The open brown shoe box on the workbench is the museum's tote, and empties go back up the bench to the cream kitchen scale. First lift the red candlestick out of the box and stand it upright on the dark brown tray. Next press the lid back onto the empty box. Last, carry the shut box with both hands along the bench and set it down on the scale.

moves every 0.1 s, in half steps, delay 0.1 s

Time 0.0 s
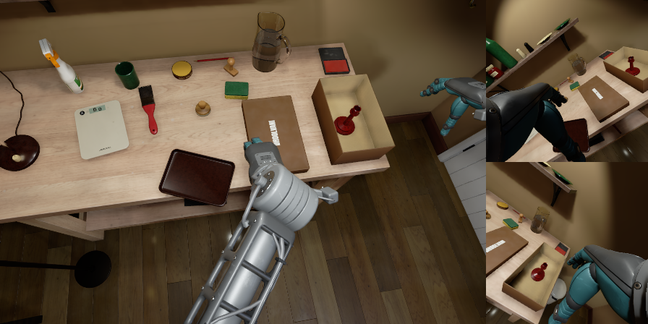C568 R632648346499600500484499599096t515488623i521606624m504606625r487607622e712635283 L520643301500600500516500401096t515512623i521394624m504394625r487393622e484601194

hold
R500504500 L500504500
R500516500e500514500 L500514500e500514500
R500530500e500532500 L500530500e500532500
R500544500e500544500 L500544500e500544500
R500552500e503548499 L500552500e498548499
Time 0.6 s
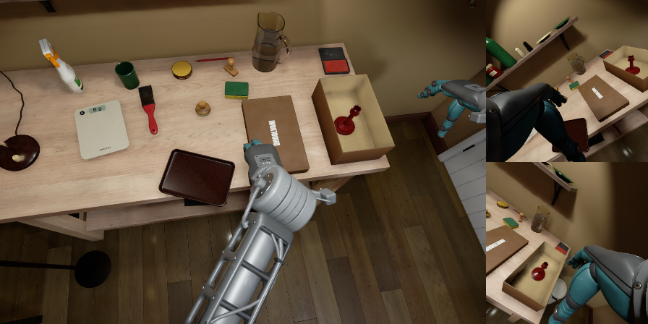C568 R632652346499600500484499599096t515488623i521606624m504606625r487607622e712641283 L520648301500600500516500401096t515512623i521394624m504394625r487393622e484606194

R500552500e503548499 L500552500e498546499
R500546500e502544501 L500546500e500544500
R500542500e500544500 L500544500e500544500
R502544501e500544500 L500544500e500544500
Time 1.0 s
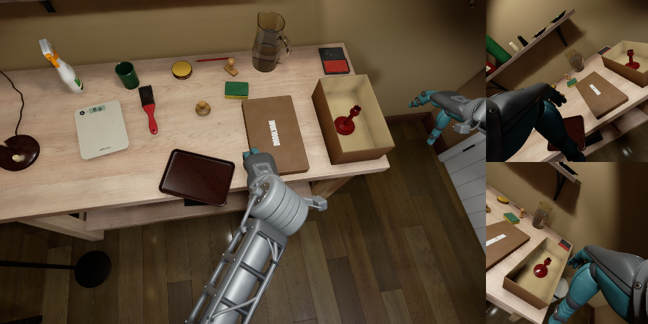C568 R632663346499600500484499599096t515488623i521606624m504606625r487607622e712651283 L520658301500600500516500401096t515512623i521394624m504394625r487393622e484616194

R500544500e500544500 L500544500e500542500
R500542500e500542500 L500542500e500542500
R500540500e500542500 L500540500e500542500
R500540500e500542500 L500540500e500542500
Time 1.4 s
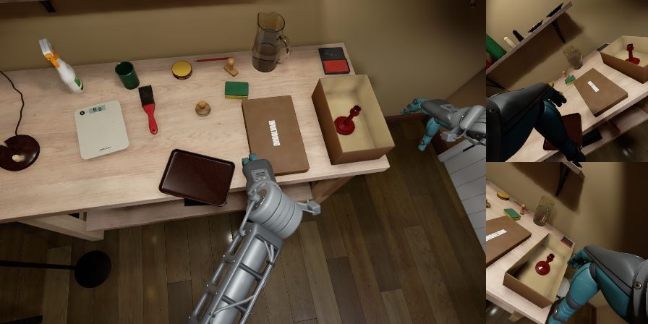C568 R632672346499600500484499599096t515488623i521606624m504606625r487607622e712660283 L520668301500600500516500401096t515512623i521394624m504394625r487393622e484625194

R500536500e500538500 L500536500e501540498
R500524500e497530501 L500524500e503532499
hold
hold
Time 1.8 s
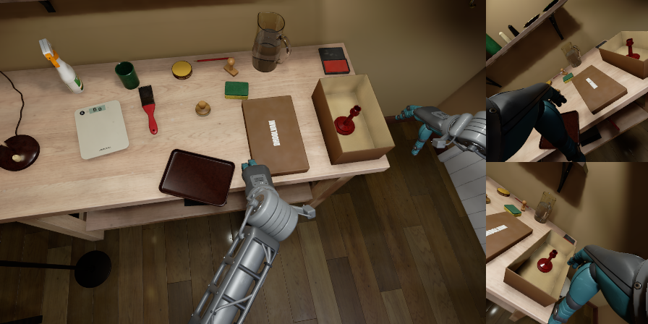C568 R633678346499600500484499599096t515488623i521606624m504606625r487607622e712666283 L520674301500600500516500401096t515512623i521394624m504394625r487393622e485631194

hold
hold
hold
R495504509504498501500t500508501i500493501m500492500r500492500 L489502496500496494500
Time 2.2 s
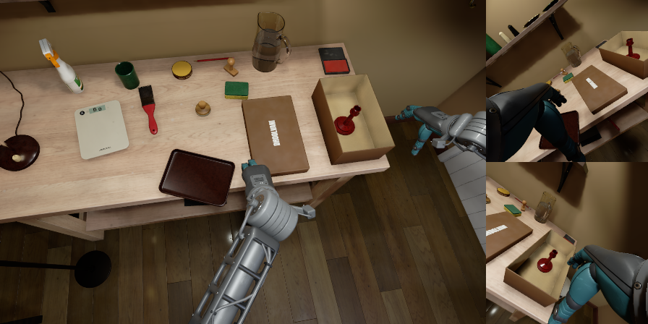C568 R633678346499600500484499599096t515488623i521606624m504606625r487607622e712666283 L520674301500600500516500401096t515512623i521394624m504394625r487393622e485631194

R489506520510498501500t500512501i500488501m500488500r500488500 L477504494500492487500
R484510528514498503500t500508501i500493501m500489500r500489500 L465504492502488482500
R479510537516496503500t500505500i500496500m500495500r500495500 L459504490501486477500
R476512547520494505500t500504500i500498500m500499500r500498500 L451506488503482473500
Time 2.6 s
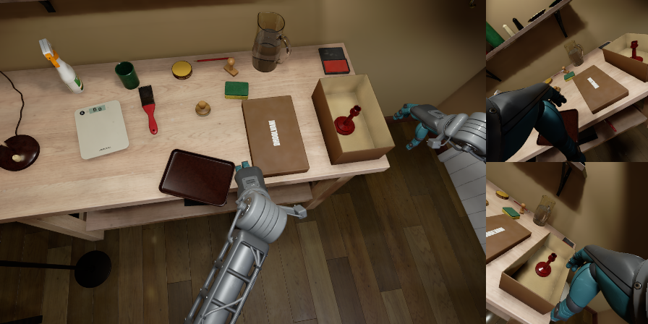C568 R630679351498600508483492598082t515498624i521596626m504595625r488595622e710667284 L516674299510599502523499403096t515512623i521394624m504394625r487393622e481639190

R472514552524494504500t500510501i500494500m500499500 L445508487502480469500
R470518555528494505500t500503500i500499500m500498500 L443508487502478469500
R469518559528492505500t500498500m500499500 L444508485502478469500
R469518559527492507500 L444508485502480469500
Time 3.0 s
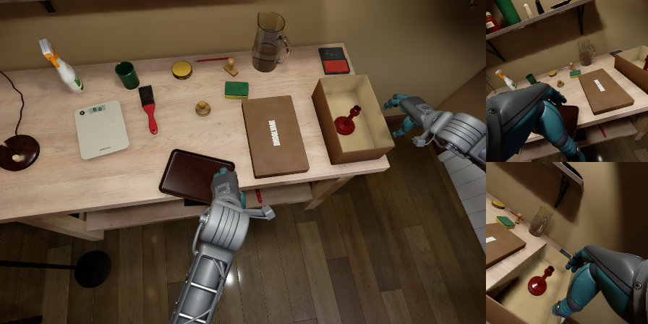C568 R624682363494597524479475594074t515504625i521592626m504593625r488594622e707670285 L505676297531595506536494407096t515512623i521394624m504394625r487393622e477655184

R469520559527494507500 L444508485503480467500
R470524555525494507500 L444506485502480469500
R472528552522494503500 L446508486502480469500
R478532545518496504500 L450508487502480471500
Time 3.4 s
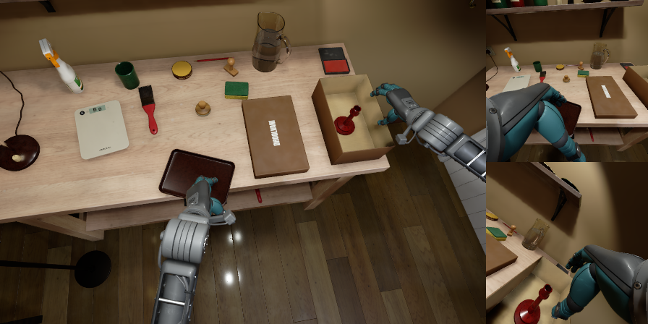C568 R617686375488590541476457587078t515501625i521593626m504593625r488594622e703675286 L494677294551585514547486413096t515512623i521394624m504394625r487393622e477672182

R481532538512498502500 L456508487500482475500
R486534527508500501500 L462506489501486479500
R487532519 L467506491502488482500e504526493
R493526514502500501500 L473506493501490485500e504518495
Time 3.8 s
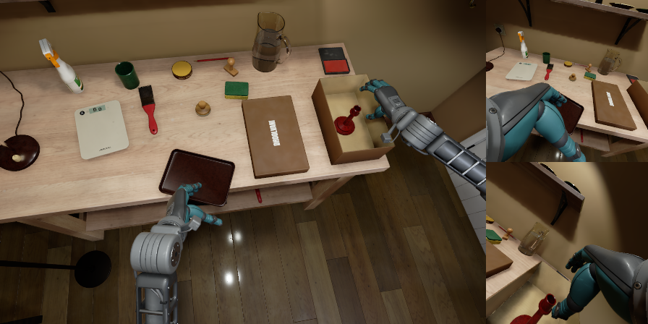C568 R613694383486587548475450583078t515501625i521593626m504593625r488594622e699679286 L485678291564573523554477419096t515512623i521394624m504394625r487393622e478681181

R494520511 L480504495499494489500e503512499
L490500499e501506503
R499504502 Le501502498
hold
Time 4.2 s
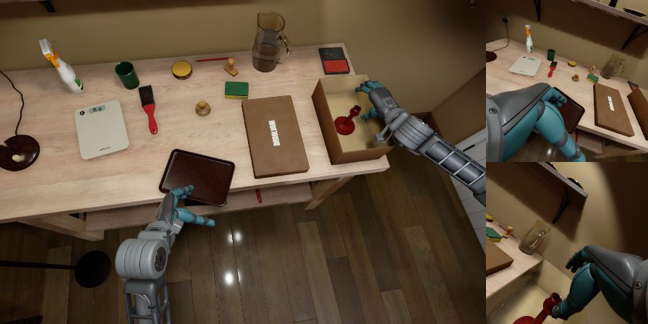C568 R612696385486587548475450583078t515501625i521593626m504593625r488594622e697680287 L482678291567570524555474421096t515512623i521394624m504394625r487393622e478683181

hold
R502514501t500504500i500496500m500495500r500495500
R501528503
R501542503t500504500i500496500m500495500r500495500
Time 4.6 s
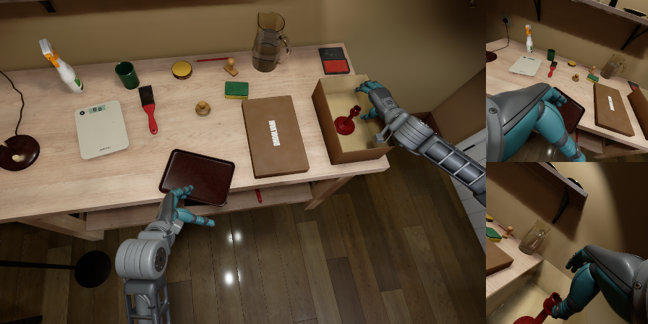C568 R612698385486587548475450583074t515502625i521591626m504591625r488591622e697681286 L482678291567570524555475421096t515512623i521394624m504394625r487393622e478683181

R501546503t500504500i500496500m500495500r500495500
R501546503t500504500i500496500m500495500r500495500
R499540502t500504500i500496500m500495500r500495500
R498532499t500504500i500496500m500495500r500495500
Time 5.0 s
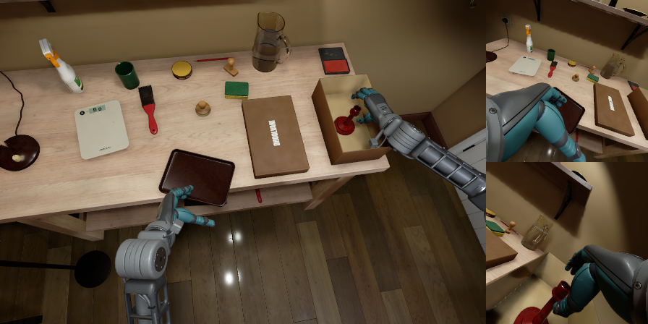C568 R612708386486587548475450583063t515508625i521586626m504584625r488585622e697685286 L482678291567570524555475421096t515512623i521394624m504394625r487393622e478683181

R500524500t500504500i500496500m500495500r500495500
R502514501t500504500i500496500m500495500r500495500
Rt500504500i500495500m500495500r500495500
Rt500504500i500495500m500495500r500495500
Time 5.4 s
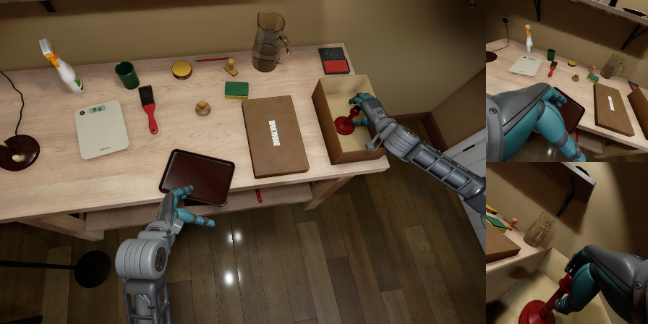C568 R612712386486587548475450583054t515512625i521581626m504579625r488579622e697686285 L482678291567570524555475421096t515512623i521394624m504394625r487393622e478683181

Rt500504500i500495500m500495500r500495500
Rt500504500i500495500m500495500r500495500
Rt500504500i500494500m500495500r500495500
Rt500504500i500494500m500495500r500495500
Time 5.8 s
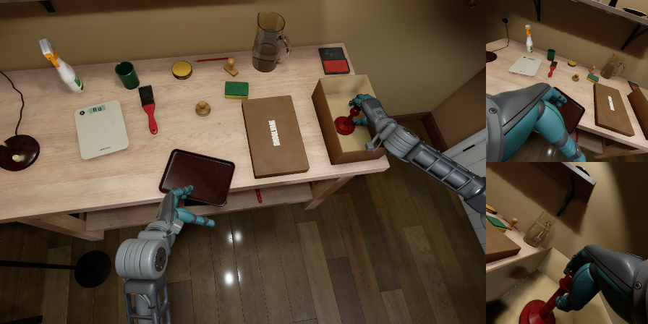C568 R613712386486587548475450583043t515516625i521575626m504572625r488573622e697686285 L482678291567570524555475421096t515512623i521394624m504394625r487393622e478683181

Rt500505500i500494500m500495500r500495500
Rt500505500i500494500m500495500r500495500
Rt500505500i500494500m500495500r500495500
Rt500505500i500494500m500495500r500495500
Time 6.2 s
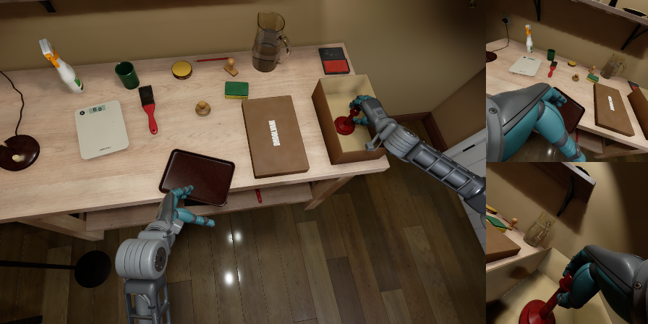C568 R613712386486587548475450583031t515522625i521567626m504566625r488567622e697686285 L482678291567570524555475421096t515512623i521394624m504394625r487393622e478683181

Rt500505500i500494500m500499500r500495500
Rt500506500i500494500m500501500r500495500
Rt500505499i500497499m500498499r500495500
Rt501512496i500493497m500495498
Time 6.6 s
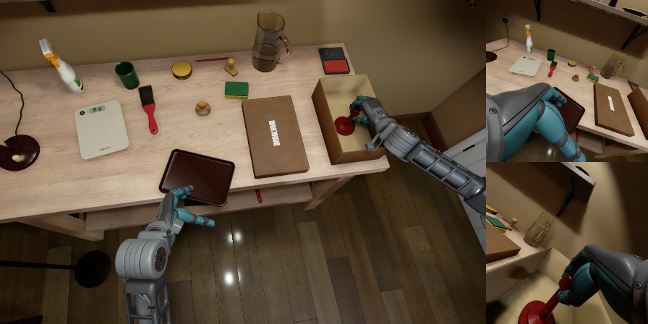C568 R612711386486586548475450583025t515525625i521563626m504565626r488561622e697686285 L482678291567570524555475421096t515512623i521394624m504394625r487393622e478683181

Rt501512497
Rt501513497i500492498
Rt501514497i499492498
R498496499
R500482500
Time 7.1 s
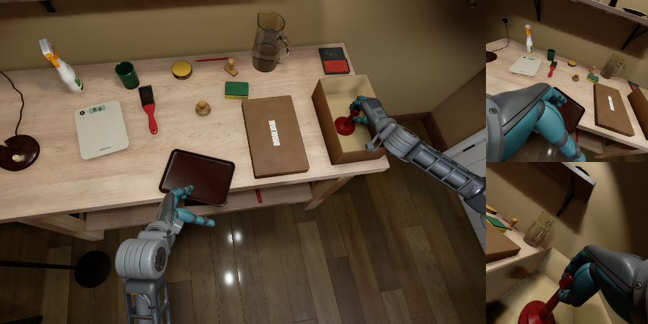C568 R612711386486587548475450583022t515526624i521563626m504564625r488558622e697686285 L482678291567570524555475421096t515512623i521394624m504394625r487393622e478683181

R500460500e501488503
R499436502e501478504
R498420499t501514496i500491497m500495499
R498402499t501516495i500490496
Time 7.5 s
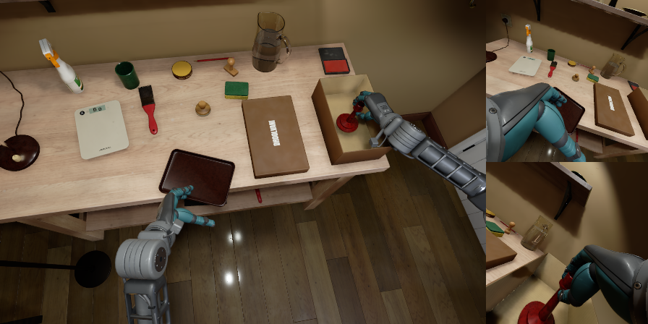C568 R612700386486587548475450583022t515526624i521563626m504564625r488558622e697682286 L482678291567570524555475421096t515512623i521394624m504394625r487393622e478683181

R496394499t501518494i500489496m500494498
R482396490500496500500t501519494i499489496
R464406477500492500500
R439432462500490500500
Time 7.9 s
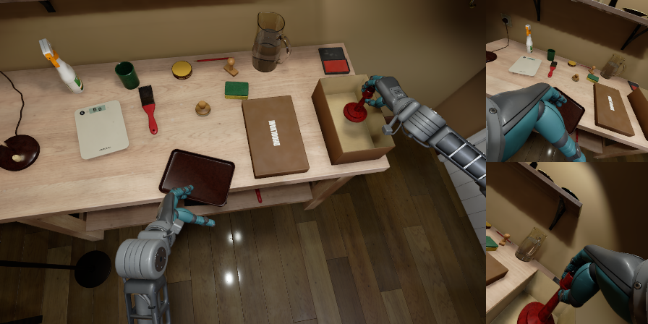C568 R609679383485587548473450582021t515527624i521562625m504563625r488558622e695672288 L482678291567570524555475421096t515512623i521394624m504394625r487393622e478683181

R422458450500486500500
R411482444500484500500
R410494442500484500500
R408500441499484502500e459508503
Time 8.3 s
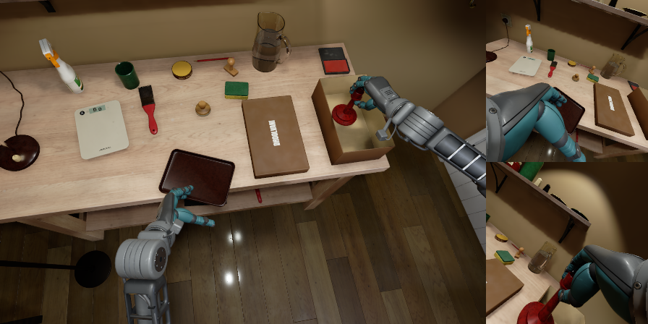C568 R591673372480587546464450579021t515527624i521562625m504563625r488558622e687669289 L482678291567570524555475421096t515512623i521394624m504394625r487393622e478683181

R408500441499484502500
R408502441500484500500
R410502442500484500500
R409508443500482500500
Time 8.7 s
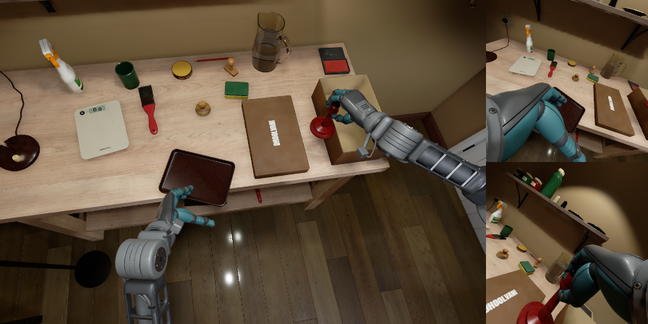C568 R572674359474586543456450574021t515527624i521562625m504563625r488558622e678669289 L482678291567570524555475421096t515512623i521394624m504394625r487393622e478683181

R409516443500482500500
R411526444500484500500
R414532443500486500500
R415538445500484500500e444522489
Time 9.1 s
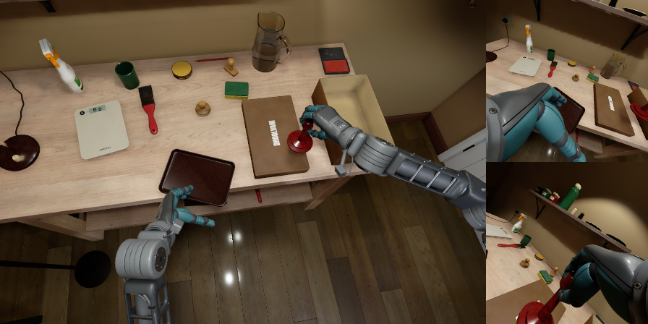C568 R553679347470587540447450569021t515527624i521562625m504563625r488558622e667670288 L482678291567570524555475421096t515512623i521394624m504394625r487393622e478683181

R417542446500484500500e445522487
R419544447500486500500e451498488
R420542449502486501500m501493497e453472488
R427536454501486503500e455460489
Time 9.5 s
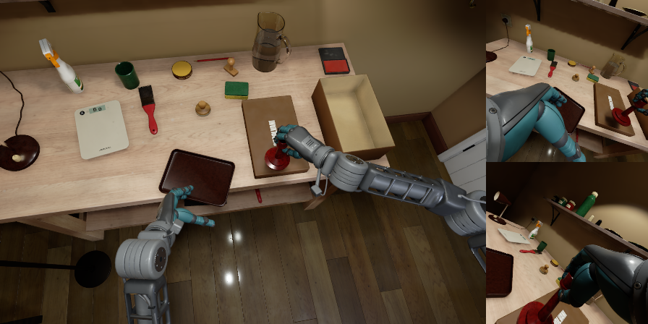C568 R535688336466587536440450562021t515527624i521562625m504563625r488558622e656670286 L482678291567570524555474421096t515512623i521394624m504394625r487393622e478683181

R436532459499488502500e454476486
R447528465500490500500
R453524469500492500500
R464518477500494500500
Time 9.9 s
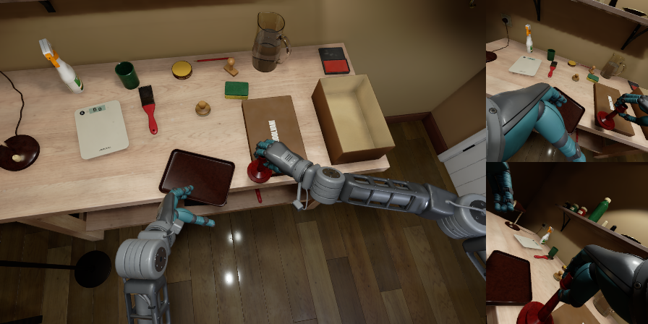C568 R522695327462586533435450557021t515527624i521562625m504563625r488558622e647668282 L482678291567570524555475421096t515512623i521394624m504394625r487393622e478683181

R472514484500494500500
R486508493
hold
hold
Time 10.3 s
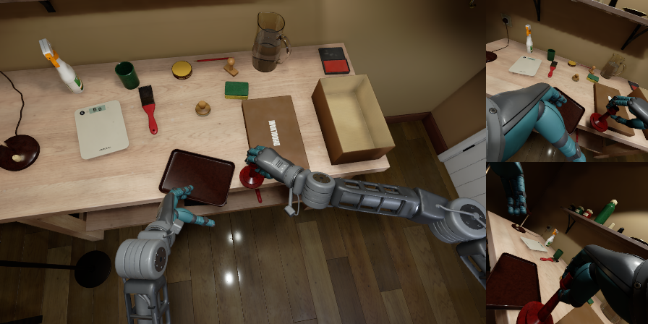C568 R519696326462586533434450556021t515527624i521562625m504563625r488558622e644669281 L482678291567570524555475421096t515512623i521394624m504394625r487393622e478683181

hold
hold
B500503499
B500512496
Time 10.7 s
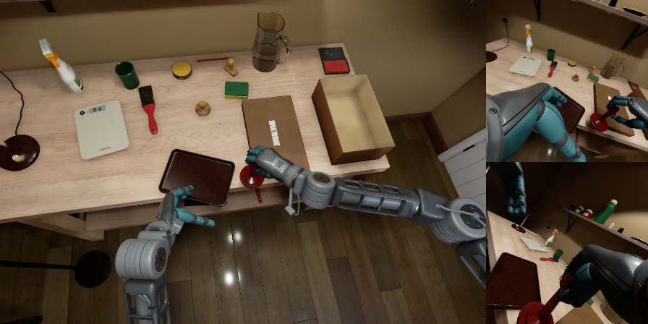C568 R519696326462586533434450556021t515527624i521562625m504563625r488558622e644669281 L482678291567570524555475420096t515512623i521394624m504394625r487393622e478683181

R498498499 B500526491
L496498499500498500500 B500540487
B500551483
B499558480
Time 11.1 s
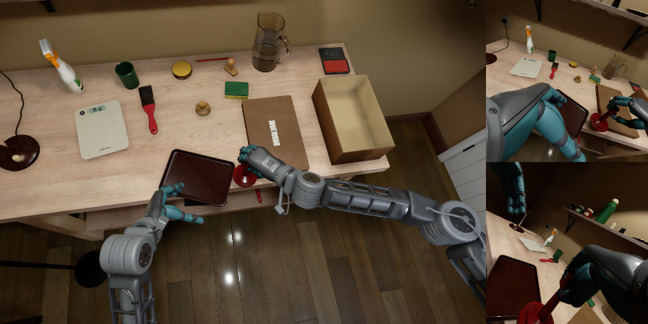C568 R509696327463586534436450558021t515527624i521562625m504563625r488558622e632669278 L471679293568570522553474419096t515512623i521394624m504394625r487393622e463683183

B497563478
B496565478
B496563479
B496558480
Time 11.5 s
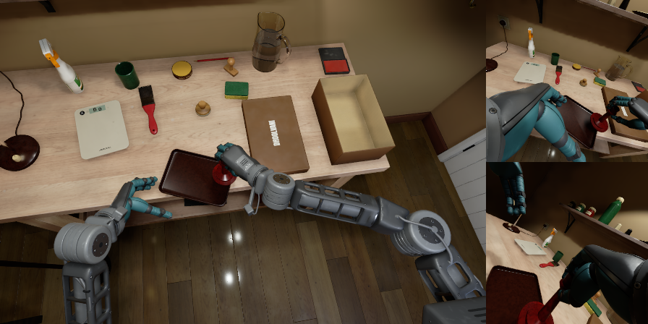C568 R492696328465586536440450562021t515527624i521562625m504563625r488558622e612669272 L452678297569570518548474416096t515512623i521394624m504394625r487393622e437683188

B495550482
B495539486
B497527491
B499513496
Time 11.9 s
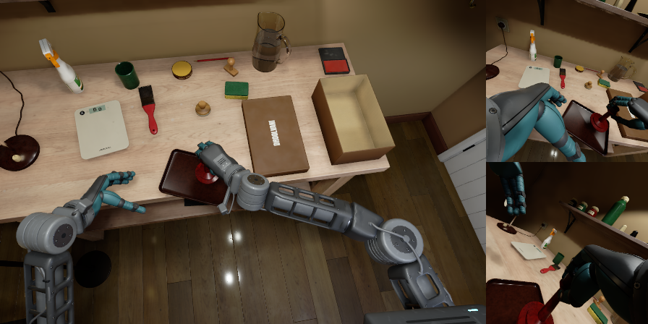C568 R480696329467586538443450565021t515527624i521562625m504563625r488558622e598669267 L439678300570570515544474414096t515512623i521394624m504394625r487393622e420683191

hold
hold
hold
L497498501
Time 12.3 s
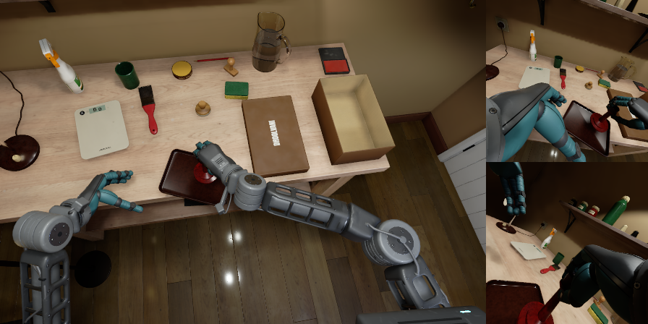C568 R481696330467586538443450565021t515527624i521562625m504563625r488558622e598669267 L439678300570570515544474414096t515512623i521394624m504394625r487393622e419683192

hold
hold
hold
R497512501
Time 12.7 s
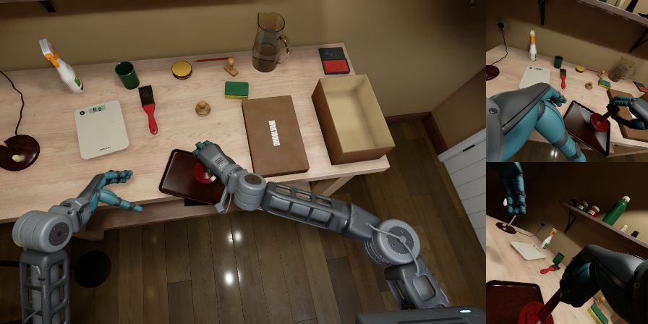C568 R481696330467586538443450565021t515527624i521562625m504563625r488558622e597669267 L439678300570570515544474414096t515512623i521394624m504394625r487393622e419683192

R494528500
R492540499
R492540499
R493538502
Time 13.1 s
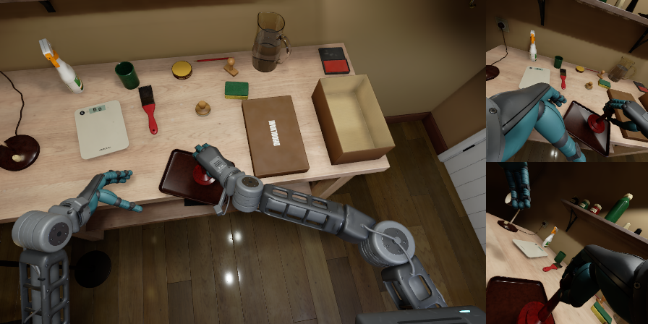C568 R479703330467586538443450565021t515527624i521562625m504563625r488558622e596672266 L439678300570570515544474414096t515512623i521394624m504394625r487393622e419683192

R496536501
R496530501
R497526501
R500518500
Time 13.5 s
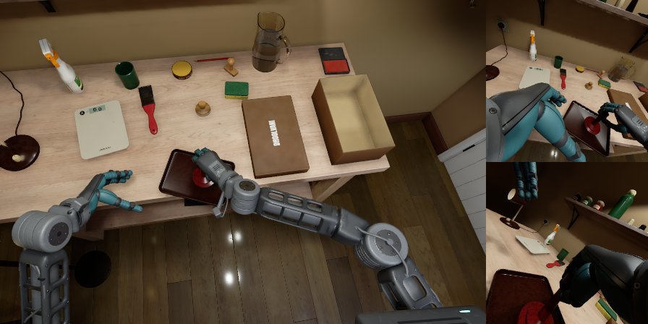C568 R478710330467586538443450565021t515527624i521562625m504563625r488558622e594676266 L439678300570570515544474414096t515512623i521394624m504394625r487393622e419683192

R500512500t502518495m500492496
R500506500
hold
hold
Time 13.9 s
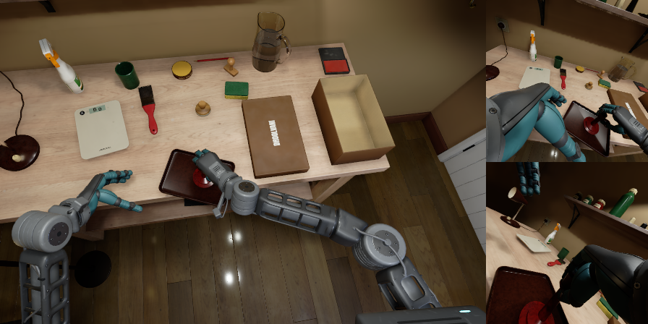C568 R478712330467586538443450565021t515527624i521562625m504563625r488558622e594677265 L439678300570570515544474414096t515512623i521394624m504394625r487393622e419683192

hold
R500502500t501509498i500495499m500496499
Rt500501500i500500501m500499500
Rt500498500i500502500m500502500r500502500
Rt500496500i500504500m500504500r500505500
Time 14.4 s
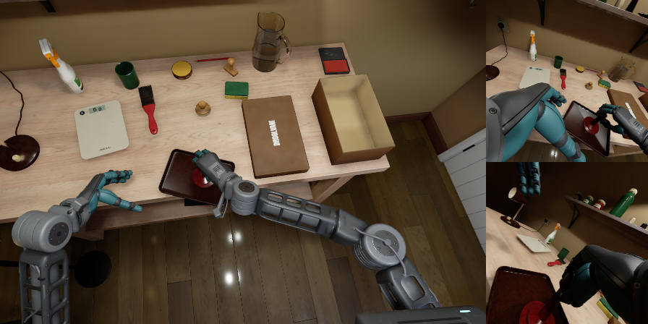C568 R478712330467586538443450565023t515525624i521563626m503563625r488558622e594677265 L439678300570570515544474414096t515512623i521394624m504394625r487393622e419683192

Rt500491500i500512500m500510500r500517500
Rt500479499i500527499m500524500r500529500
Rt500482500i500523500m501520501
Ri500514500m501515500r500516499
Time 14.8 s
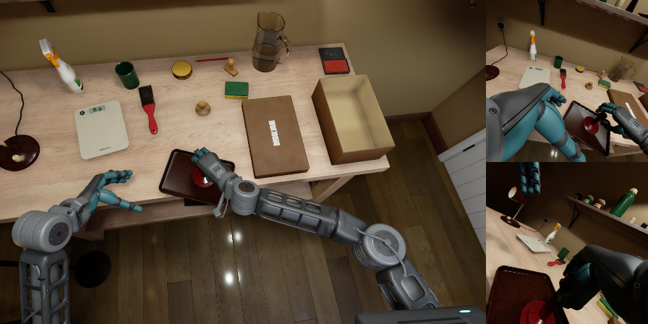C568 R478712330467586538443450565055t516511624i521582626m503580625r488580622e594677265 L439678300570570515544474414096t515512623i521394624m504394625r487393622e419683192

Ri500503500
Rr500502500
hold
Rt500501500 Le504516508
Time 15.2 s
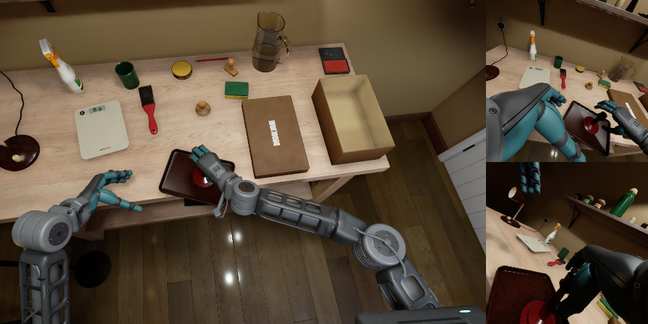C568 R478712330467586538443450565071t515503624i521589625m504590625r488590622e594677265 L439678300570570515544474414096t515512623i521394624m504394625r487393622e419683192

Le507526517
Le509532522
Le510530520
Le510528520
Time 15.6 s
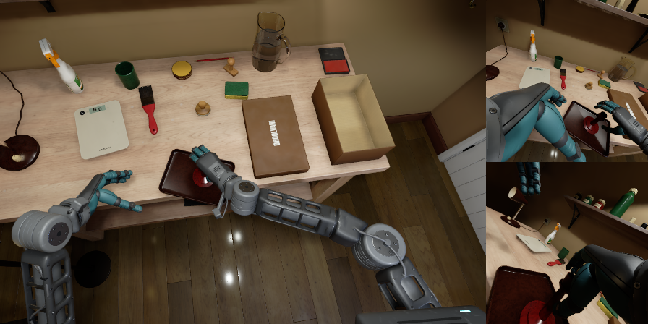C568 R478712330467586538443450565070t515504624i521589625m504590625r488590622e594677265 L439678300570570515544474414096t515512623i521394624m504394625r487393622e421689195

R500486500500504500500 L509500505501498498500e511528523
R500466500500510500500 L521502512499498496500e509520522
R499440497500516500500 L533502520500496494500
R498422499500522500500e478448497 L540502524500494494500
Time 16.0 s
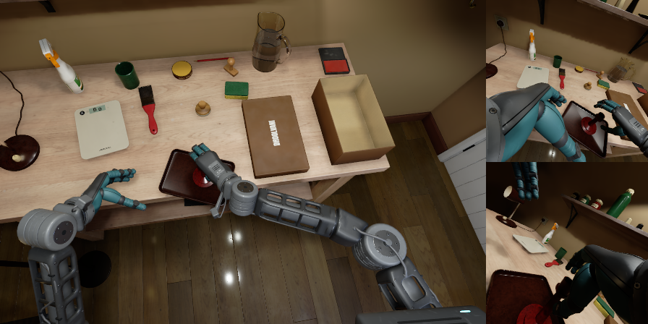C568 R478705330469586540447450568070t515504624i521589625m504590625r488590622e593674265 L443678302572568516545473415096t515512623i521394624m504394625r487393622e422693199

R509412503496528505500e486438497 L549504530499494491500e500498506
R528412512492530510500e500434500 L560504535500494487500e500488517
R549434519486526516500e528450510 L566504542499492485500e502490520
R564466524480522523500 L570506543499490485500e505498529
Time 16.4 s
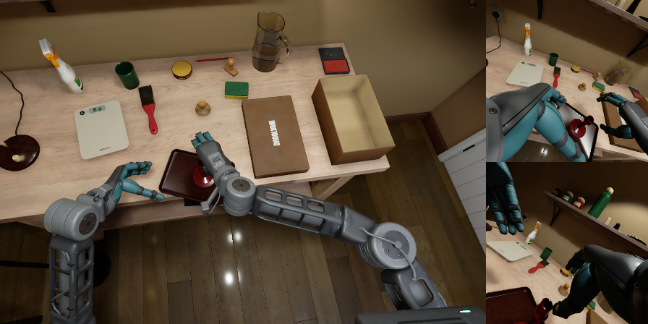C568 R485688332470587539468452582070t515504624i521589625m504590625r488590622e594661266 L456679311577561520547468418096t515512623i521394624m504394625r487393622e422691203

R573486527476518526500 L572504542500490487500
R575494528476514528500e576492520 L574504542501490485500
R573496527478514528500e573492517 L572504544499490485500
R571496527478514528500e572502512 L572506544499492485500
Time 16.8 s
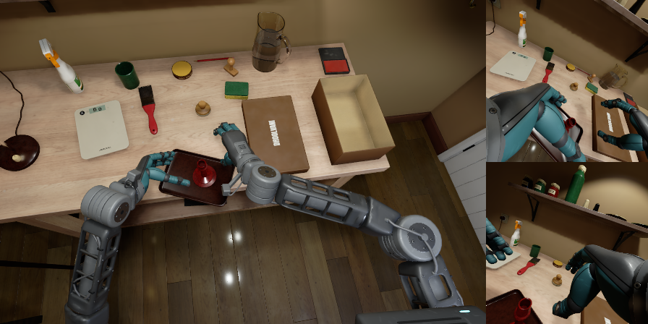C568 R498686337458586530484461591070t515504624i521589625m504590625r488590622e609660270 L470680319580554525549463421096t515512623i521394624m504394625r487393622e425694212

R569496526475514529500e566516510 L572506542499492485500
R569496526475514529500e568522506 L572506542499490485500
R567496525478514528500 L572504542501490485500
R567498525478514528500 L570504541500490487500
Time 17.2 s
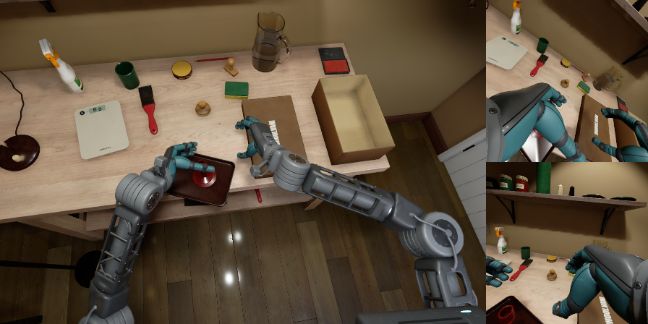C568 R512685342443580521501475597070t515504624i521589625m504590625r488590622e622664271 L486680328584546530550458424096t515512623i521394624m504394625r487393622e432698222

R567500525476514528500 L570508541498490487500
R567498525476512528500 L572506544499490485500
R567496525478514528500 L572506544499490485500
R568498523478514528500e549528494 L572506542501490485500
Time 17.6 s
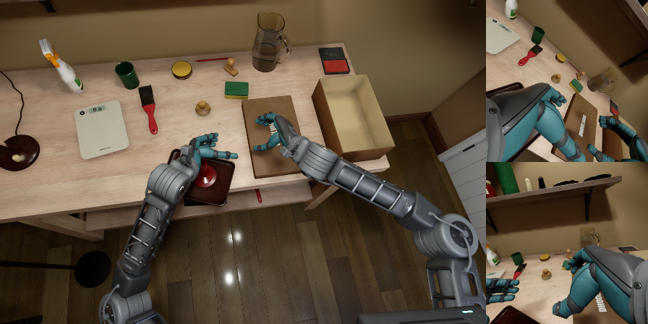C568 R526684347430570514514494599070t515504624i521589625m504590625r488590622e634669270 L501682338586537535550452428096t515512623i521394624m504394625r487393622e441703232

R568498523478514528500e546536490 L572504542501490485500
R568498523476514528500 L572504542498490487500
R570496524478514528500 L570504543498490487500
R570498524478514528500 L570512543499492485500
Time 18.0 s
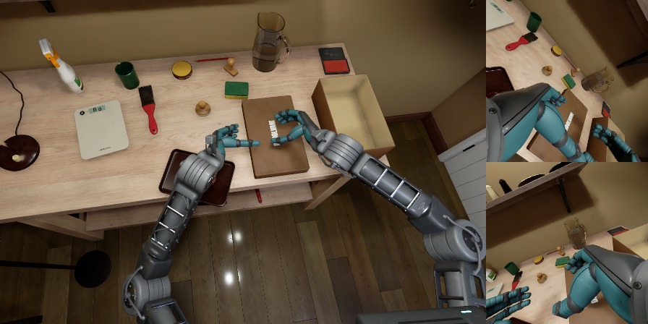C568 R540683352418556511523514596070t515504624i521589625m504590625r488590622e644675268 L516682347587529541550446432096t515512623i521394624m504394625r487393622e452706242

R572500525476514528500 L567522540501492485500
R569498526475514529500 L559536537499492489500
R566512525478514528500 L542552531498494493500
R558530522478514528500 L524560523499496496500
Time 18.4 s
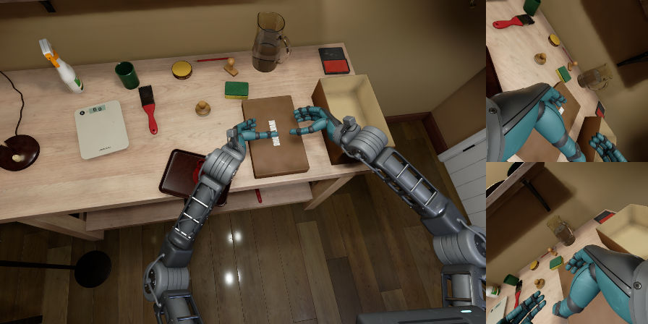C568 R554682357409540512527536589070t515504624i521589625m504590625r488590622e651679265 L528689355587522545549442435096t515512623i521394624m504394625r487393622e462710246

R538556519478512526500 L508562513
R518574515481512523500 L499558508e498520487
R505580510485510518500 L498548506e496516488
R501572509488508515500 L497542503e498514489
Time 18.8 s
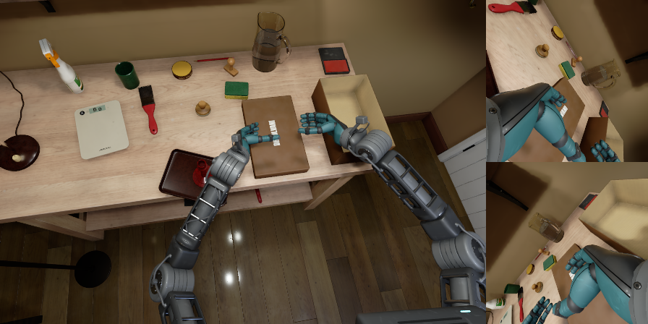C568 R559697361404525515526553580070t515504624i521589625m504590625r488590622e653688263 L529702357586521546549441435096t515512623i521394624m504394625r487393622e463714244

R500556506492506510500 L499534504501500498500e501510490
R501544504493504508500 L499526504
R497524501496502505500 L499516502
R499510502
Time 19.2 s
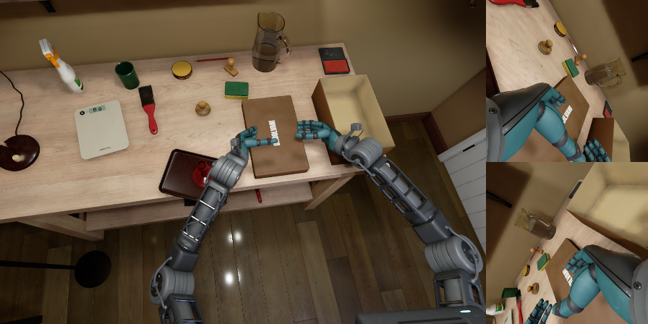C568 R559705362403520517525558577070t515504624i521589625m504590625r488590622e652693261 L529707358587520546548441435096t515512623i521394624m504394625r487393622e463716242

R499500502
hold
L500500500
Lt509495502i500496498m500499500
Lt540471500i501488494m500489498r500496499
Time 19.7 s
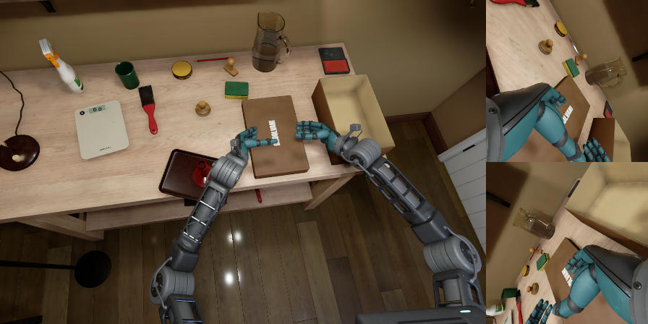C568 R559705362404520517526558577070t515504624i521589625m504590625r488590622e652693261 L529707358587520546548441435096t517511623i521394624m504394625r487393622e463716242

Lt559440485i504472483m500473493r498485494
Lt548416465i505464474m500465486r497476489
Lt506412453i505471476m500470483r496474484
Lt482439464i502487487m500484488r497482487
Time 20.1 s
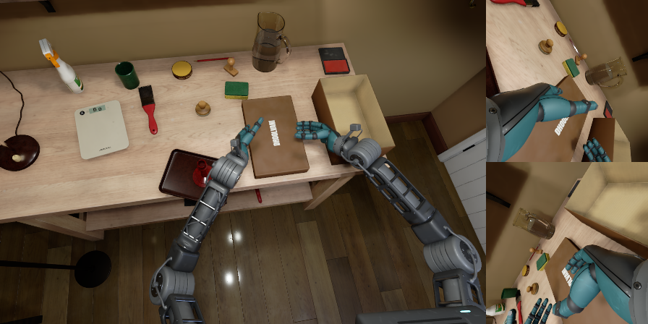C568 R559705362404520517526558577070t515504624i521589625m504590625r488590622e652693261 L529707358587520546548441435053t580427592i526361602m504358613r485370611e463716242

Li501496495m500490491r498490491
Lt489491495m501494494r499491491
Lt494497499m501495495
Rt508504501i501505499m500501500
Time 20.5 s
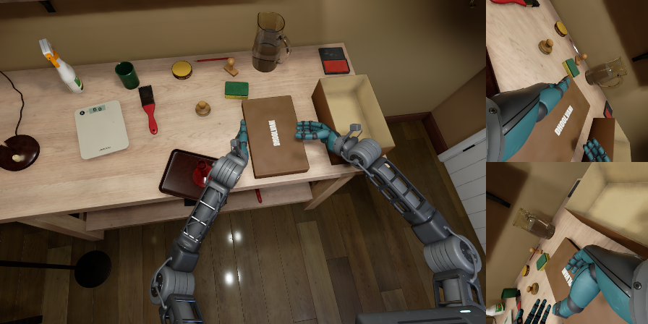C568 R559705362404520517526558577070t515504624i521589625m504590625r488590622e652693261 L529707358587520546548441435029t558397575i526359601m505348603r483356599e463716242

Rt535523498i502516497m500514501r499506500 Lm500499499r500499499
Rt553548484i504538485m500533497r498520497 Lt500499499
Rt547569466i504542478m500554483r496541487
Rt512576454i503531481m500543481r496545479
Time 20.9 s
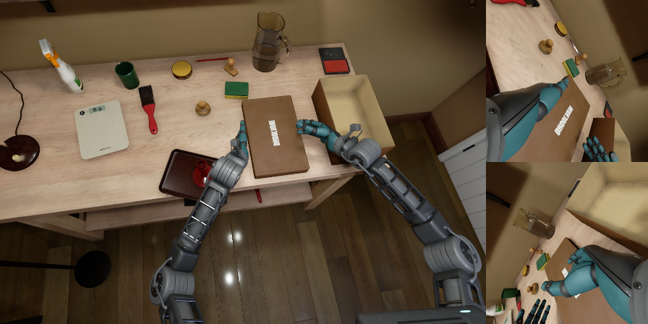C568 R559705362404520517526558577058t575560603i525630609m504635618r485621615e652693261 L529707358587520546548441435028t556396574i526359600m505347602r482355597e463716242

Rt489556463m500528481r497532480
Ri501509492m500511490 Lt501500500
Rt487510495i501506494m500506494r499505494
Rt493503499
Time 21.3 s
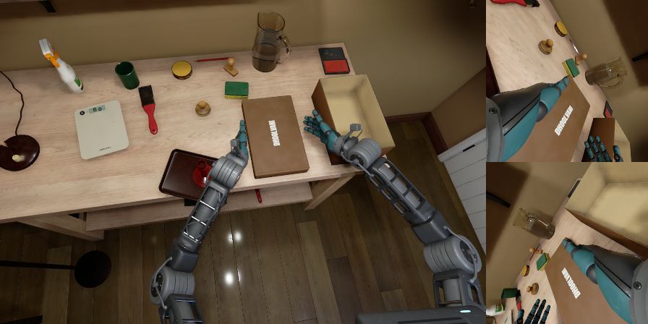C568 R559705362404520517526558577030t559602574i526643598m504652603r483643599e652693261 L529707358587520546548441435029t557396574i526359600m505347602r482355597e463716242

R498510499i501502497 L502508501t499500501
R494522500 L503522503
R492536499i500502498 L505534504
R492540497i500501498 L506538502t501500500
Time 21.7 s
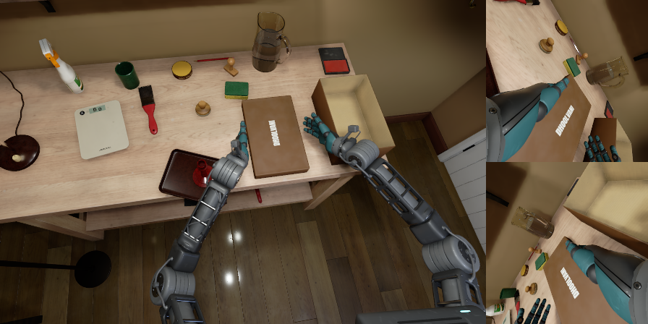C568 R558709362404520517526558577029t555604574i527643598m504653602r482645597e651694261 L529711358587520546548441435029t556396575i526359600m505347602r482355597e464718242

R489538496i500501498 L513534500
R484530497 L519530500
R480518495 L521516501t499500500
R479506495r500499501 L521504501t498499500
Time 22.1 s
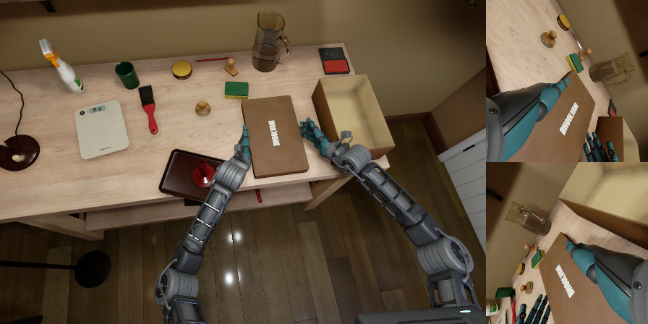C568 R555715362404521517526558577031t555604574i527644596m505655600r483646596e649697261 L533716359586521546549442435030t558397574i526359600m505345600r483354596e466720241

R479500493r500499502 L519500500
Rr499499502 Lt499500500r499502502
Rm499496505 Lm498504505
Rr499496504 Lt499500500r498504504
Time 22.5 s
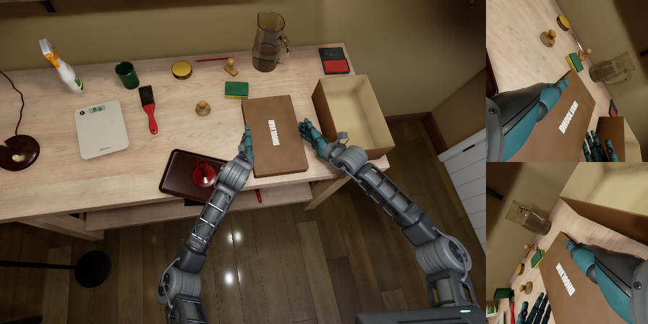C568 R554715361404522518527557577032t555604574i527644596m505657598r483648594e649696261 L534716359586522547550442436030t556396574i526359600m505343598r483352594e467720242

Rm498495506r499495506 Lm498505506r498504505
R492488493m498494507 L511486498m498506507
R492468493m498493508 L516468497
R494440494m499493508r500494507 L520440496m499507508r499506507e502480520
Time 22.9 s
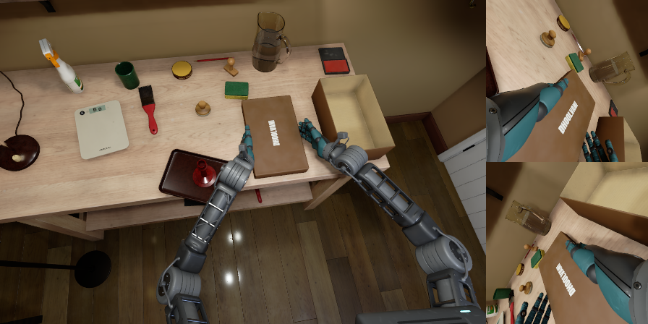C568 R554713361404522518528557577031t555604574i527644596m504656598r481647594e649695261 L534714358585522547550442436030t555396574i526359600m504344598r481352594e468719242

R496418492m500492509 L522420497m500508509r500506507e502472526
R499402491 L523404495r501507508
R501392490m500491510r501493508 L525394494m500509510r501508508
R511392493 L537392496r501508509
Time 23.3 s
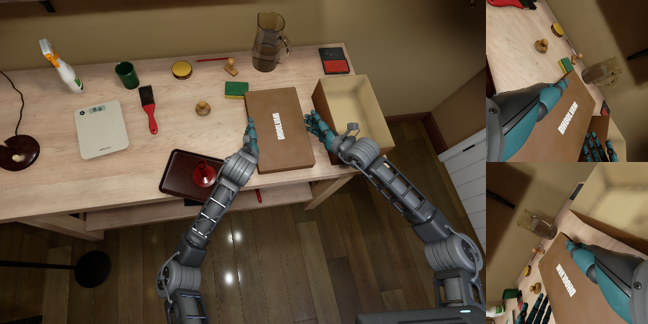C568 R557695360404523519529557577031t555604574i527644596m504656599r481647595e652688263 L536696358585523548551442436030t555396574i526359600m503345599r481353595e468713248

R525396496m500491510r501493508 L551398500m500509510
R546414501499494504500m500491510r501492508 L574418506501506492500r501507508
R567436508499494502500m500490510 L595440514501506490500m501509510e560466542
R580460515500494500500m500490510r501492508 L610466519501506490500r501508508e568472536
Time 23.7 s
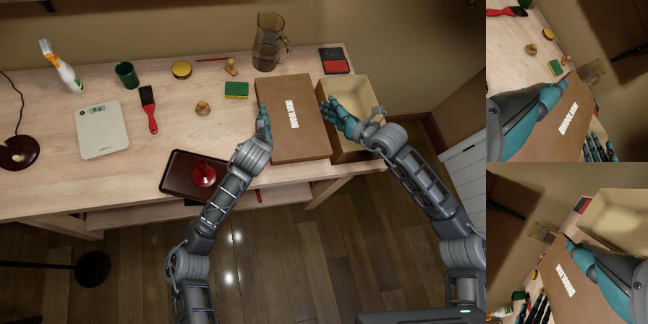C568 R569678362405524519530557577031t555604574i527644596m504655601r482646596e657680262 L548679359585522548550441437029t555396574i526359600m504345601r482354596e477704257

R585480517500494500500m500490510 L616484521504506489500m501510510r501508509e568476530
R587490517499494502500r501492508 L617494521502506488500m500509509e560468527
R588494520499494502500 L617496521502504488500m500509509e566468525
R586494521499494502500m500490510r501492509 L617496523502504488500m500509510e578472518
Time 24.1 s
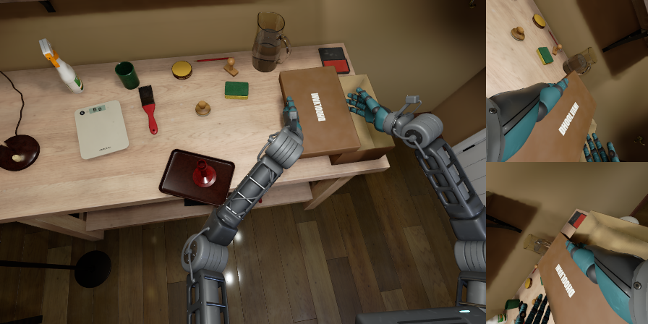C568 R592675367406528520533555577030t555604574i527644596m505654601r482645597e664678259 L571677365586518548549440436029t555396574i526359600m505346602r482355597e490698263

R586496519500494500500 L619498522502506488500e587476513
R581498517 L614498520504506489500r501507507e582472509
R574502517501494503500 L606502517504506489500e569464509
R561504514m499491510 L595504514m499510509e554456508
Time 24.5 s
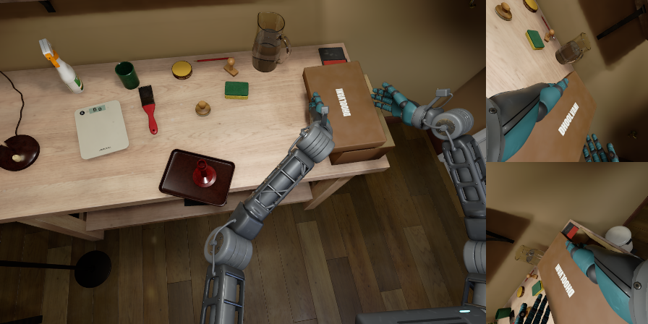C568 R610675371407531520535553577030t555604574i527644596m505653602r482645598e667676258 L589678369586515548547439436029t555396574i526359600m505346602r483355597e505691266

R547508512499494504500r501493507 L581508511501506490500r500508508e546458507
R531512509 L565510508e535468502
R518516504 L553510506m499509509r500508508e530474500
R504512501m499491509 L538504500m499509509e519484500
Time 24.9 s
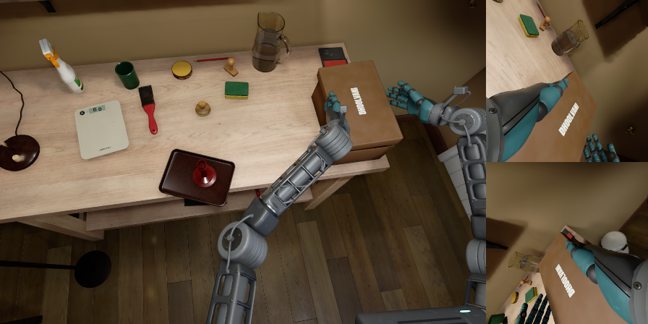C568 R621678374408532520535553577030t555604574i527644596m505654602r483645597e667676258 L599681372586514548546438436029t555396574i526359600m504347602r482355597e512683267

R490504499500492506500m499492509 Le509496499
hold
Rm499490510 L516494497m500510510
R482500496498494506500m499490510
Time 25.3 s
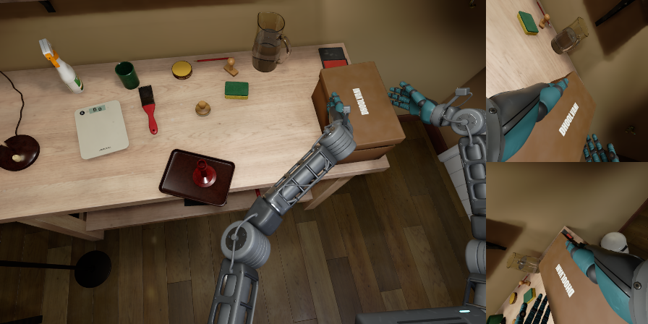C568 R622678374407532520535553578030t555604574i527644596m505654602r483645597e667676258 L600682372586514548546438436029t555396574i526359600m504347602r482355597e513682267

Rm499487512
Rm499490509
Rm499491508
R482506498m499491509 L518500496503506492500
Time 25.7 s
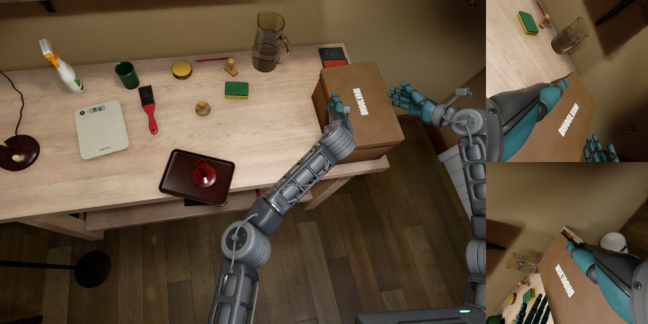C568 R622679374408533520536552577030t555604574i527644596m505653602r482645598e667676258 L600682373586514549546438436029t555396574i526358600m504347602r482355597e513682267

R483514500499490508500m499490509 L518508496503504492500e500502500
R483522500m499490510 L518516496m499509510e498502499
R482524498 L516518495e496502501
R484524497 L518518496i500499499m499509509r500507508e499500502
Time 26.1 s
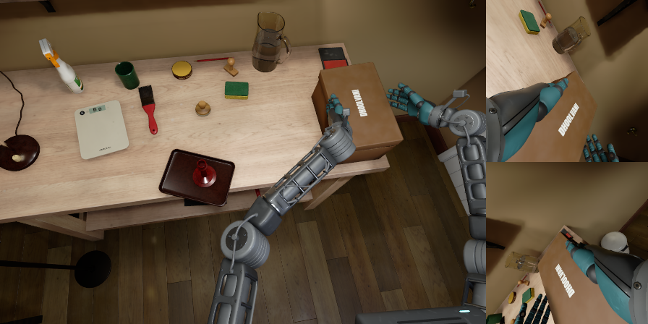C568 R622682375407532519534552578030t555604574i527644596m504653602r482645598e667678258 L601686373586514550547439437029t555396574i526358599m504347602r482355597e512682267

R488520498 L523514495m500508509e506502500
R492512499r500493507 L527506496502506494500i500499498m500509509e513498498
R494508498497492509500m499490510 L530502498501506496500m500508508r500507507e517486500
R494510498496492511500 L528498497501506498500m500509510r500506507e519484500
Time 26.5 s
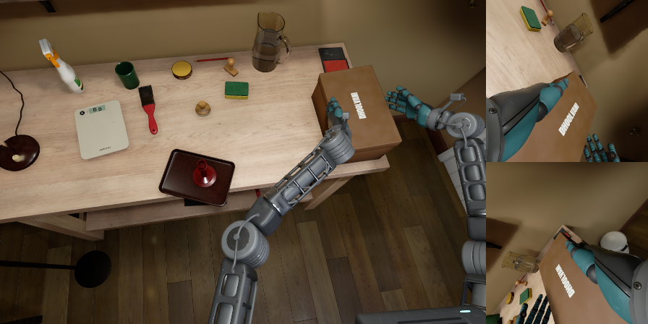C568 R624685375407531519534553578030t555604574i527644596m504653602r482645598e667679258 L603689373585515550548439437029t555396574i526359600m504346602r482355597e514681267

R492512497497494514500m499490511 L528496497500506500500i500499499m500508508r501507507e520480498
R491512497497494516500r501494507 L527498496501506503500i500499499m500508508r501508509e522482499
R491512497497494516500 L527498496501506503500m500510510r501509509e522480499
R488512498499492516500m499490510 L525502496499508502500i500498498
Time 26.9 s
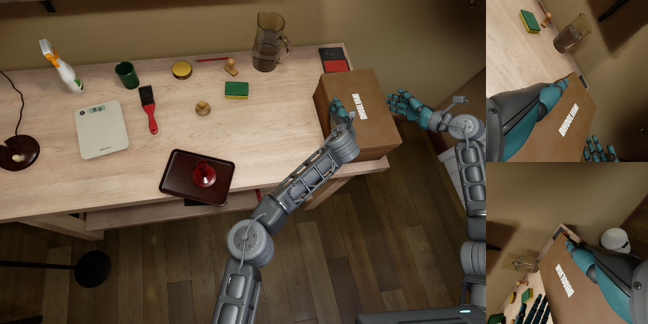C568 R626688375405526519531556577031t555604574i527644596m504655601r482646597e666681257 L604690373584521550552442438028t555396574i526359600m505347603r483355598e517676267

R486516497499492515500m499490510r501494507 L525504496500508500500i500498497m499508507r500508507
R482518496498492512500r501494506 L523512493i500499498m499507506r500506506e513498500
R480520497m500489511r501494506 L522516493m499507506e504500501
R480518497m500488512 L518516496i500500499m499506505e503506499
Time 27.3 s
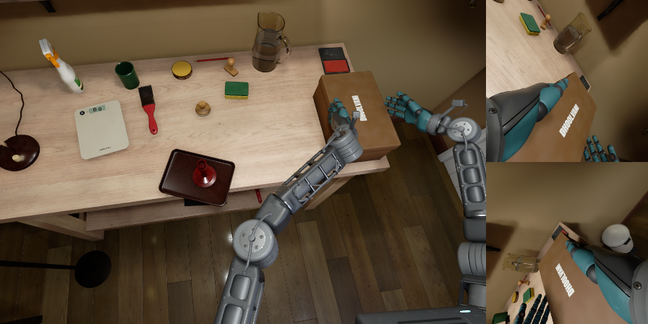C568 R627692375404523518529557577031t555604574i527644596m504655600r482646596e666683257 L605693373583524550554443438028t555396574i526360601m504348604r483356599e519675267

R480516497m500487513r502491509 L518516496i500499499m499505503r499505505e503504499
R480508495m500486513 L519510494i500499499m499504502
Rm500487513 Li501496495m499504502
Rm499487512 Lm499505504
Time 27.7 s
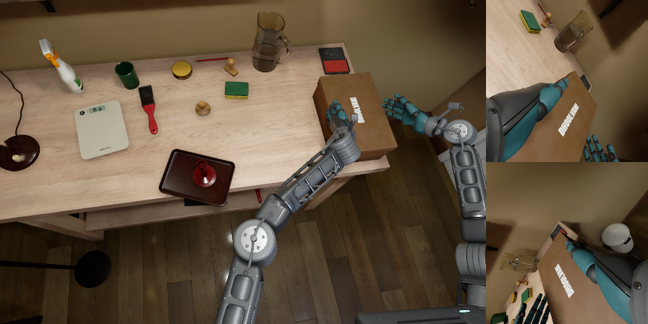C568 R627694375404523518529557577030t555604574i527644596m505653602r483644598e666684257 L605695374583524550553443437029t555396574i526360601m505346599r482353595e519675267

Rm499488512r500492508 Lm499503502
Lm499502502r500509510
R492500506498496506500 L499500504501508492500e490500503
R509502518498498506500m498489511r500493507 L474500514501512492500m499507509r499510511
R519490519499498510500r500496505 L461488516501510490500r499511511e452492509
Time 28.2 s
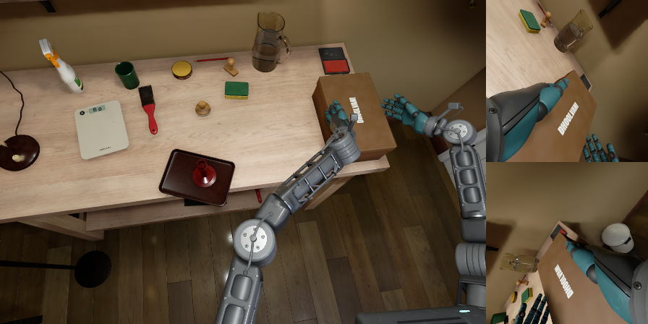C568 R629694377404523519529557577027t555604574i527644596m505648608r483639603e664683258 L603695375585523547551443436028t555396574i526360601m504347601r483356598e516674267

R524472510498496512500m499492507 L464470507500508487500m500502503e447480512
R520452503497496516500m500496503r500506495 L477452499501506484500m501497498r500505505e451476508
R512440502496496518500m500500499 L487444500501504479500r501499499
R494450498495496520500m501508493r500505494 L504450501501504479500m500498498r501493494
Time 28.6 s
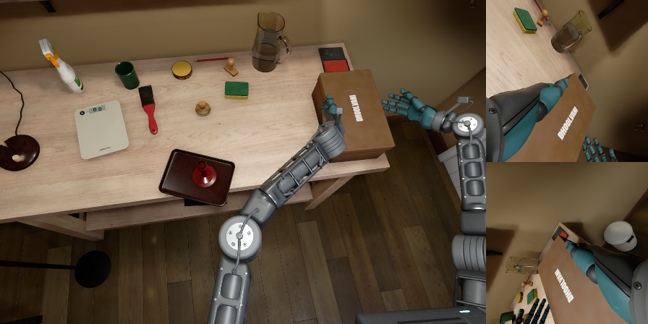C568 R632686379402513516521561576024t555604574i527644596m503641614r483642601e659676262 L598686375589513544542438434028t555396574i526360601m504347603r482364606e507670269

R478468497495498520500m501510491r500501498 L522468503501504479500r501492492
R468496495497498516500m501510491r500502497 L533494503501502485500r500494494e529500495
R468516495r500499500 L533518503i500497496
R477524494r499504495 L522526503501500498500
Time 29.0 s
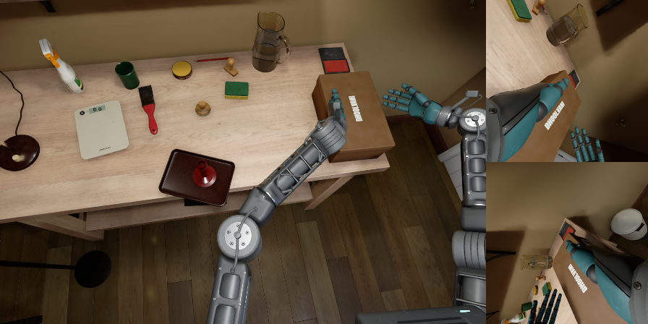C568 R628682378401503515513565575029t555604574i527644596m504652604r483641602e658678262 L603682376590504543535434433028t555396574i527360601m504347602r483356598e512670268

R489528494m500502497 L511530499
R499530491r499505494 L503528492
R503528486 L503528486r499499499
R502532482m500501498r497504495 L502530482
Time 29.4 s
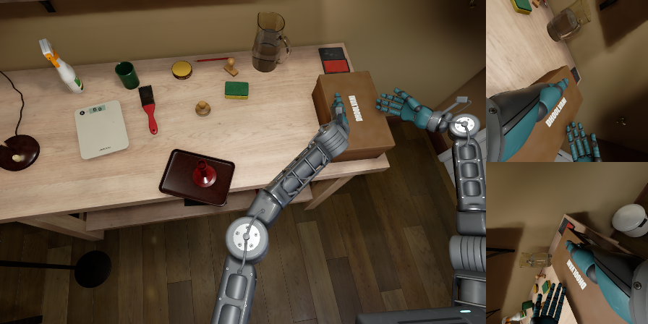C568 R625687376401503515513564576030t555604574i527644596m504652604r488641603e661683260 L605688375590503543534435432028t555396574i526359601m504347602r489356599e512673268

R502532482m500501498r496505493 L503532480r496499498
R501528485m500502497r494506492 L501528484r491498498
Rm499502497r487506492 Lm499500500r487497497
R501520492r484507491 Lr485496496
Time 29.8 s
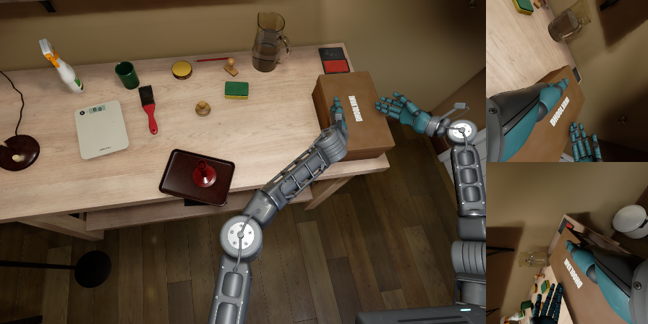C568 R626689375401503515513562577029t555604574i527644596m507651605r495639603e664686257 L605690374590504543535437431028t555396574i526359601m507347602r496359601e510675268

Rr483507490 Lm497500500r483496496
Rr482507489 Lr481496496
R499502502r480508488 L502500501r480495494
R497480516r480507487 L499476516r478495494
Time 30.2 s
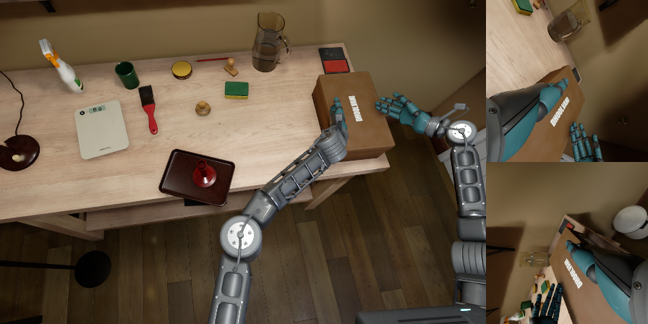C568 R626689375401503515514562577029t555604574i527644596m506651605r493640603e663686258 L605690374590504543536438430029t555396574i526359601m506347601r495359601e511674268

R496456518m499500500r481507488 L498454518r479495493
R501440509r486507488 L497438508r483497493e514464503
R512440502499500497500r498502498 L488440498500500500500m501500500r496499497
R525454500504498495500m500500499r507499506 L473454493504502506500r506501502
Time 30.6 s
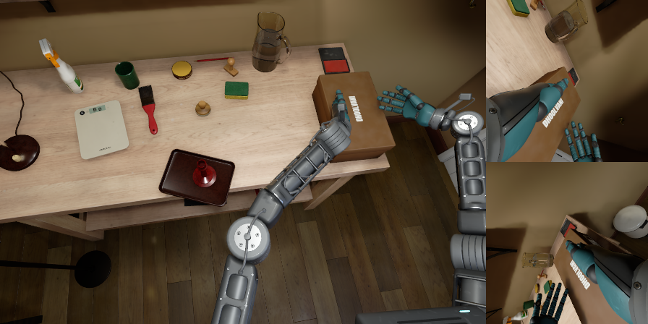C568 R626679377401503515513564575028t555604574i527644596m504649607r471648589e659677262 L605679376590504542534435432028t555396574i526359601m504347602r470354593e513668268

R540484488506498494500r509497508 L461484478506502508500r511501504
R549510475508498494500r508498506 L459510460505502510500
R541520474506498496500m500505495r504498503 L471520462504502508500r505501502
R520510486m500507492 L488512481
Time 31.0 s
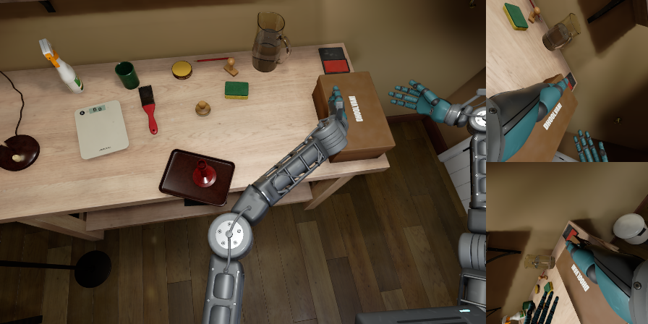C568 R634677374401507514515560579027t555604574i527644596m504647610r481646596e665678259 L597677371590508542538440429029t555396574i526359601m505347602r481355597e499668270

Rm500506493r501499501
hold
Rm500500499
hold
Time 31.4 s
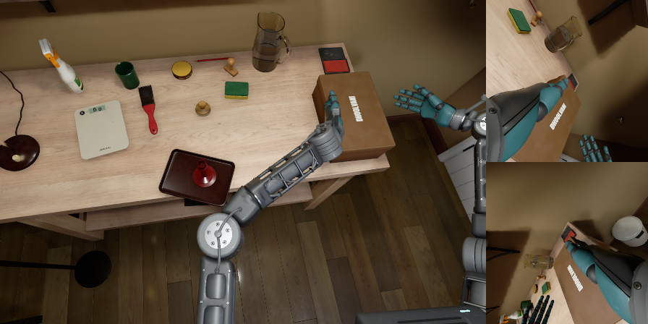C568 R635678373401507513515559579029t555604574i527644596m504651606r482645597e665678259 L597678369591508541538441429029t555396574i526359601m505347602r482355597e498668270

R500510500503500499500m500500499 L497508501502502501500
R503538497506500494500m500505494 L490536499504506506500e485510499
R506568496509500492500 L484568497506506508500e483522500
R503588497 L491588497504504506500
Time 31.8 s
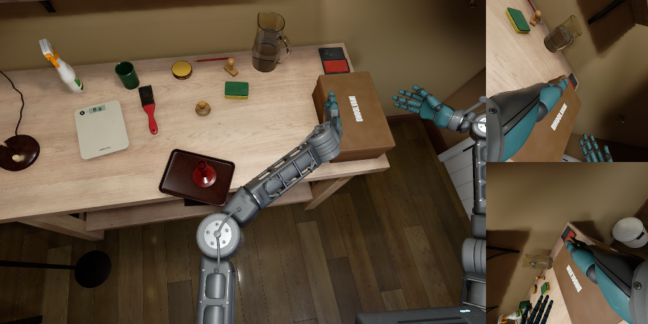C568 R636683373401510513517557581028t555604574i527644596m504649607r482645597e666682257 L595683369591510539538443427029t555396574i526359600m505347602r482355597e496670269

R499596497 L501596498e504560495
R492598497 L510598501e520570492
R484594497m500500499 L516592501e530572487
R475580498 L523578501e540560488
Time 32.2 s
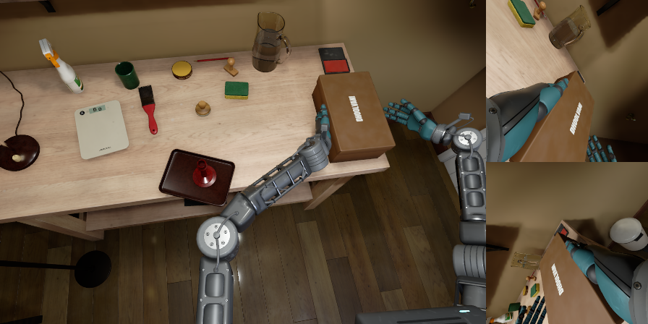C568 R635703373401510513517555582029t555604574i527644596m504651606r482645597e665691255 L596703369592511538537445426029t555396574i526359600m505347602r482355597e499684268

R471558498m500500499 L528558503
R470528496m500505494 L532528505
R470508496 L530508504e537492498
R473500497 L525500502i500498497e529486502
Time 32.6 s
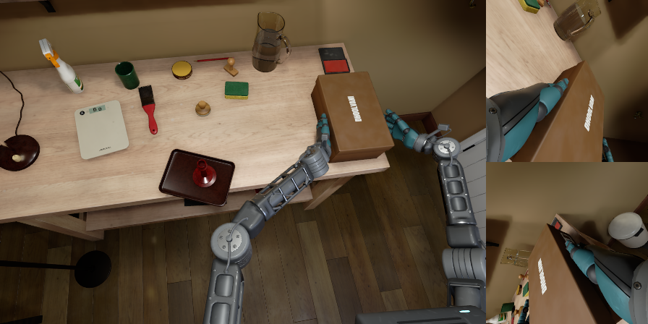C568 R629712372402510514517555582029t555604574i527644596m505652605r482645597e664696254 L601713370592511539538445426030t555396574i527358599m505346601r482355597e507688266

R478502497m498501498 L522500499m499501502r500501501
R482502496m498496504 L518500496i499499498r500502502
Rm497498501 Lm498503504r500503503
Ri500499501m497495504r499497503 Li498500499m498503503
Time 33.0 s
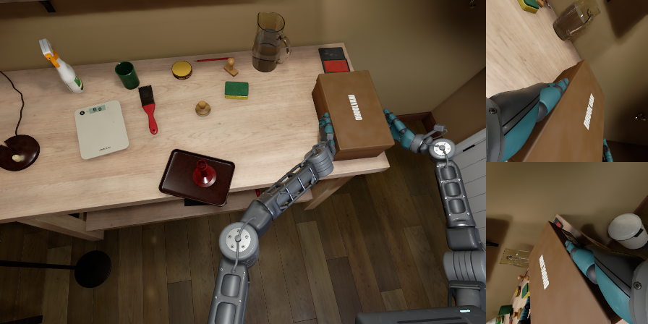C568 R628713372402512516520554582031t555604574i527644596m506655600r483647595e665696253 L603713371591512541540446426032t555396574i528356597m506344599r483353595e510687266

Rm497498501r499497504 Li498503502m497503503r499503504
R487496495i500499502m497495504r499496504 L513494494i498500498m497504505
R485480495m496497500 L515478494i498500498m497505506
R480460495499494504500m496495503r500496504 L513458492i498503501m498505506r500504505
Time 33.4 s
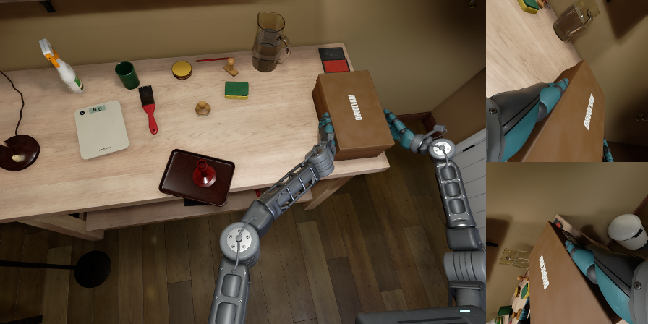C568 R628712372402512516520554582031t555604574i527644596m505655600r482646596e666696253 L603713371590513541541446427031t555396574i526356597m504344599r482353595e510686266

R477438494i501500500m498497500 L508436488i499503500r501505506
R468426487r501496505 L498424482i500501498m499506507e461470510
R457420472i501499501m499497503r502496505 L484418471i501498495m500507508r501505506e440468509
R443420462499496504500r502494508 L469418460501508496500i501498497e423470507
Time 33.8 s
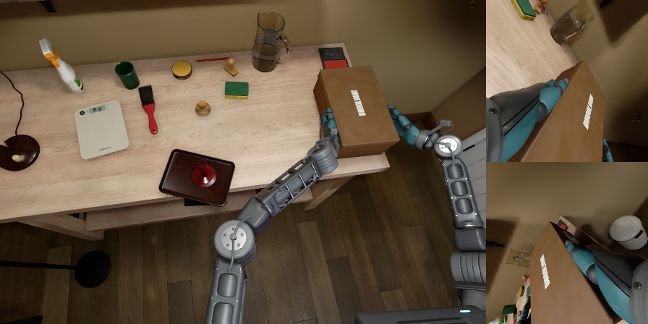C568 R625700370402512516520554581033t555604574i527646594m503656596r481648593e671692251 L601700369590513541541445427031t555396574i526357594m503344599r481353595e502680268

R432426453m499496505r502495507 L457424452502510494500i501498499m500508509r502506507e411478501
R426432449500498506500i501497503m500496506r502494508 L451430447i501501504e408478496
R423436446i501497504m500496507r502492509 L447436446499510496500i500502505m500509510e409484488
R425440447i501496505m500495507r502491510 L449440446499510496500m500509510e417484484
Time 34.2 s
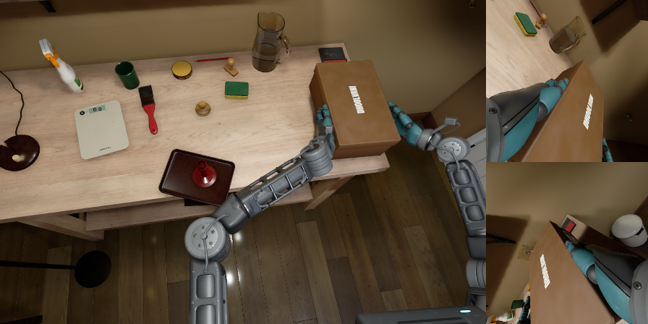C568 R613686361402512518522554581032t555604574i527645595m504656597r482648594e678689245 L590686360591513540540445426032t555396574i527355594m504344599r482353595e483676268

R430444451501496504500i500495505m499495507 L456444451m499510510r501507507e429480484
R435452454m499494507 L463450453502510494500m499510510r501507507
R442460461m499494507r501492508 L472458459i500501501m499510511r501507508
R450464468500494506500m499496505r501492509 L478464465r501507508
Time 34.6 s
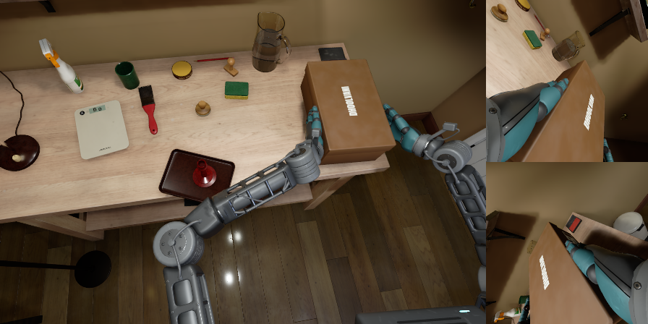C568 R602676351403513520524554581031t555604574i527643597m504655600r482646596e681686244 L578676351591513538539446426030t555396574i527356596m504346601r482355597e470672264

R458472475i499496504m499495506r501492509 L488472473500510494500m499510511
R464480481i499497503 L496478480m499510510
R472488488498494506500m499494507 L505486487
R479494493r501491509 L511492491
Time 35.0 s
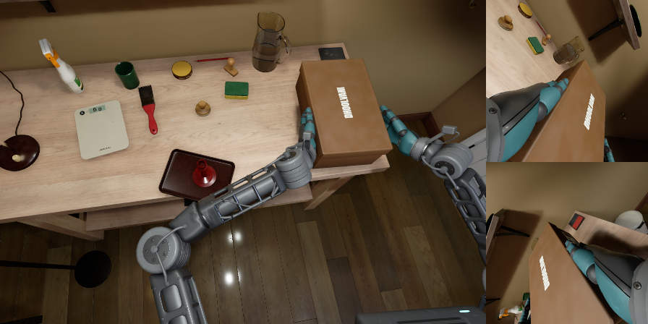C568 R597671347403513521524554580030t555604574i527643597m504655600r482646596e681684244 L573671347592514538539445426030t555396574i527357597m504346601r482355597e465670262

Lm499511510
Rm500494507 Lm499511511
Ri500498503
Lm499511511r501507507
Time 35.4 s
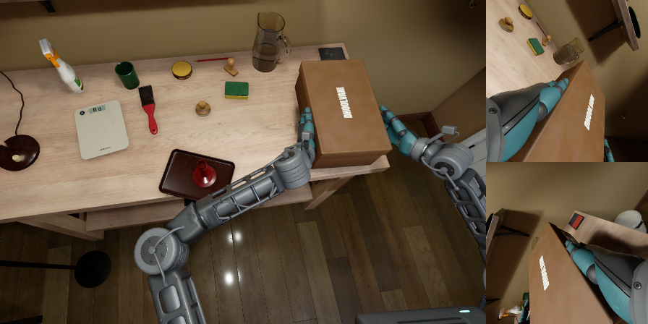C568 R597671347403513521525555580030t555604574i527642597m504654601r482645597e681684244 L572671347592514538539445426030t555396574i527357597m504346601r482355597e465670262

hold
Lr501508507
Rm500493507r501491509
Lm499511511 B500501501
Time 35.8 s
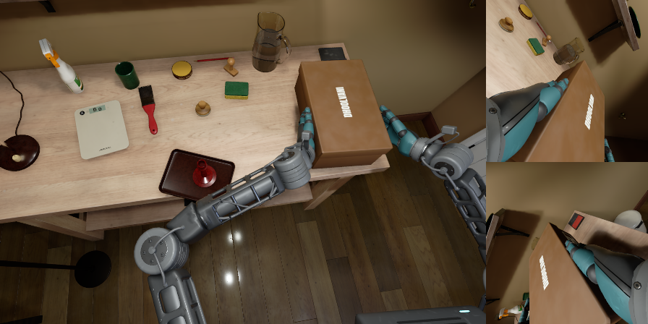C568 R597671347403513521525554580030t555604574i527643598m504654601r482645597e681684244 L572671347592514538539445426030t555396574i527357597m504346601r482355597e465670262

Ri499498502m500493507 Lr501508508 B500502501
Lm499511512 B499504502
B499506503
Rm500493507 Lr501508509 B499507503
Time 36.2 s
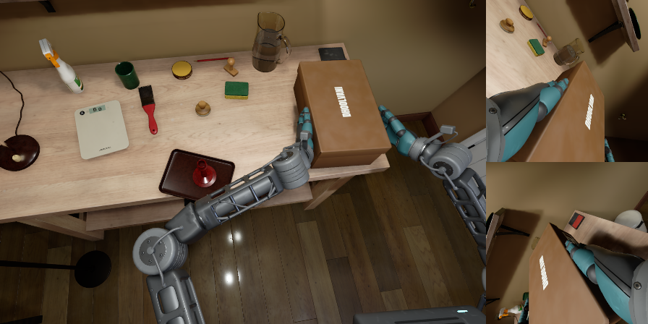C568 R595671347403513521525554580030t555604574i527642598m504654601r482645598e680684244 L571671347591514538539445426030t555396574i527357597m504346602r482356597e463670261

Ri499499501r502492508 Lm499510510 B499508504
B499509504
Rm501493508 Lr501507507 B499509505
Ri499499501 Lm499510510 B498510505
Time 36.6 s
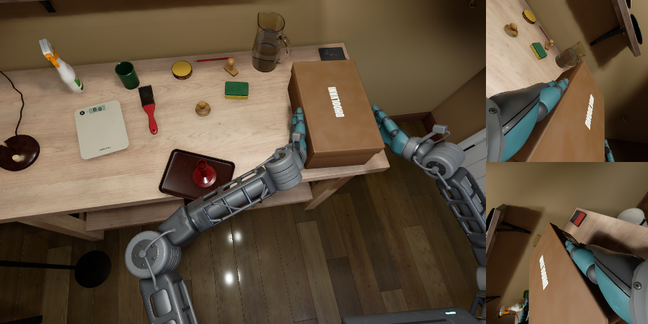C568 R590671347403513520524555580030t555604574i527643598m504654601r483645597e675684245 L565671347591514539540445426030t555396574i527357597m504346602r482356598e458670260

Ri499500501 Lm499511510 B498510505
B499511505
Rr501492509 Lr501506507 B499511505
Ri499500500m500492509 B499510505
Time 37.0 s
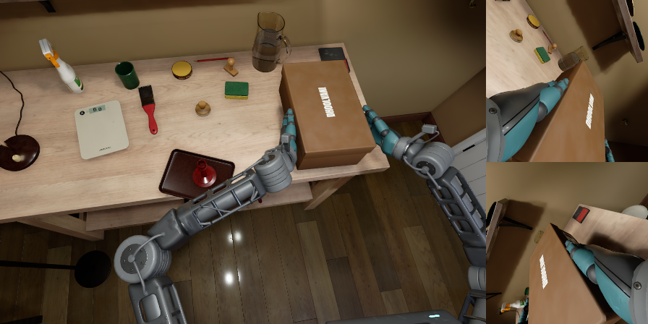C568 R582671347403513518522554581030t555604574i527643597m505654601r483645597e670684246 L557671346590514541541445427030t555396574i527357597m504347602r483356598e453670257

Ri500499501r500491509 Lm499511511 B499509504
Ri499500500 Lr501506506 B499508504
Ri500499501 Lr501505506 B499508504
Ri500500499m500492508 B500507503
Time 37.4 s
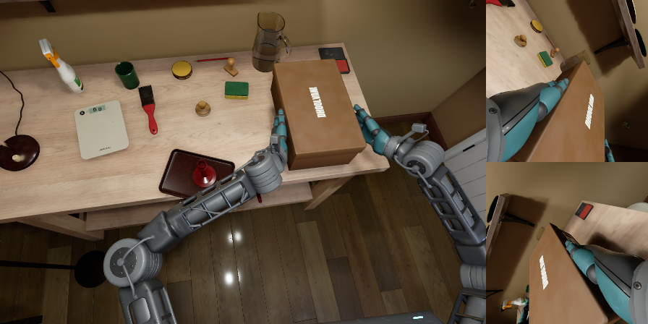C568 R576671346402513517521554581030t555604574i526643598m504654602r483645598e665684247 L552671345590514542542445428030t555396574i527357597m504346601r482355597e448670256

Lr501505505 B500505502
R484498497500492506500i500501498 Lr501506507 B499504502
Lr501506506
Ri500502497
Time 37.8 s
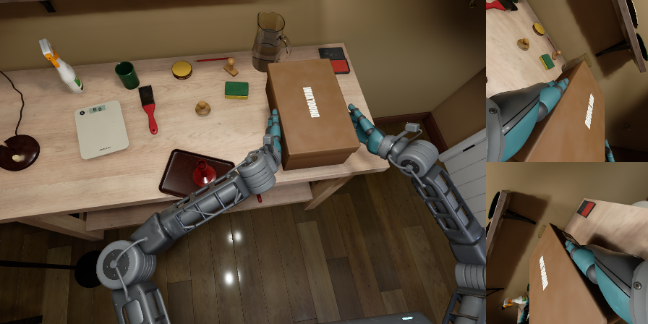C568 R574671346402513516521554582029t555604574i526642599m505653602r483644598e663684247 L549671345590514542542445428030t555396574i527357597m504346602r483355598e446670255

Rr500493507 B500501500
Ri500502496m499493507 Lm500512512r501505504 B500503501
Ri500502496 Lr501505504 B500504502
Ri501503495 Lr500504503 B499506503
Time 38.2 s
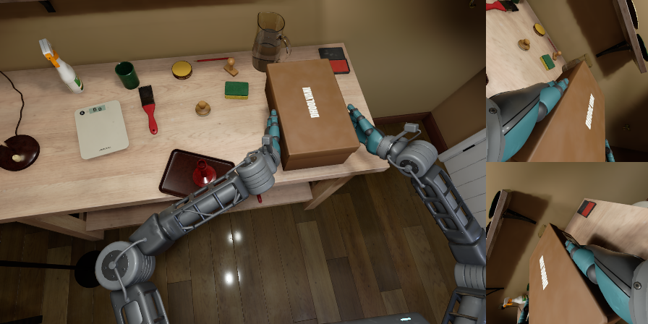C568 R572671346402513516521554582030t555604574i526643598m504654601r482645597e662684248 L547671345589514542543445428029t555396574i527357597m504347603r483357599e445670254

Ri501503494m500492508 Lm499511510r500503502 B499507504
Ri501504493r500492508 Lm499510510r500502501 B500508504
Ri501503493 Lr500501499 B500509504
Ri501504494m500491509 Lm499510509r500500498 B499510504
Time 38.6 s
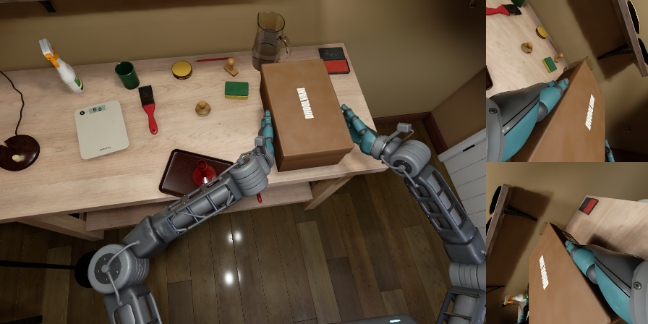C568 R567671346402513515520554582032t555604574i527646594m504654601r482645597e658684248 L542671345589514543543445428030t555396574i527357597m504347602r482355598e440670253

Ri500500499m500491509 Lm499510510r500500498 B499511505
Ri499497504 Lr500502500 B499511505
Ri499496506m501491509r501492508 Lm499512512r500503502 B499510505
Lm499513513 B499510505
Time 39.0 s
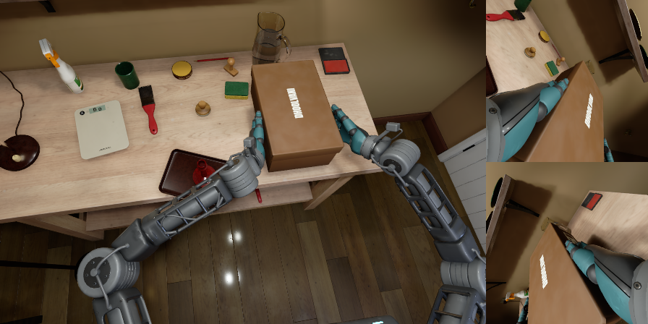C568 R561671345402513513518554582031t555604574i527645594m503653601r482644598e652684249 L536671344589513544544445429031t555396574i527356596m504345600r483354594e435670251

Lm499514514r500502502 B500509505
Rm501491510 B500508504
Rm502491510 Li500501502m499514514r499502503 B499507503
Lm499515514 B499506502
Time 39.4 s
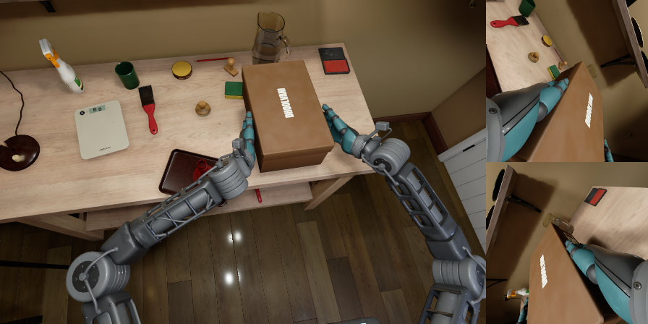C568 R555671345402513512517555582030t555604574i527644597m503654602r482644598e648684250 L531671344588513546545446429031t555396574i527356596m504345600r483354594e431671249

Rr502493508 Lr499503504 B500504502
Rm502491509 Li500502502m500515515
Rr501493508 Li500502503m500515515r500503504 B500501501
L519498494i500502502r500503504 B500502501
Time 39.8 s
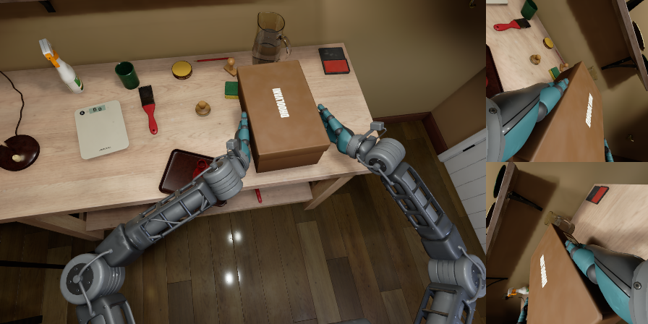C568 R553671345402513511517555582030t555604574i527644597m505654602r483645598e647684250 L528671343588513546545445430031t555396574i527356597m504346600r482355595e429670248

Rr500493507 Li500501501m500516515r500503505 B500503501
Rr500494507 Li499501501 B500504502
Li500500499r500504505 B500506503
Ri500501499r500494506 B499508503
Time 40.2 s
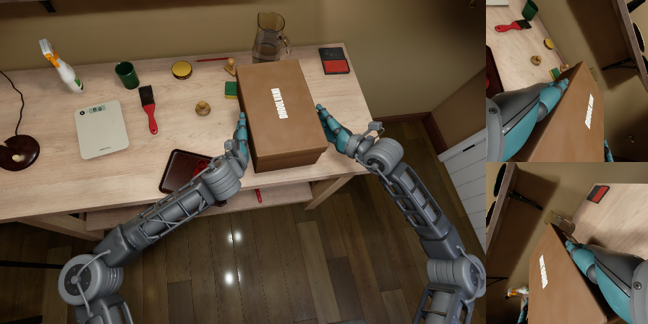C568 R551671345402513511517555582030t555604574i527644597m505654601r483646597e645684251 L526671343587513547546445430030t555396574i527357598m505346602r482355597e427671247

Rm501490510r501492508 B499509504
Ri500499500r501492508 Lm499515514r499503504 B500509505
Ri501500500r500494506 B500510505
Ri500499500r500494505 B500511505
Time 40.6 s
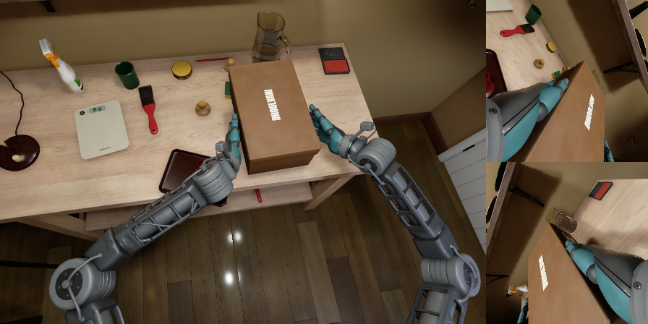C568 R545671345401514510516554582029t555604574i527643597m505652603r483643599e640684252 L520671342587514548547446431030t555396574i527357597m505346602r483354597e422670245

Rm500492508r500495505 Lm498516514r499503503 B500511505
Rr500495504 Lr499502503 B499510505
Rr500495504 B499509504
Rr500496503 Lm499516515r500503504 B500509504
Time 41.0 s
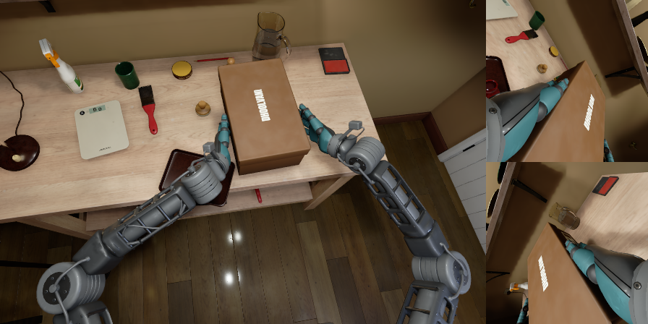C568 R538671344401514509515554583029t555604574i527643597m505652603r482643599e634684252 L513671341586514549548446431030t555396574i527357596m504346601r482354596e417670243

Rm500493507r500497501 Lr500505506 B501508504
Rr500498500 Lr500506507 B500507503
Rr500498500 Lr500507507 B499505502
Ri500499501 Lr501508507 B500504502
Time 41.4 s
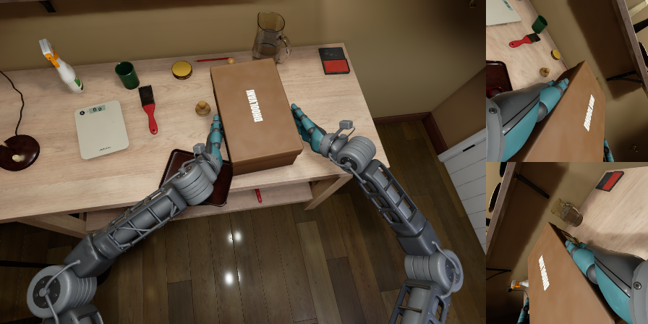C568 R533671344401513508514554583031t555604574i527644596m504655600r482646595e631684253 L509671341586514550548445432029t555396574i527357596m504348603r482356599e413670242

Ri500499502r500496502 Lr501503502
Ri500499502m500489511
Rm501489512r500496504 Lm500513512r501501501 B500501500
Rr500496505 Lr501502502 B500503501
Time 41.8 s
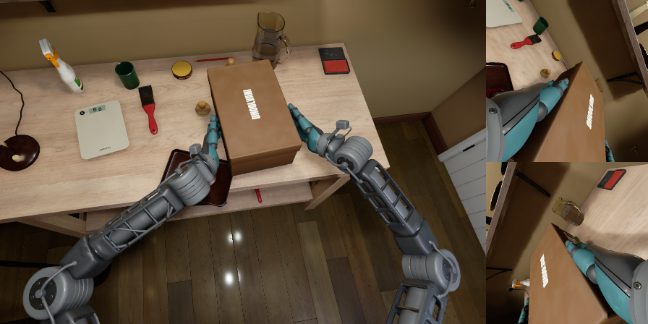C568 R532671344401513507513554583032t555604574i527645595m504655599r482645593e630684253 L508671341586514550549445432029t555396574i527357596m504348603r482357599e413670241

Ri500498503r500496506 Lm500513512 B500504502
Rm501487513 B500505503
Rm501487514r500495506 Lm500513512r500501501 B500507503
Ri500499501m501486514r500495506 B500508504
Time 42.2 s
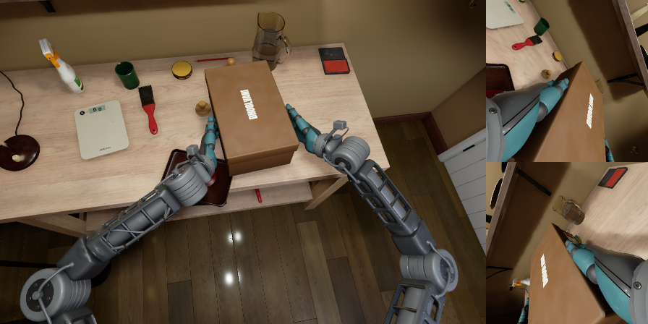C568 R529671344401513507513554583031t555604574i527644596m504655600r482646595e627684254 L505671340585514550549445432030t555396574i527357596m504347603r482356598e410670240

Ri499498502r500495507 B500509504
B500509504
Ri500499501m501487513r500494508 B500510504
Ri500499501r500495506 B500511505
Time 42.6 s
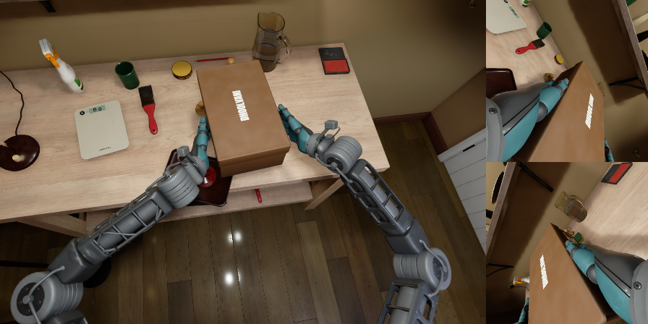C568 R523671343401513505512554583030t555604574i527643597m504654602r482645597e622684254 L498671340585514552550445433030t555396574i527357596m504346601r482355596e405670238

Lr500502503 B500511506
Rm501487512 B500511505
Lr500503505 B500510505
B501510505
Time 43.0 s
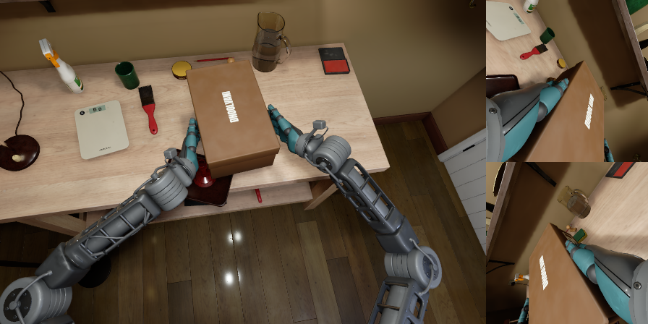C568 R516671342401513504511554583029t555604574i527643598m504653602r482645598e616684255 L492671339584514553551445433030t555396574i527357596m504346601r482354596e400670236

Ri499500500 B501510505
Ri500500499 Lm500515514r500503504 B500509504
B500508504
Ri500501499 B500507503
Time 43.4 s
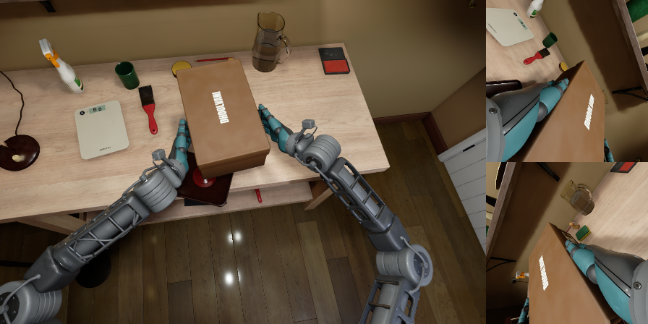C568 R510671342401513503510554583029t555604574i526642598m505653602r482645598e612684256 L486671338583514554552445434030t555396574i527357596m505346601r482354597e395670234

Rr501495505 Lm499515514r500504504 B500506503
B500504502
Rm500488512 Lm499515514r500503503 B501503501
Rm500488512r500495505
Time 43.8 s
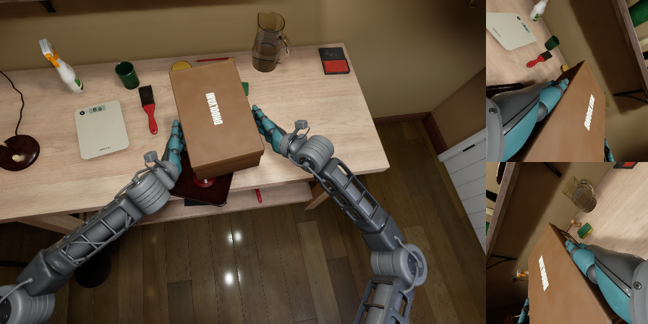C568 R507671342401513502509554584030t555604574i527644597m505653602r483645597e609684257 L482671337583514555552445435030t555396574i527357596m504347602r482356598e393670233

B500501501
R484498492 Lr500502501 B499501501
Rm499487512 Lr500502501 B500503502
Lr500502500 B501505502
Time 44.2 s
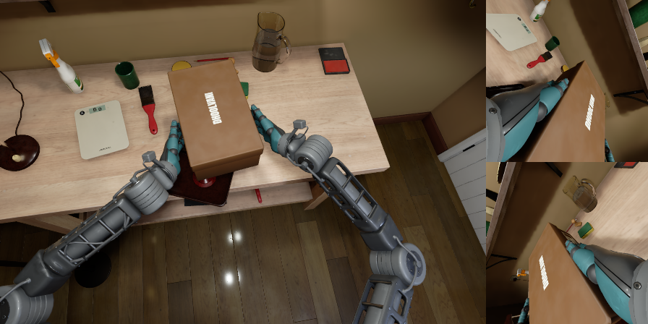C568 R506671341401513502509554584030t555604574i527644597m505654601r483645597e608684257 L481671337583514555552445435029t555396574i527357596m504347603r482356599e392670233

Rr499494506 Lm500513513r500501499 B500507503
Rm499487512r500494507 Lr500500498 B500508503
Lr500502500 B501508504
Rm501487512 Li500501501m500513513r500499497 B501509505
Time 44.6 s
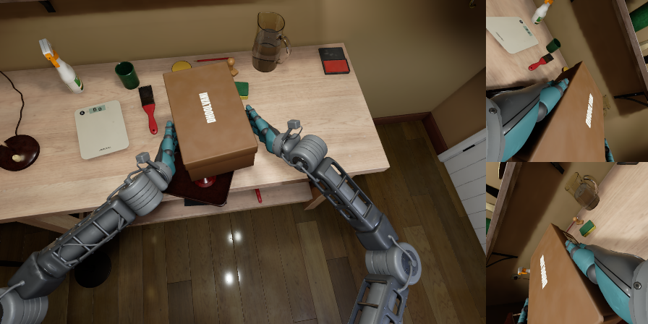C568 R501671341401513501508554583030t555604574i526644597m503653602r482644598e604684257 L477671336582514555553445435031t555396574i527357596m504345601r482354595e388670231

Rm501487512 Lm499513513r500499497 B500510505
Rr501496505 Lr500502503 B500511505
Rm501487512 Lm499514514r500502505 B501511505
Rr501496504 Lm499515515 B501510505
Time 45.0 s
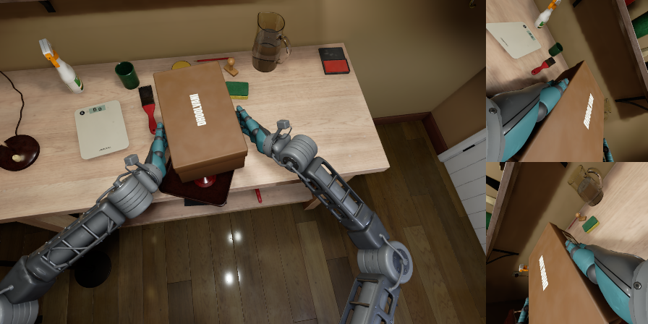C568 R495671340401513499507555583030t555604574i526644597m504652602r482644598e599684258 L471671335581513557554445436031t555396574i527356596m505344600r482354594e383671229

Rr501493507 Lm498516515r500502504 B501509504
Rm501487513 Li499501502m498516515r500503504 B501509504
Rr501497503 Lm498517515r500502503 B501508504
Rm501488512r501497503 Li500501502m498518516r500503504 B500507503
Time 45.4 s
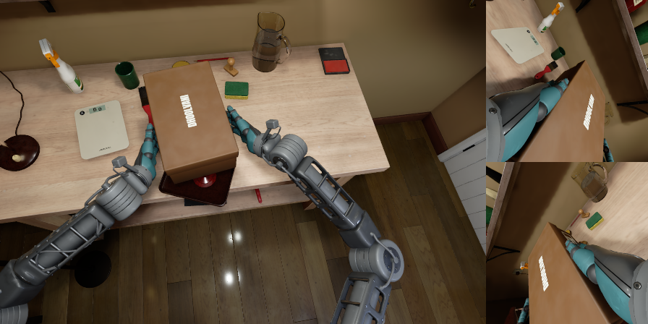C568 R489671340401513498506554584030t555604574i526644597m504652603r482644599e594684259 L464671335580514558555445437031t555396574i527357596m505345600r482354596e379671227

Rm501489511r501497503 Li500500501 B500505502
B501503502
hold
Rm500488512 Lm499518516 B500501500
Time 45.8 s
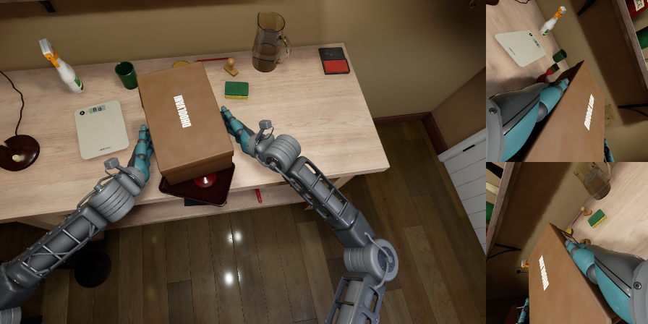C568 R485671340401513498505554584030t555604574i527644597m505654601r483646597e592684259 L461671334580514558555445437030t555396574i526356597m504347601r482355597e377670226

Rr500495505 B500502500
Rm500487512 Li500503503r501502502 B500503502
Li500500499 B500505503
Rm500488512 Li500502501r501502502 B501507503
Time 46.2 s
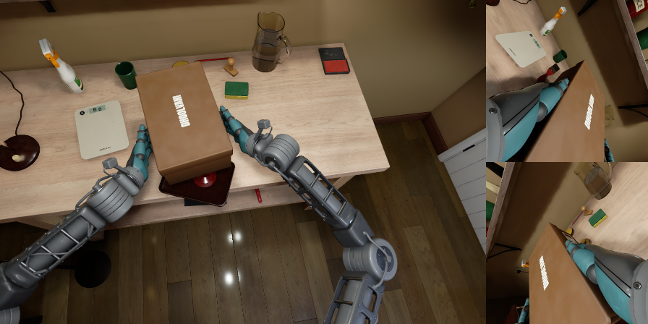C568 R484671340401513497505554584030t555604574i526644597m505654601r483645597e590684259 L460671334580514559555445437029t555396574i526357598m504347602r482355597e375670225

Rm500487512r500495506 Li500499498 B501508503
Li500499499 B501509504
Rm500487513r500494506 B501510505
Lr501502503 B501510505
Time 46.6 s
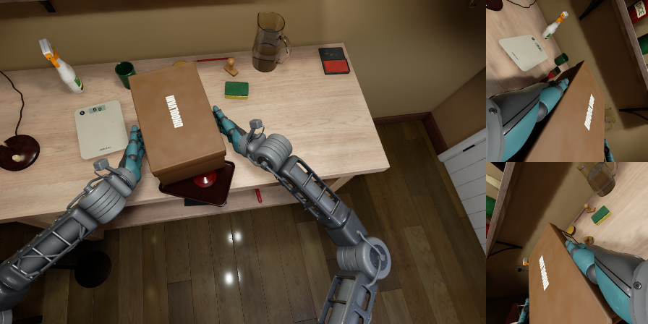C568 R478671339401513496504554584030t555604574i527644597m504654601r482645597e585684260 L454671333579514560556445438030t555396574i527356596m504347602r482355597e371670223

B501510505
Rr500494506 B501510505
Rr500494507 Lm500517516 B501510505
Rr500493507 Lr502503503 B501509504
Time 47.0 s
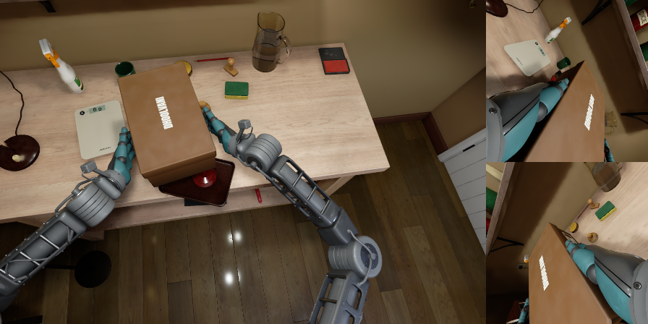C568 R472671338401513495503554584030t555604574i527644597m504654602r482645597e580684261 L448671332578514561557445439030t555396574i527356596m504347602r482355598e366670221

Rr500494507 Lr502504503 B501509504
Lm499517516r501503503 B501507504
Lr500502502 B501506503
Lr500502502 B501504502
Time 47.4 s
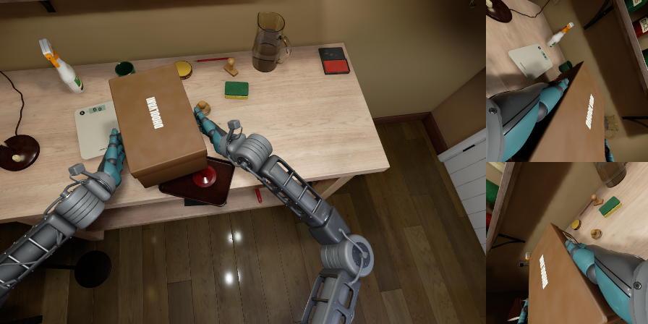C568 R466671337401513494502554584030t555604574i527644597m504654602r482645598e576684261 L442671331578514562558445439030t555396574i527356596m505347602r483355597e362670219

Rm501487512 B500503501
Rr501494506 Lm498517515
Lr500503503 B501502501
Lr500504504 B501503502
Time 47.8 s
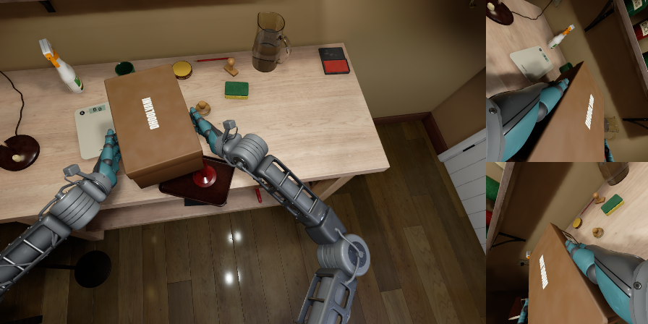C568 R465671337401514493502554584030t555604574i526644597m504653602r482644598e574684262 L441671331577514562558445440030t555396574i527356596m505347602r483355597e361670219

hold
Lm498516514r500504504
Rr500495505 Lr500504504
Lr500504505
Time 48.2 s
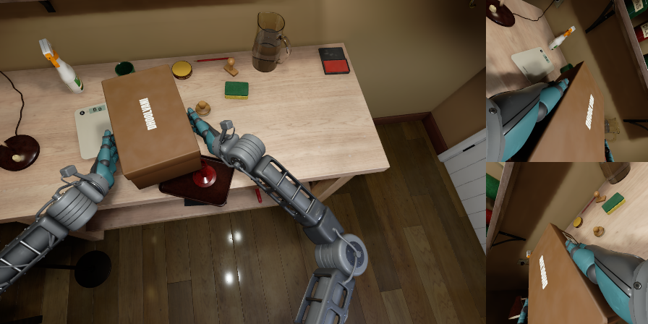C568 R464671337401514493502554584030t555604574i527644597m504653602r483644598e574684262 L440671330577514562558445440030t555396574i527356596m504347603r483356598e360670218

hold
hold
Lm499515513r500502503
Lr500502502
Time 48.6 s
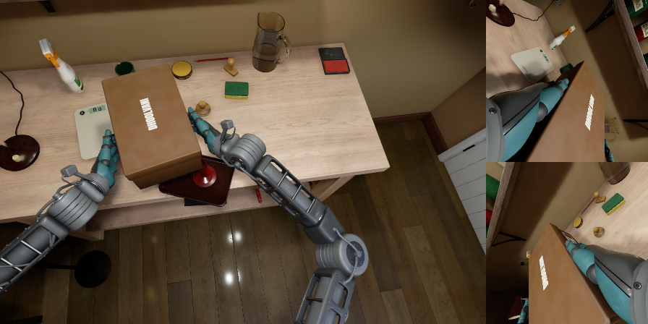C568 R464671337401514493502554584030t555604574i527644597m504653602r482645597e574684262 L440671330577514562558445440030t555396574i527356596m504347603r482356598e360670218

Rm501488512
Lr501502502
Lm499515514
hold
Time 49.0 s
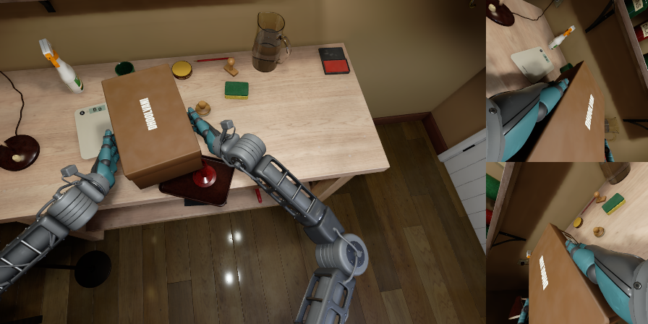C568 R464671337401513493501554584030t555604574i527644597m504653602r482645597e574684262 L440671330577514562558445440030t555396574i527356596m504347602r482355597e360670218

R479498493 L513498500
R463498498498494506500r500495506 L496498505
R440498503498496506500 L473498512504512495500
R418498506500498506500 L449498518504514495500r501503504
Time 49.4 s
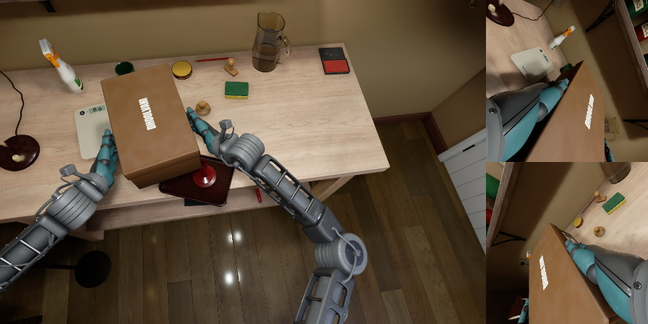C568 R461671338401514494502554584030t555604574i527644597m504654602r482645597e570684264 L437671331578514562558445439030t555396574i527356596m504346601r482355597e359671217

R401500510499498508500 L432498525503516492500
R385502513497500508500 L418500529503516492500
R376504517498500506500 L409502532502516494500m500516515e484502484
R372510515498500506500m500487512r500495506 L404510533502516494500e491512489
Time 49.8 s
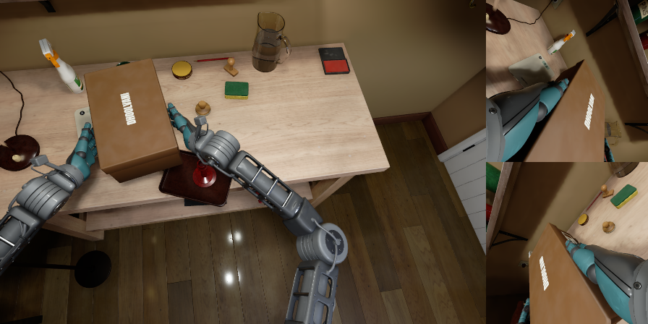C568 R443672342401513498506554584030t555604574i526644597m505654602r482645597e554684270 L419672337581514557554445436030t555396574i527356596m504346601r482354597e355671213

R374520516498500506500 L409518532504514493500e500522500
R380530518500500506500r500496505 L413532531504512493500m499516515
R384546517r500495506 L420546530
R391554515r500495505 L427556528502510494500
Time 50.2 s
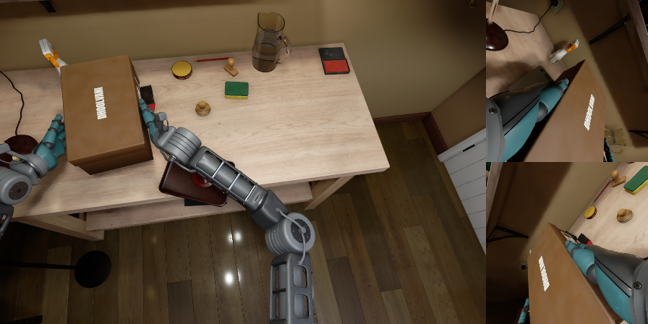C568 R421677348401513503509554583030t555604574i527644597m504653602r482645598e533683273 L396677343583513554551446434030t555396574i527356596m505347602r483355597e355675212

R402562513 L438566525r501504503
R414570511r501495505 L452572522
R428572505r501496503 L467574516r500503502
R445568500 L483570511r500503503
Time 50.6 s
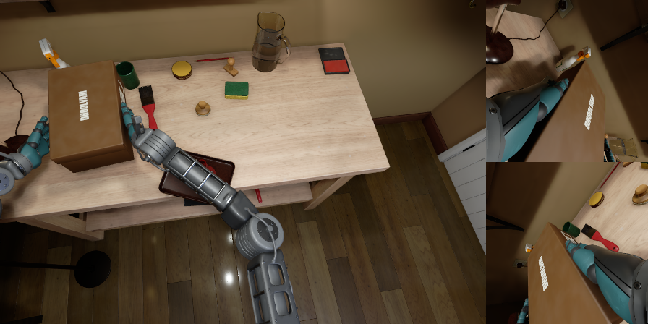C568 R405691353401513503509555583029t555604574i527644597m504652603r482643600e516686271 L380692348584514553551446433030t555396574i527356596m505347602r483355597e359683215

R459562496r501497502 L499564508r500502502
R471552492m501490510r501497501 L511554506m498516515
R478540490500494506500 L518542502
R482526490m501490510r500498500 L521526501r500501502
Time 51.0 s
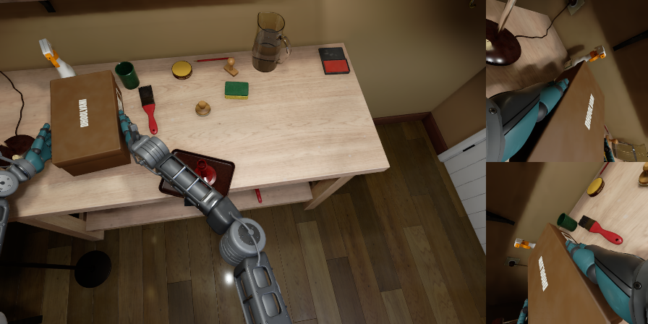C568 R400704355401513503509555583030t555604574i527644597m504653603r483644598e510689269 L375705349584514553551446433030t555396574i527356596m504347602r483355597e363688217

R483516488m501490510r500497501 L521514501r500501502
R486504487r500499500 L521506501r500502503
Rm500489511r500500499 Lr500503504
Rr499501499
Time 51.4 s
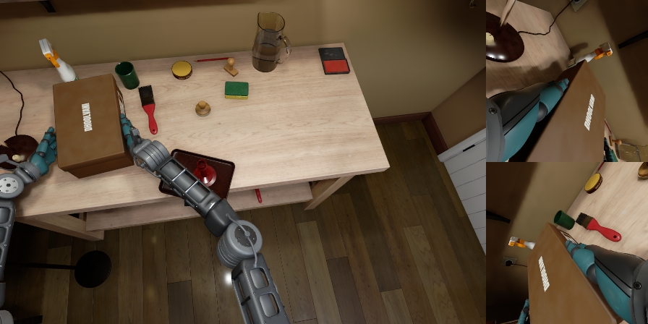C568 R400708355401513503509554583030t555604574i527644597m505654601r483645595e509690268 L375709349584513553551446433030t555396574i527356596m504347603r482356598e364690217

Rr500496505
Rm499488512 Lm498514513r500502502
R491496489m499487513r499496506 L517496500r500501501
R504494495i500499501r499496506 L503496499
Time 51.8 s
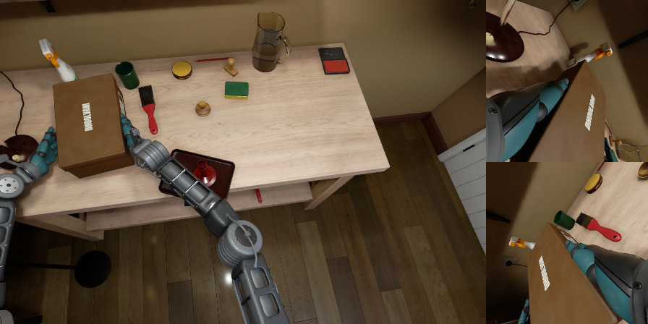C568 R400708355401513503509554583031t555604574i527644596m505654601r483645595e509690268 L375709349584513553551446433030t555396574i527356596m504348603r482356599e364690217

R519494500m499487512 L487494495m498513512
R537494504r500497504 L470494490m498513511r500500499
R548492502r501500500 L460490480m500511508r500499498
R551482492m500498502r500503497 L462476468m501506504r500498498e465492471
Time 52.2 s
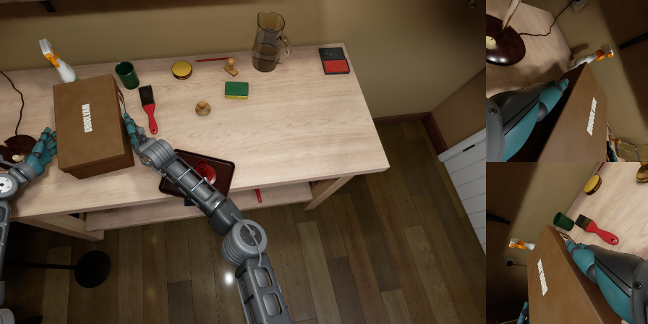C568 R407707356401511501507555583024t555604574i526643597m504642612r482642601e516692269 L370708347585512551548445432023t555396574i527356596m502361615r482357599e364689217

R546464478m500509492 L471460456m502492494
R536440457m500511490 L488438443m501489491
R528422444r500501499 L503422436m501490491
R521412438m501504496 L513412432m500492492
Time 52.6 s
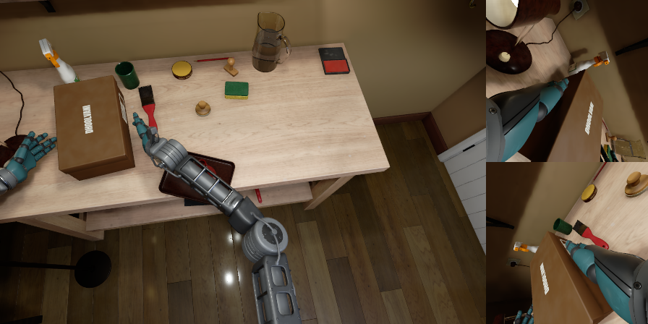C568 R414698349401510501506555583029t555604574i526643597m504651605r482645598e532691271 L366698338585511551548445432027t555396574i527356596m504354609r482355598e351687205

R518408436 L516408436m500494494
R517406438 L517408438
R515414444 L516414442e466462450
R512426451 L513426450e474464459
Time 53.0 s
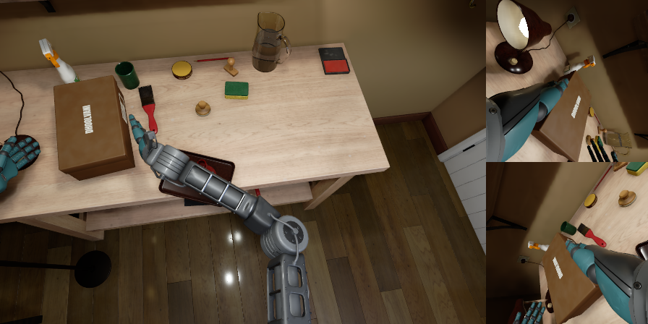C568 R418679336401510501506555583030t555604574i526643597m505654602r482645597e541686272 L369679324585511551548445432030t555396574i527356596m504347603r482355598e341679192

R509442461 L511442462
R507460475 L508462475
R503474484 L505476485
L503488492
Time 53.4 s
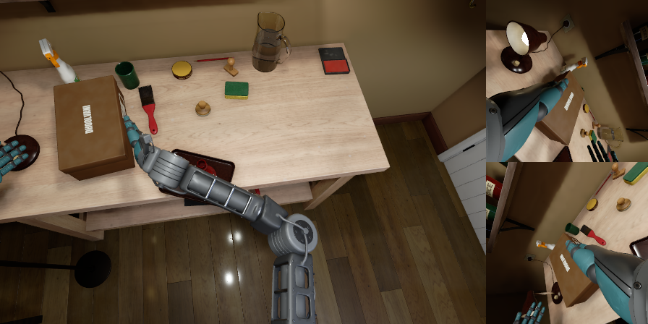C568 R420668329401511501506555584030t555604574i526643597m505654602r482645597e543683273 L371669317586511551548445432030t555396574i527356596m504347602r482355598e339676188

hold
hold
R500500500
hold
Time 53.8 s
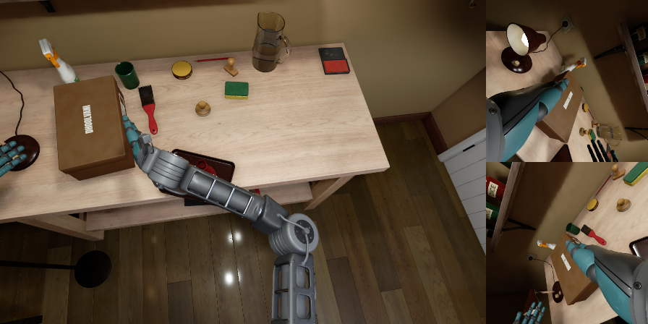C568 R421667328401511500506555584030t555604574i526643597m505654602r482645597e543683273 L372667317586511550547445431030t555396574i527356596m504347602r482355598e339675187

hold
hold
hold
hold
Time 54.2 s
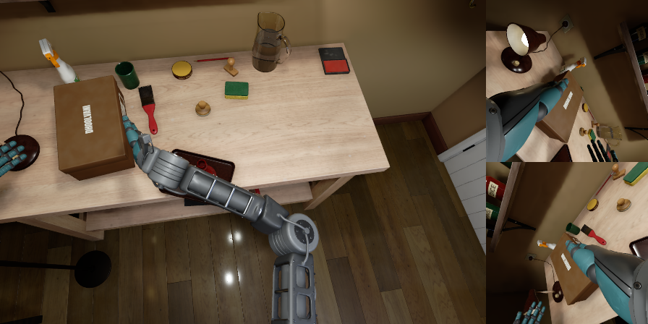C568 R421667328401511500506555584030t555604574i526643597m505654602r482645597e543683273 L372667317586511550547445431030t555396574i527356596m504347602r482355598e339675188

hold
hold
hold
hold
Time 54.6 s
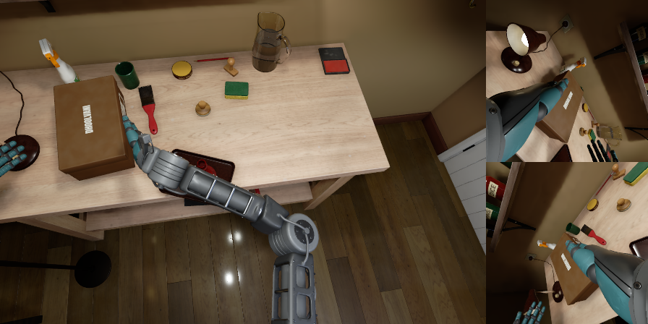C568 R421667328401511500506555584030t555604574i526643597m505654602r482645597e543683273 L372668317586511550547445431030t555396574i527356596m504347602r482355598e339675188

done
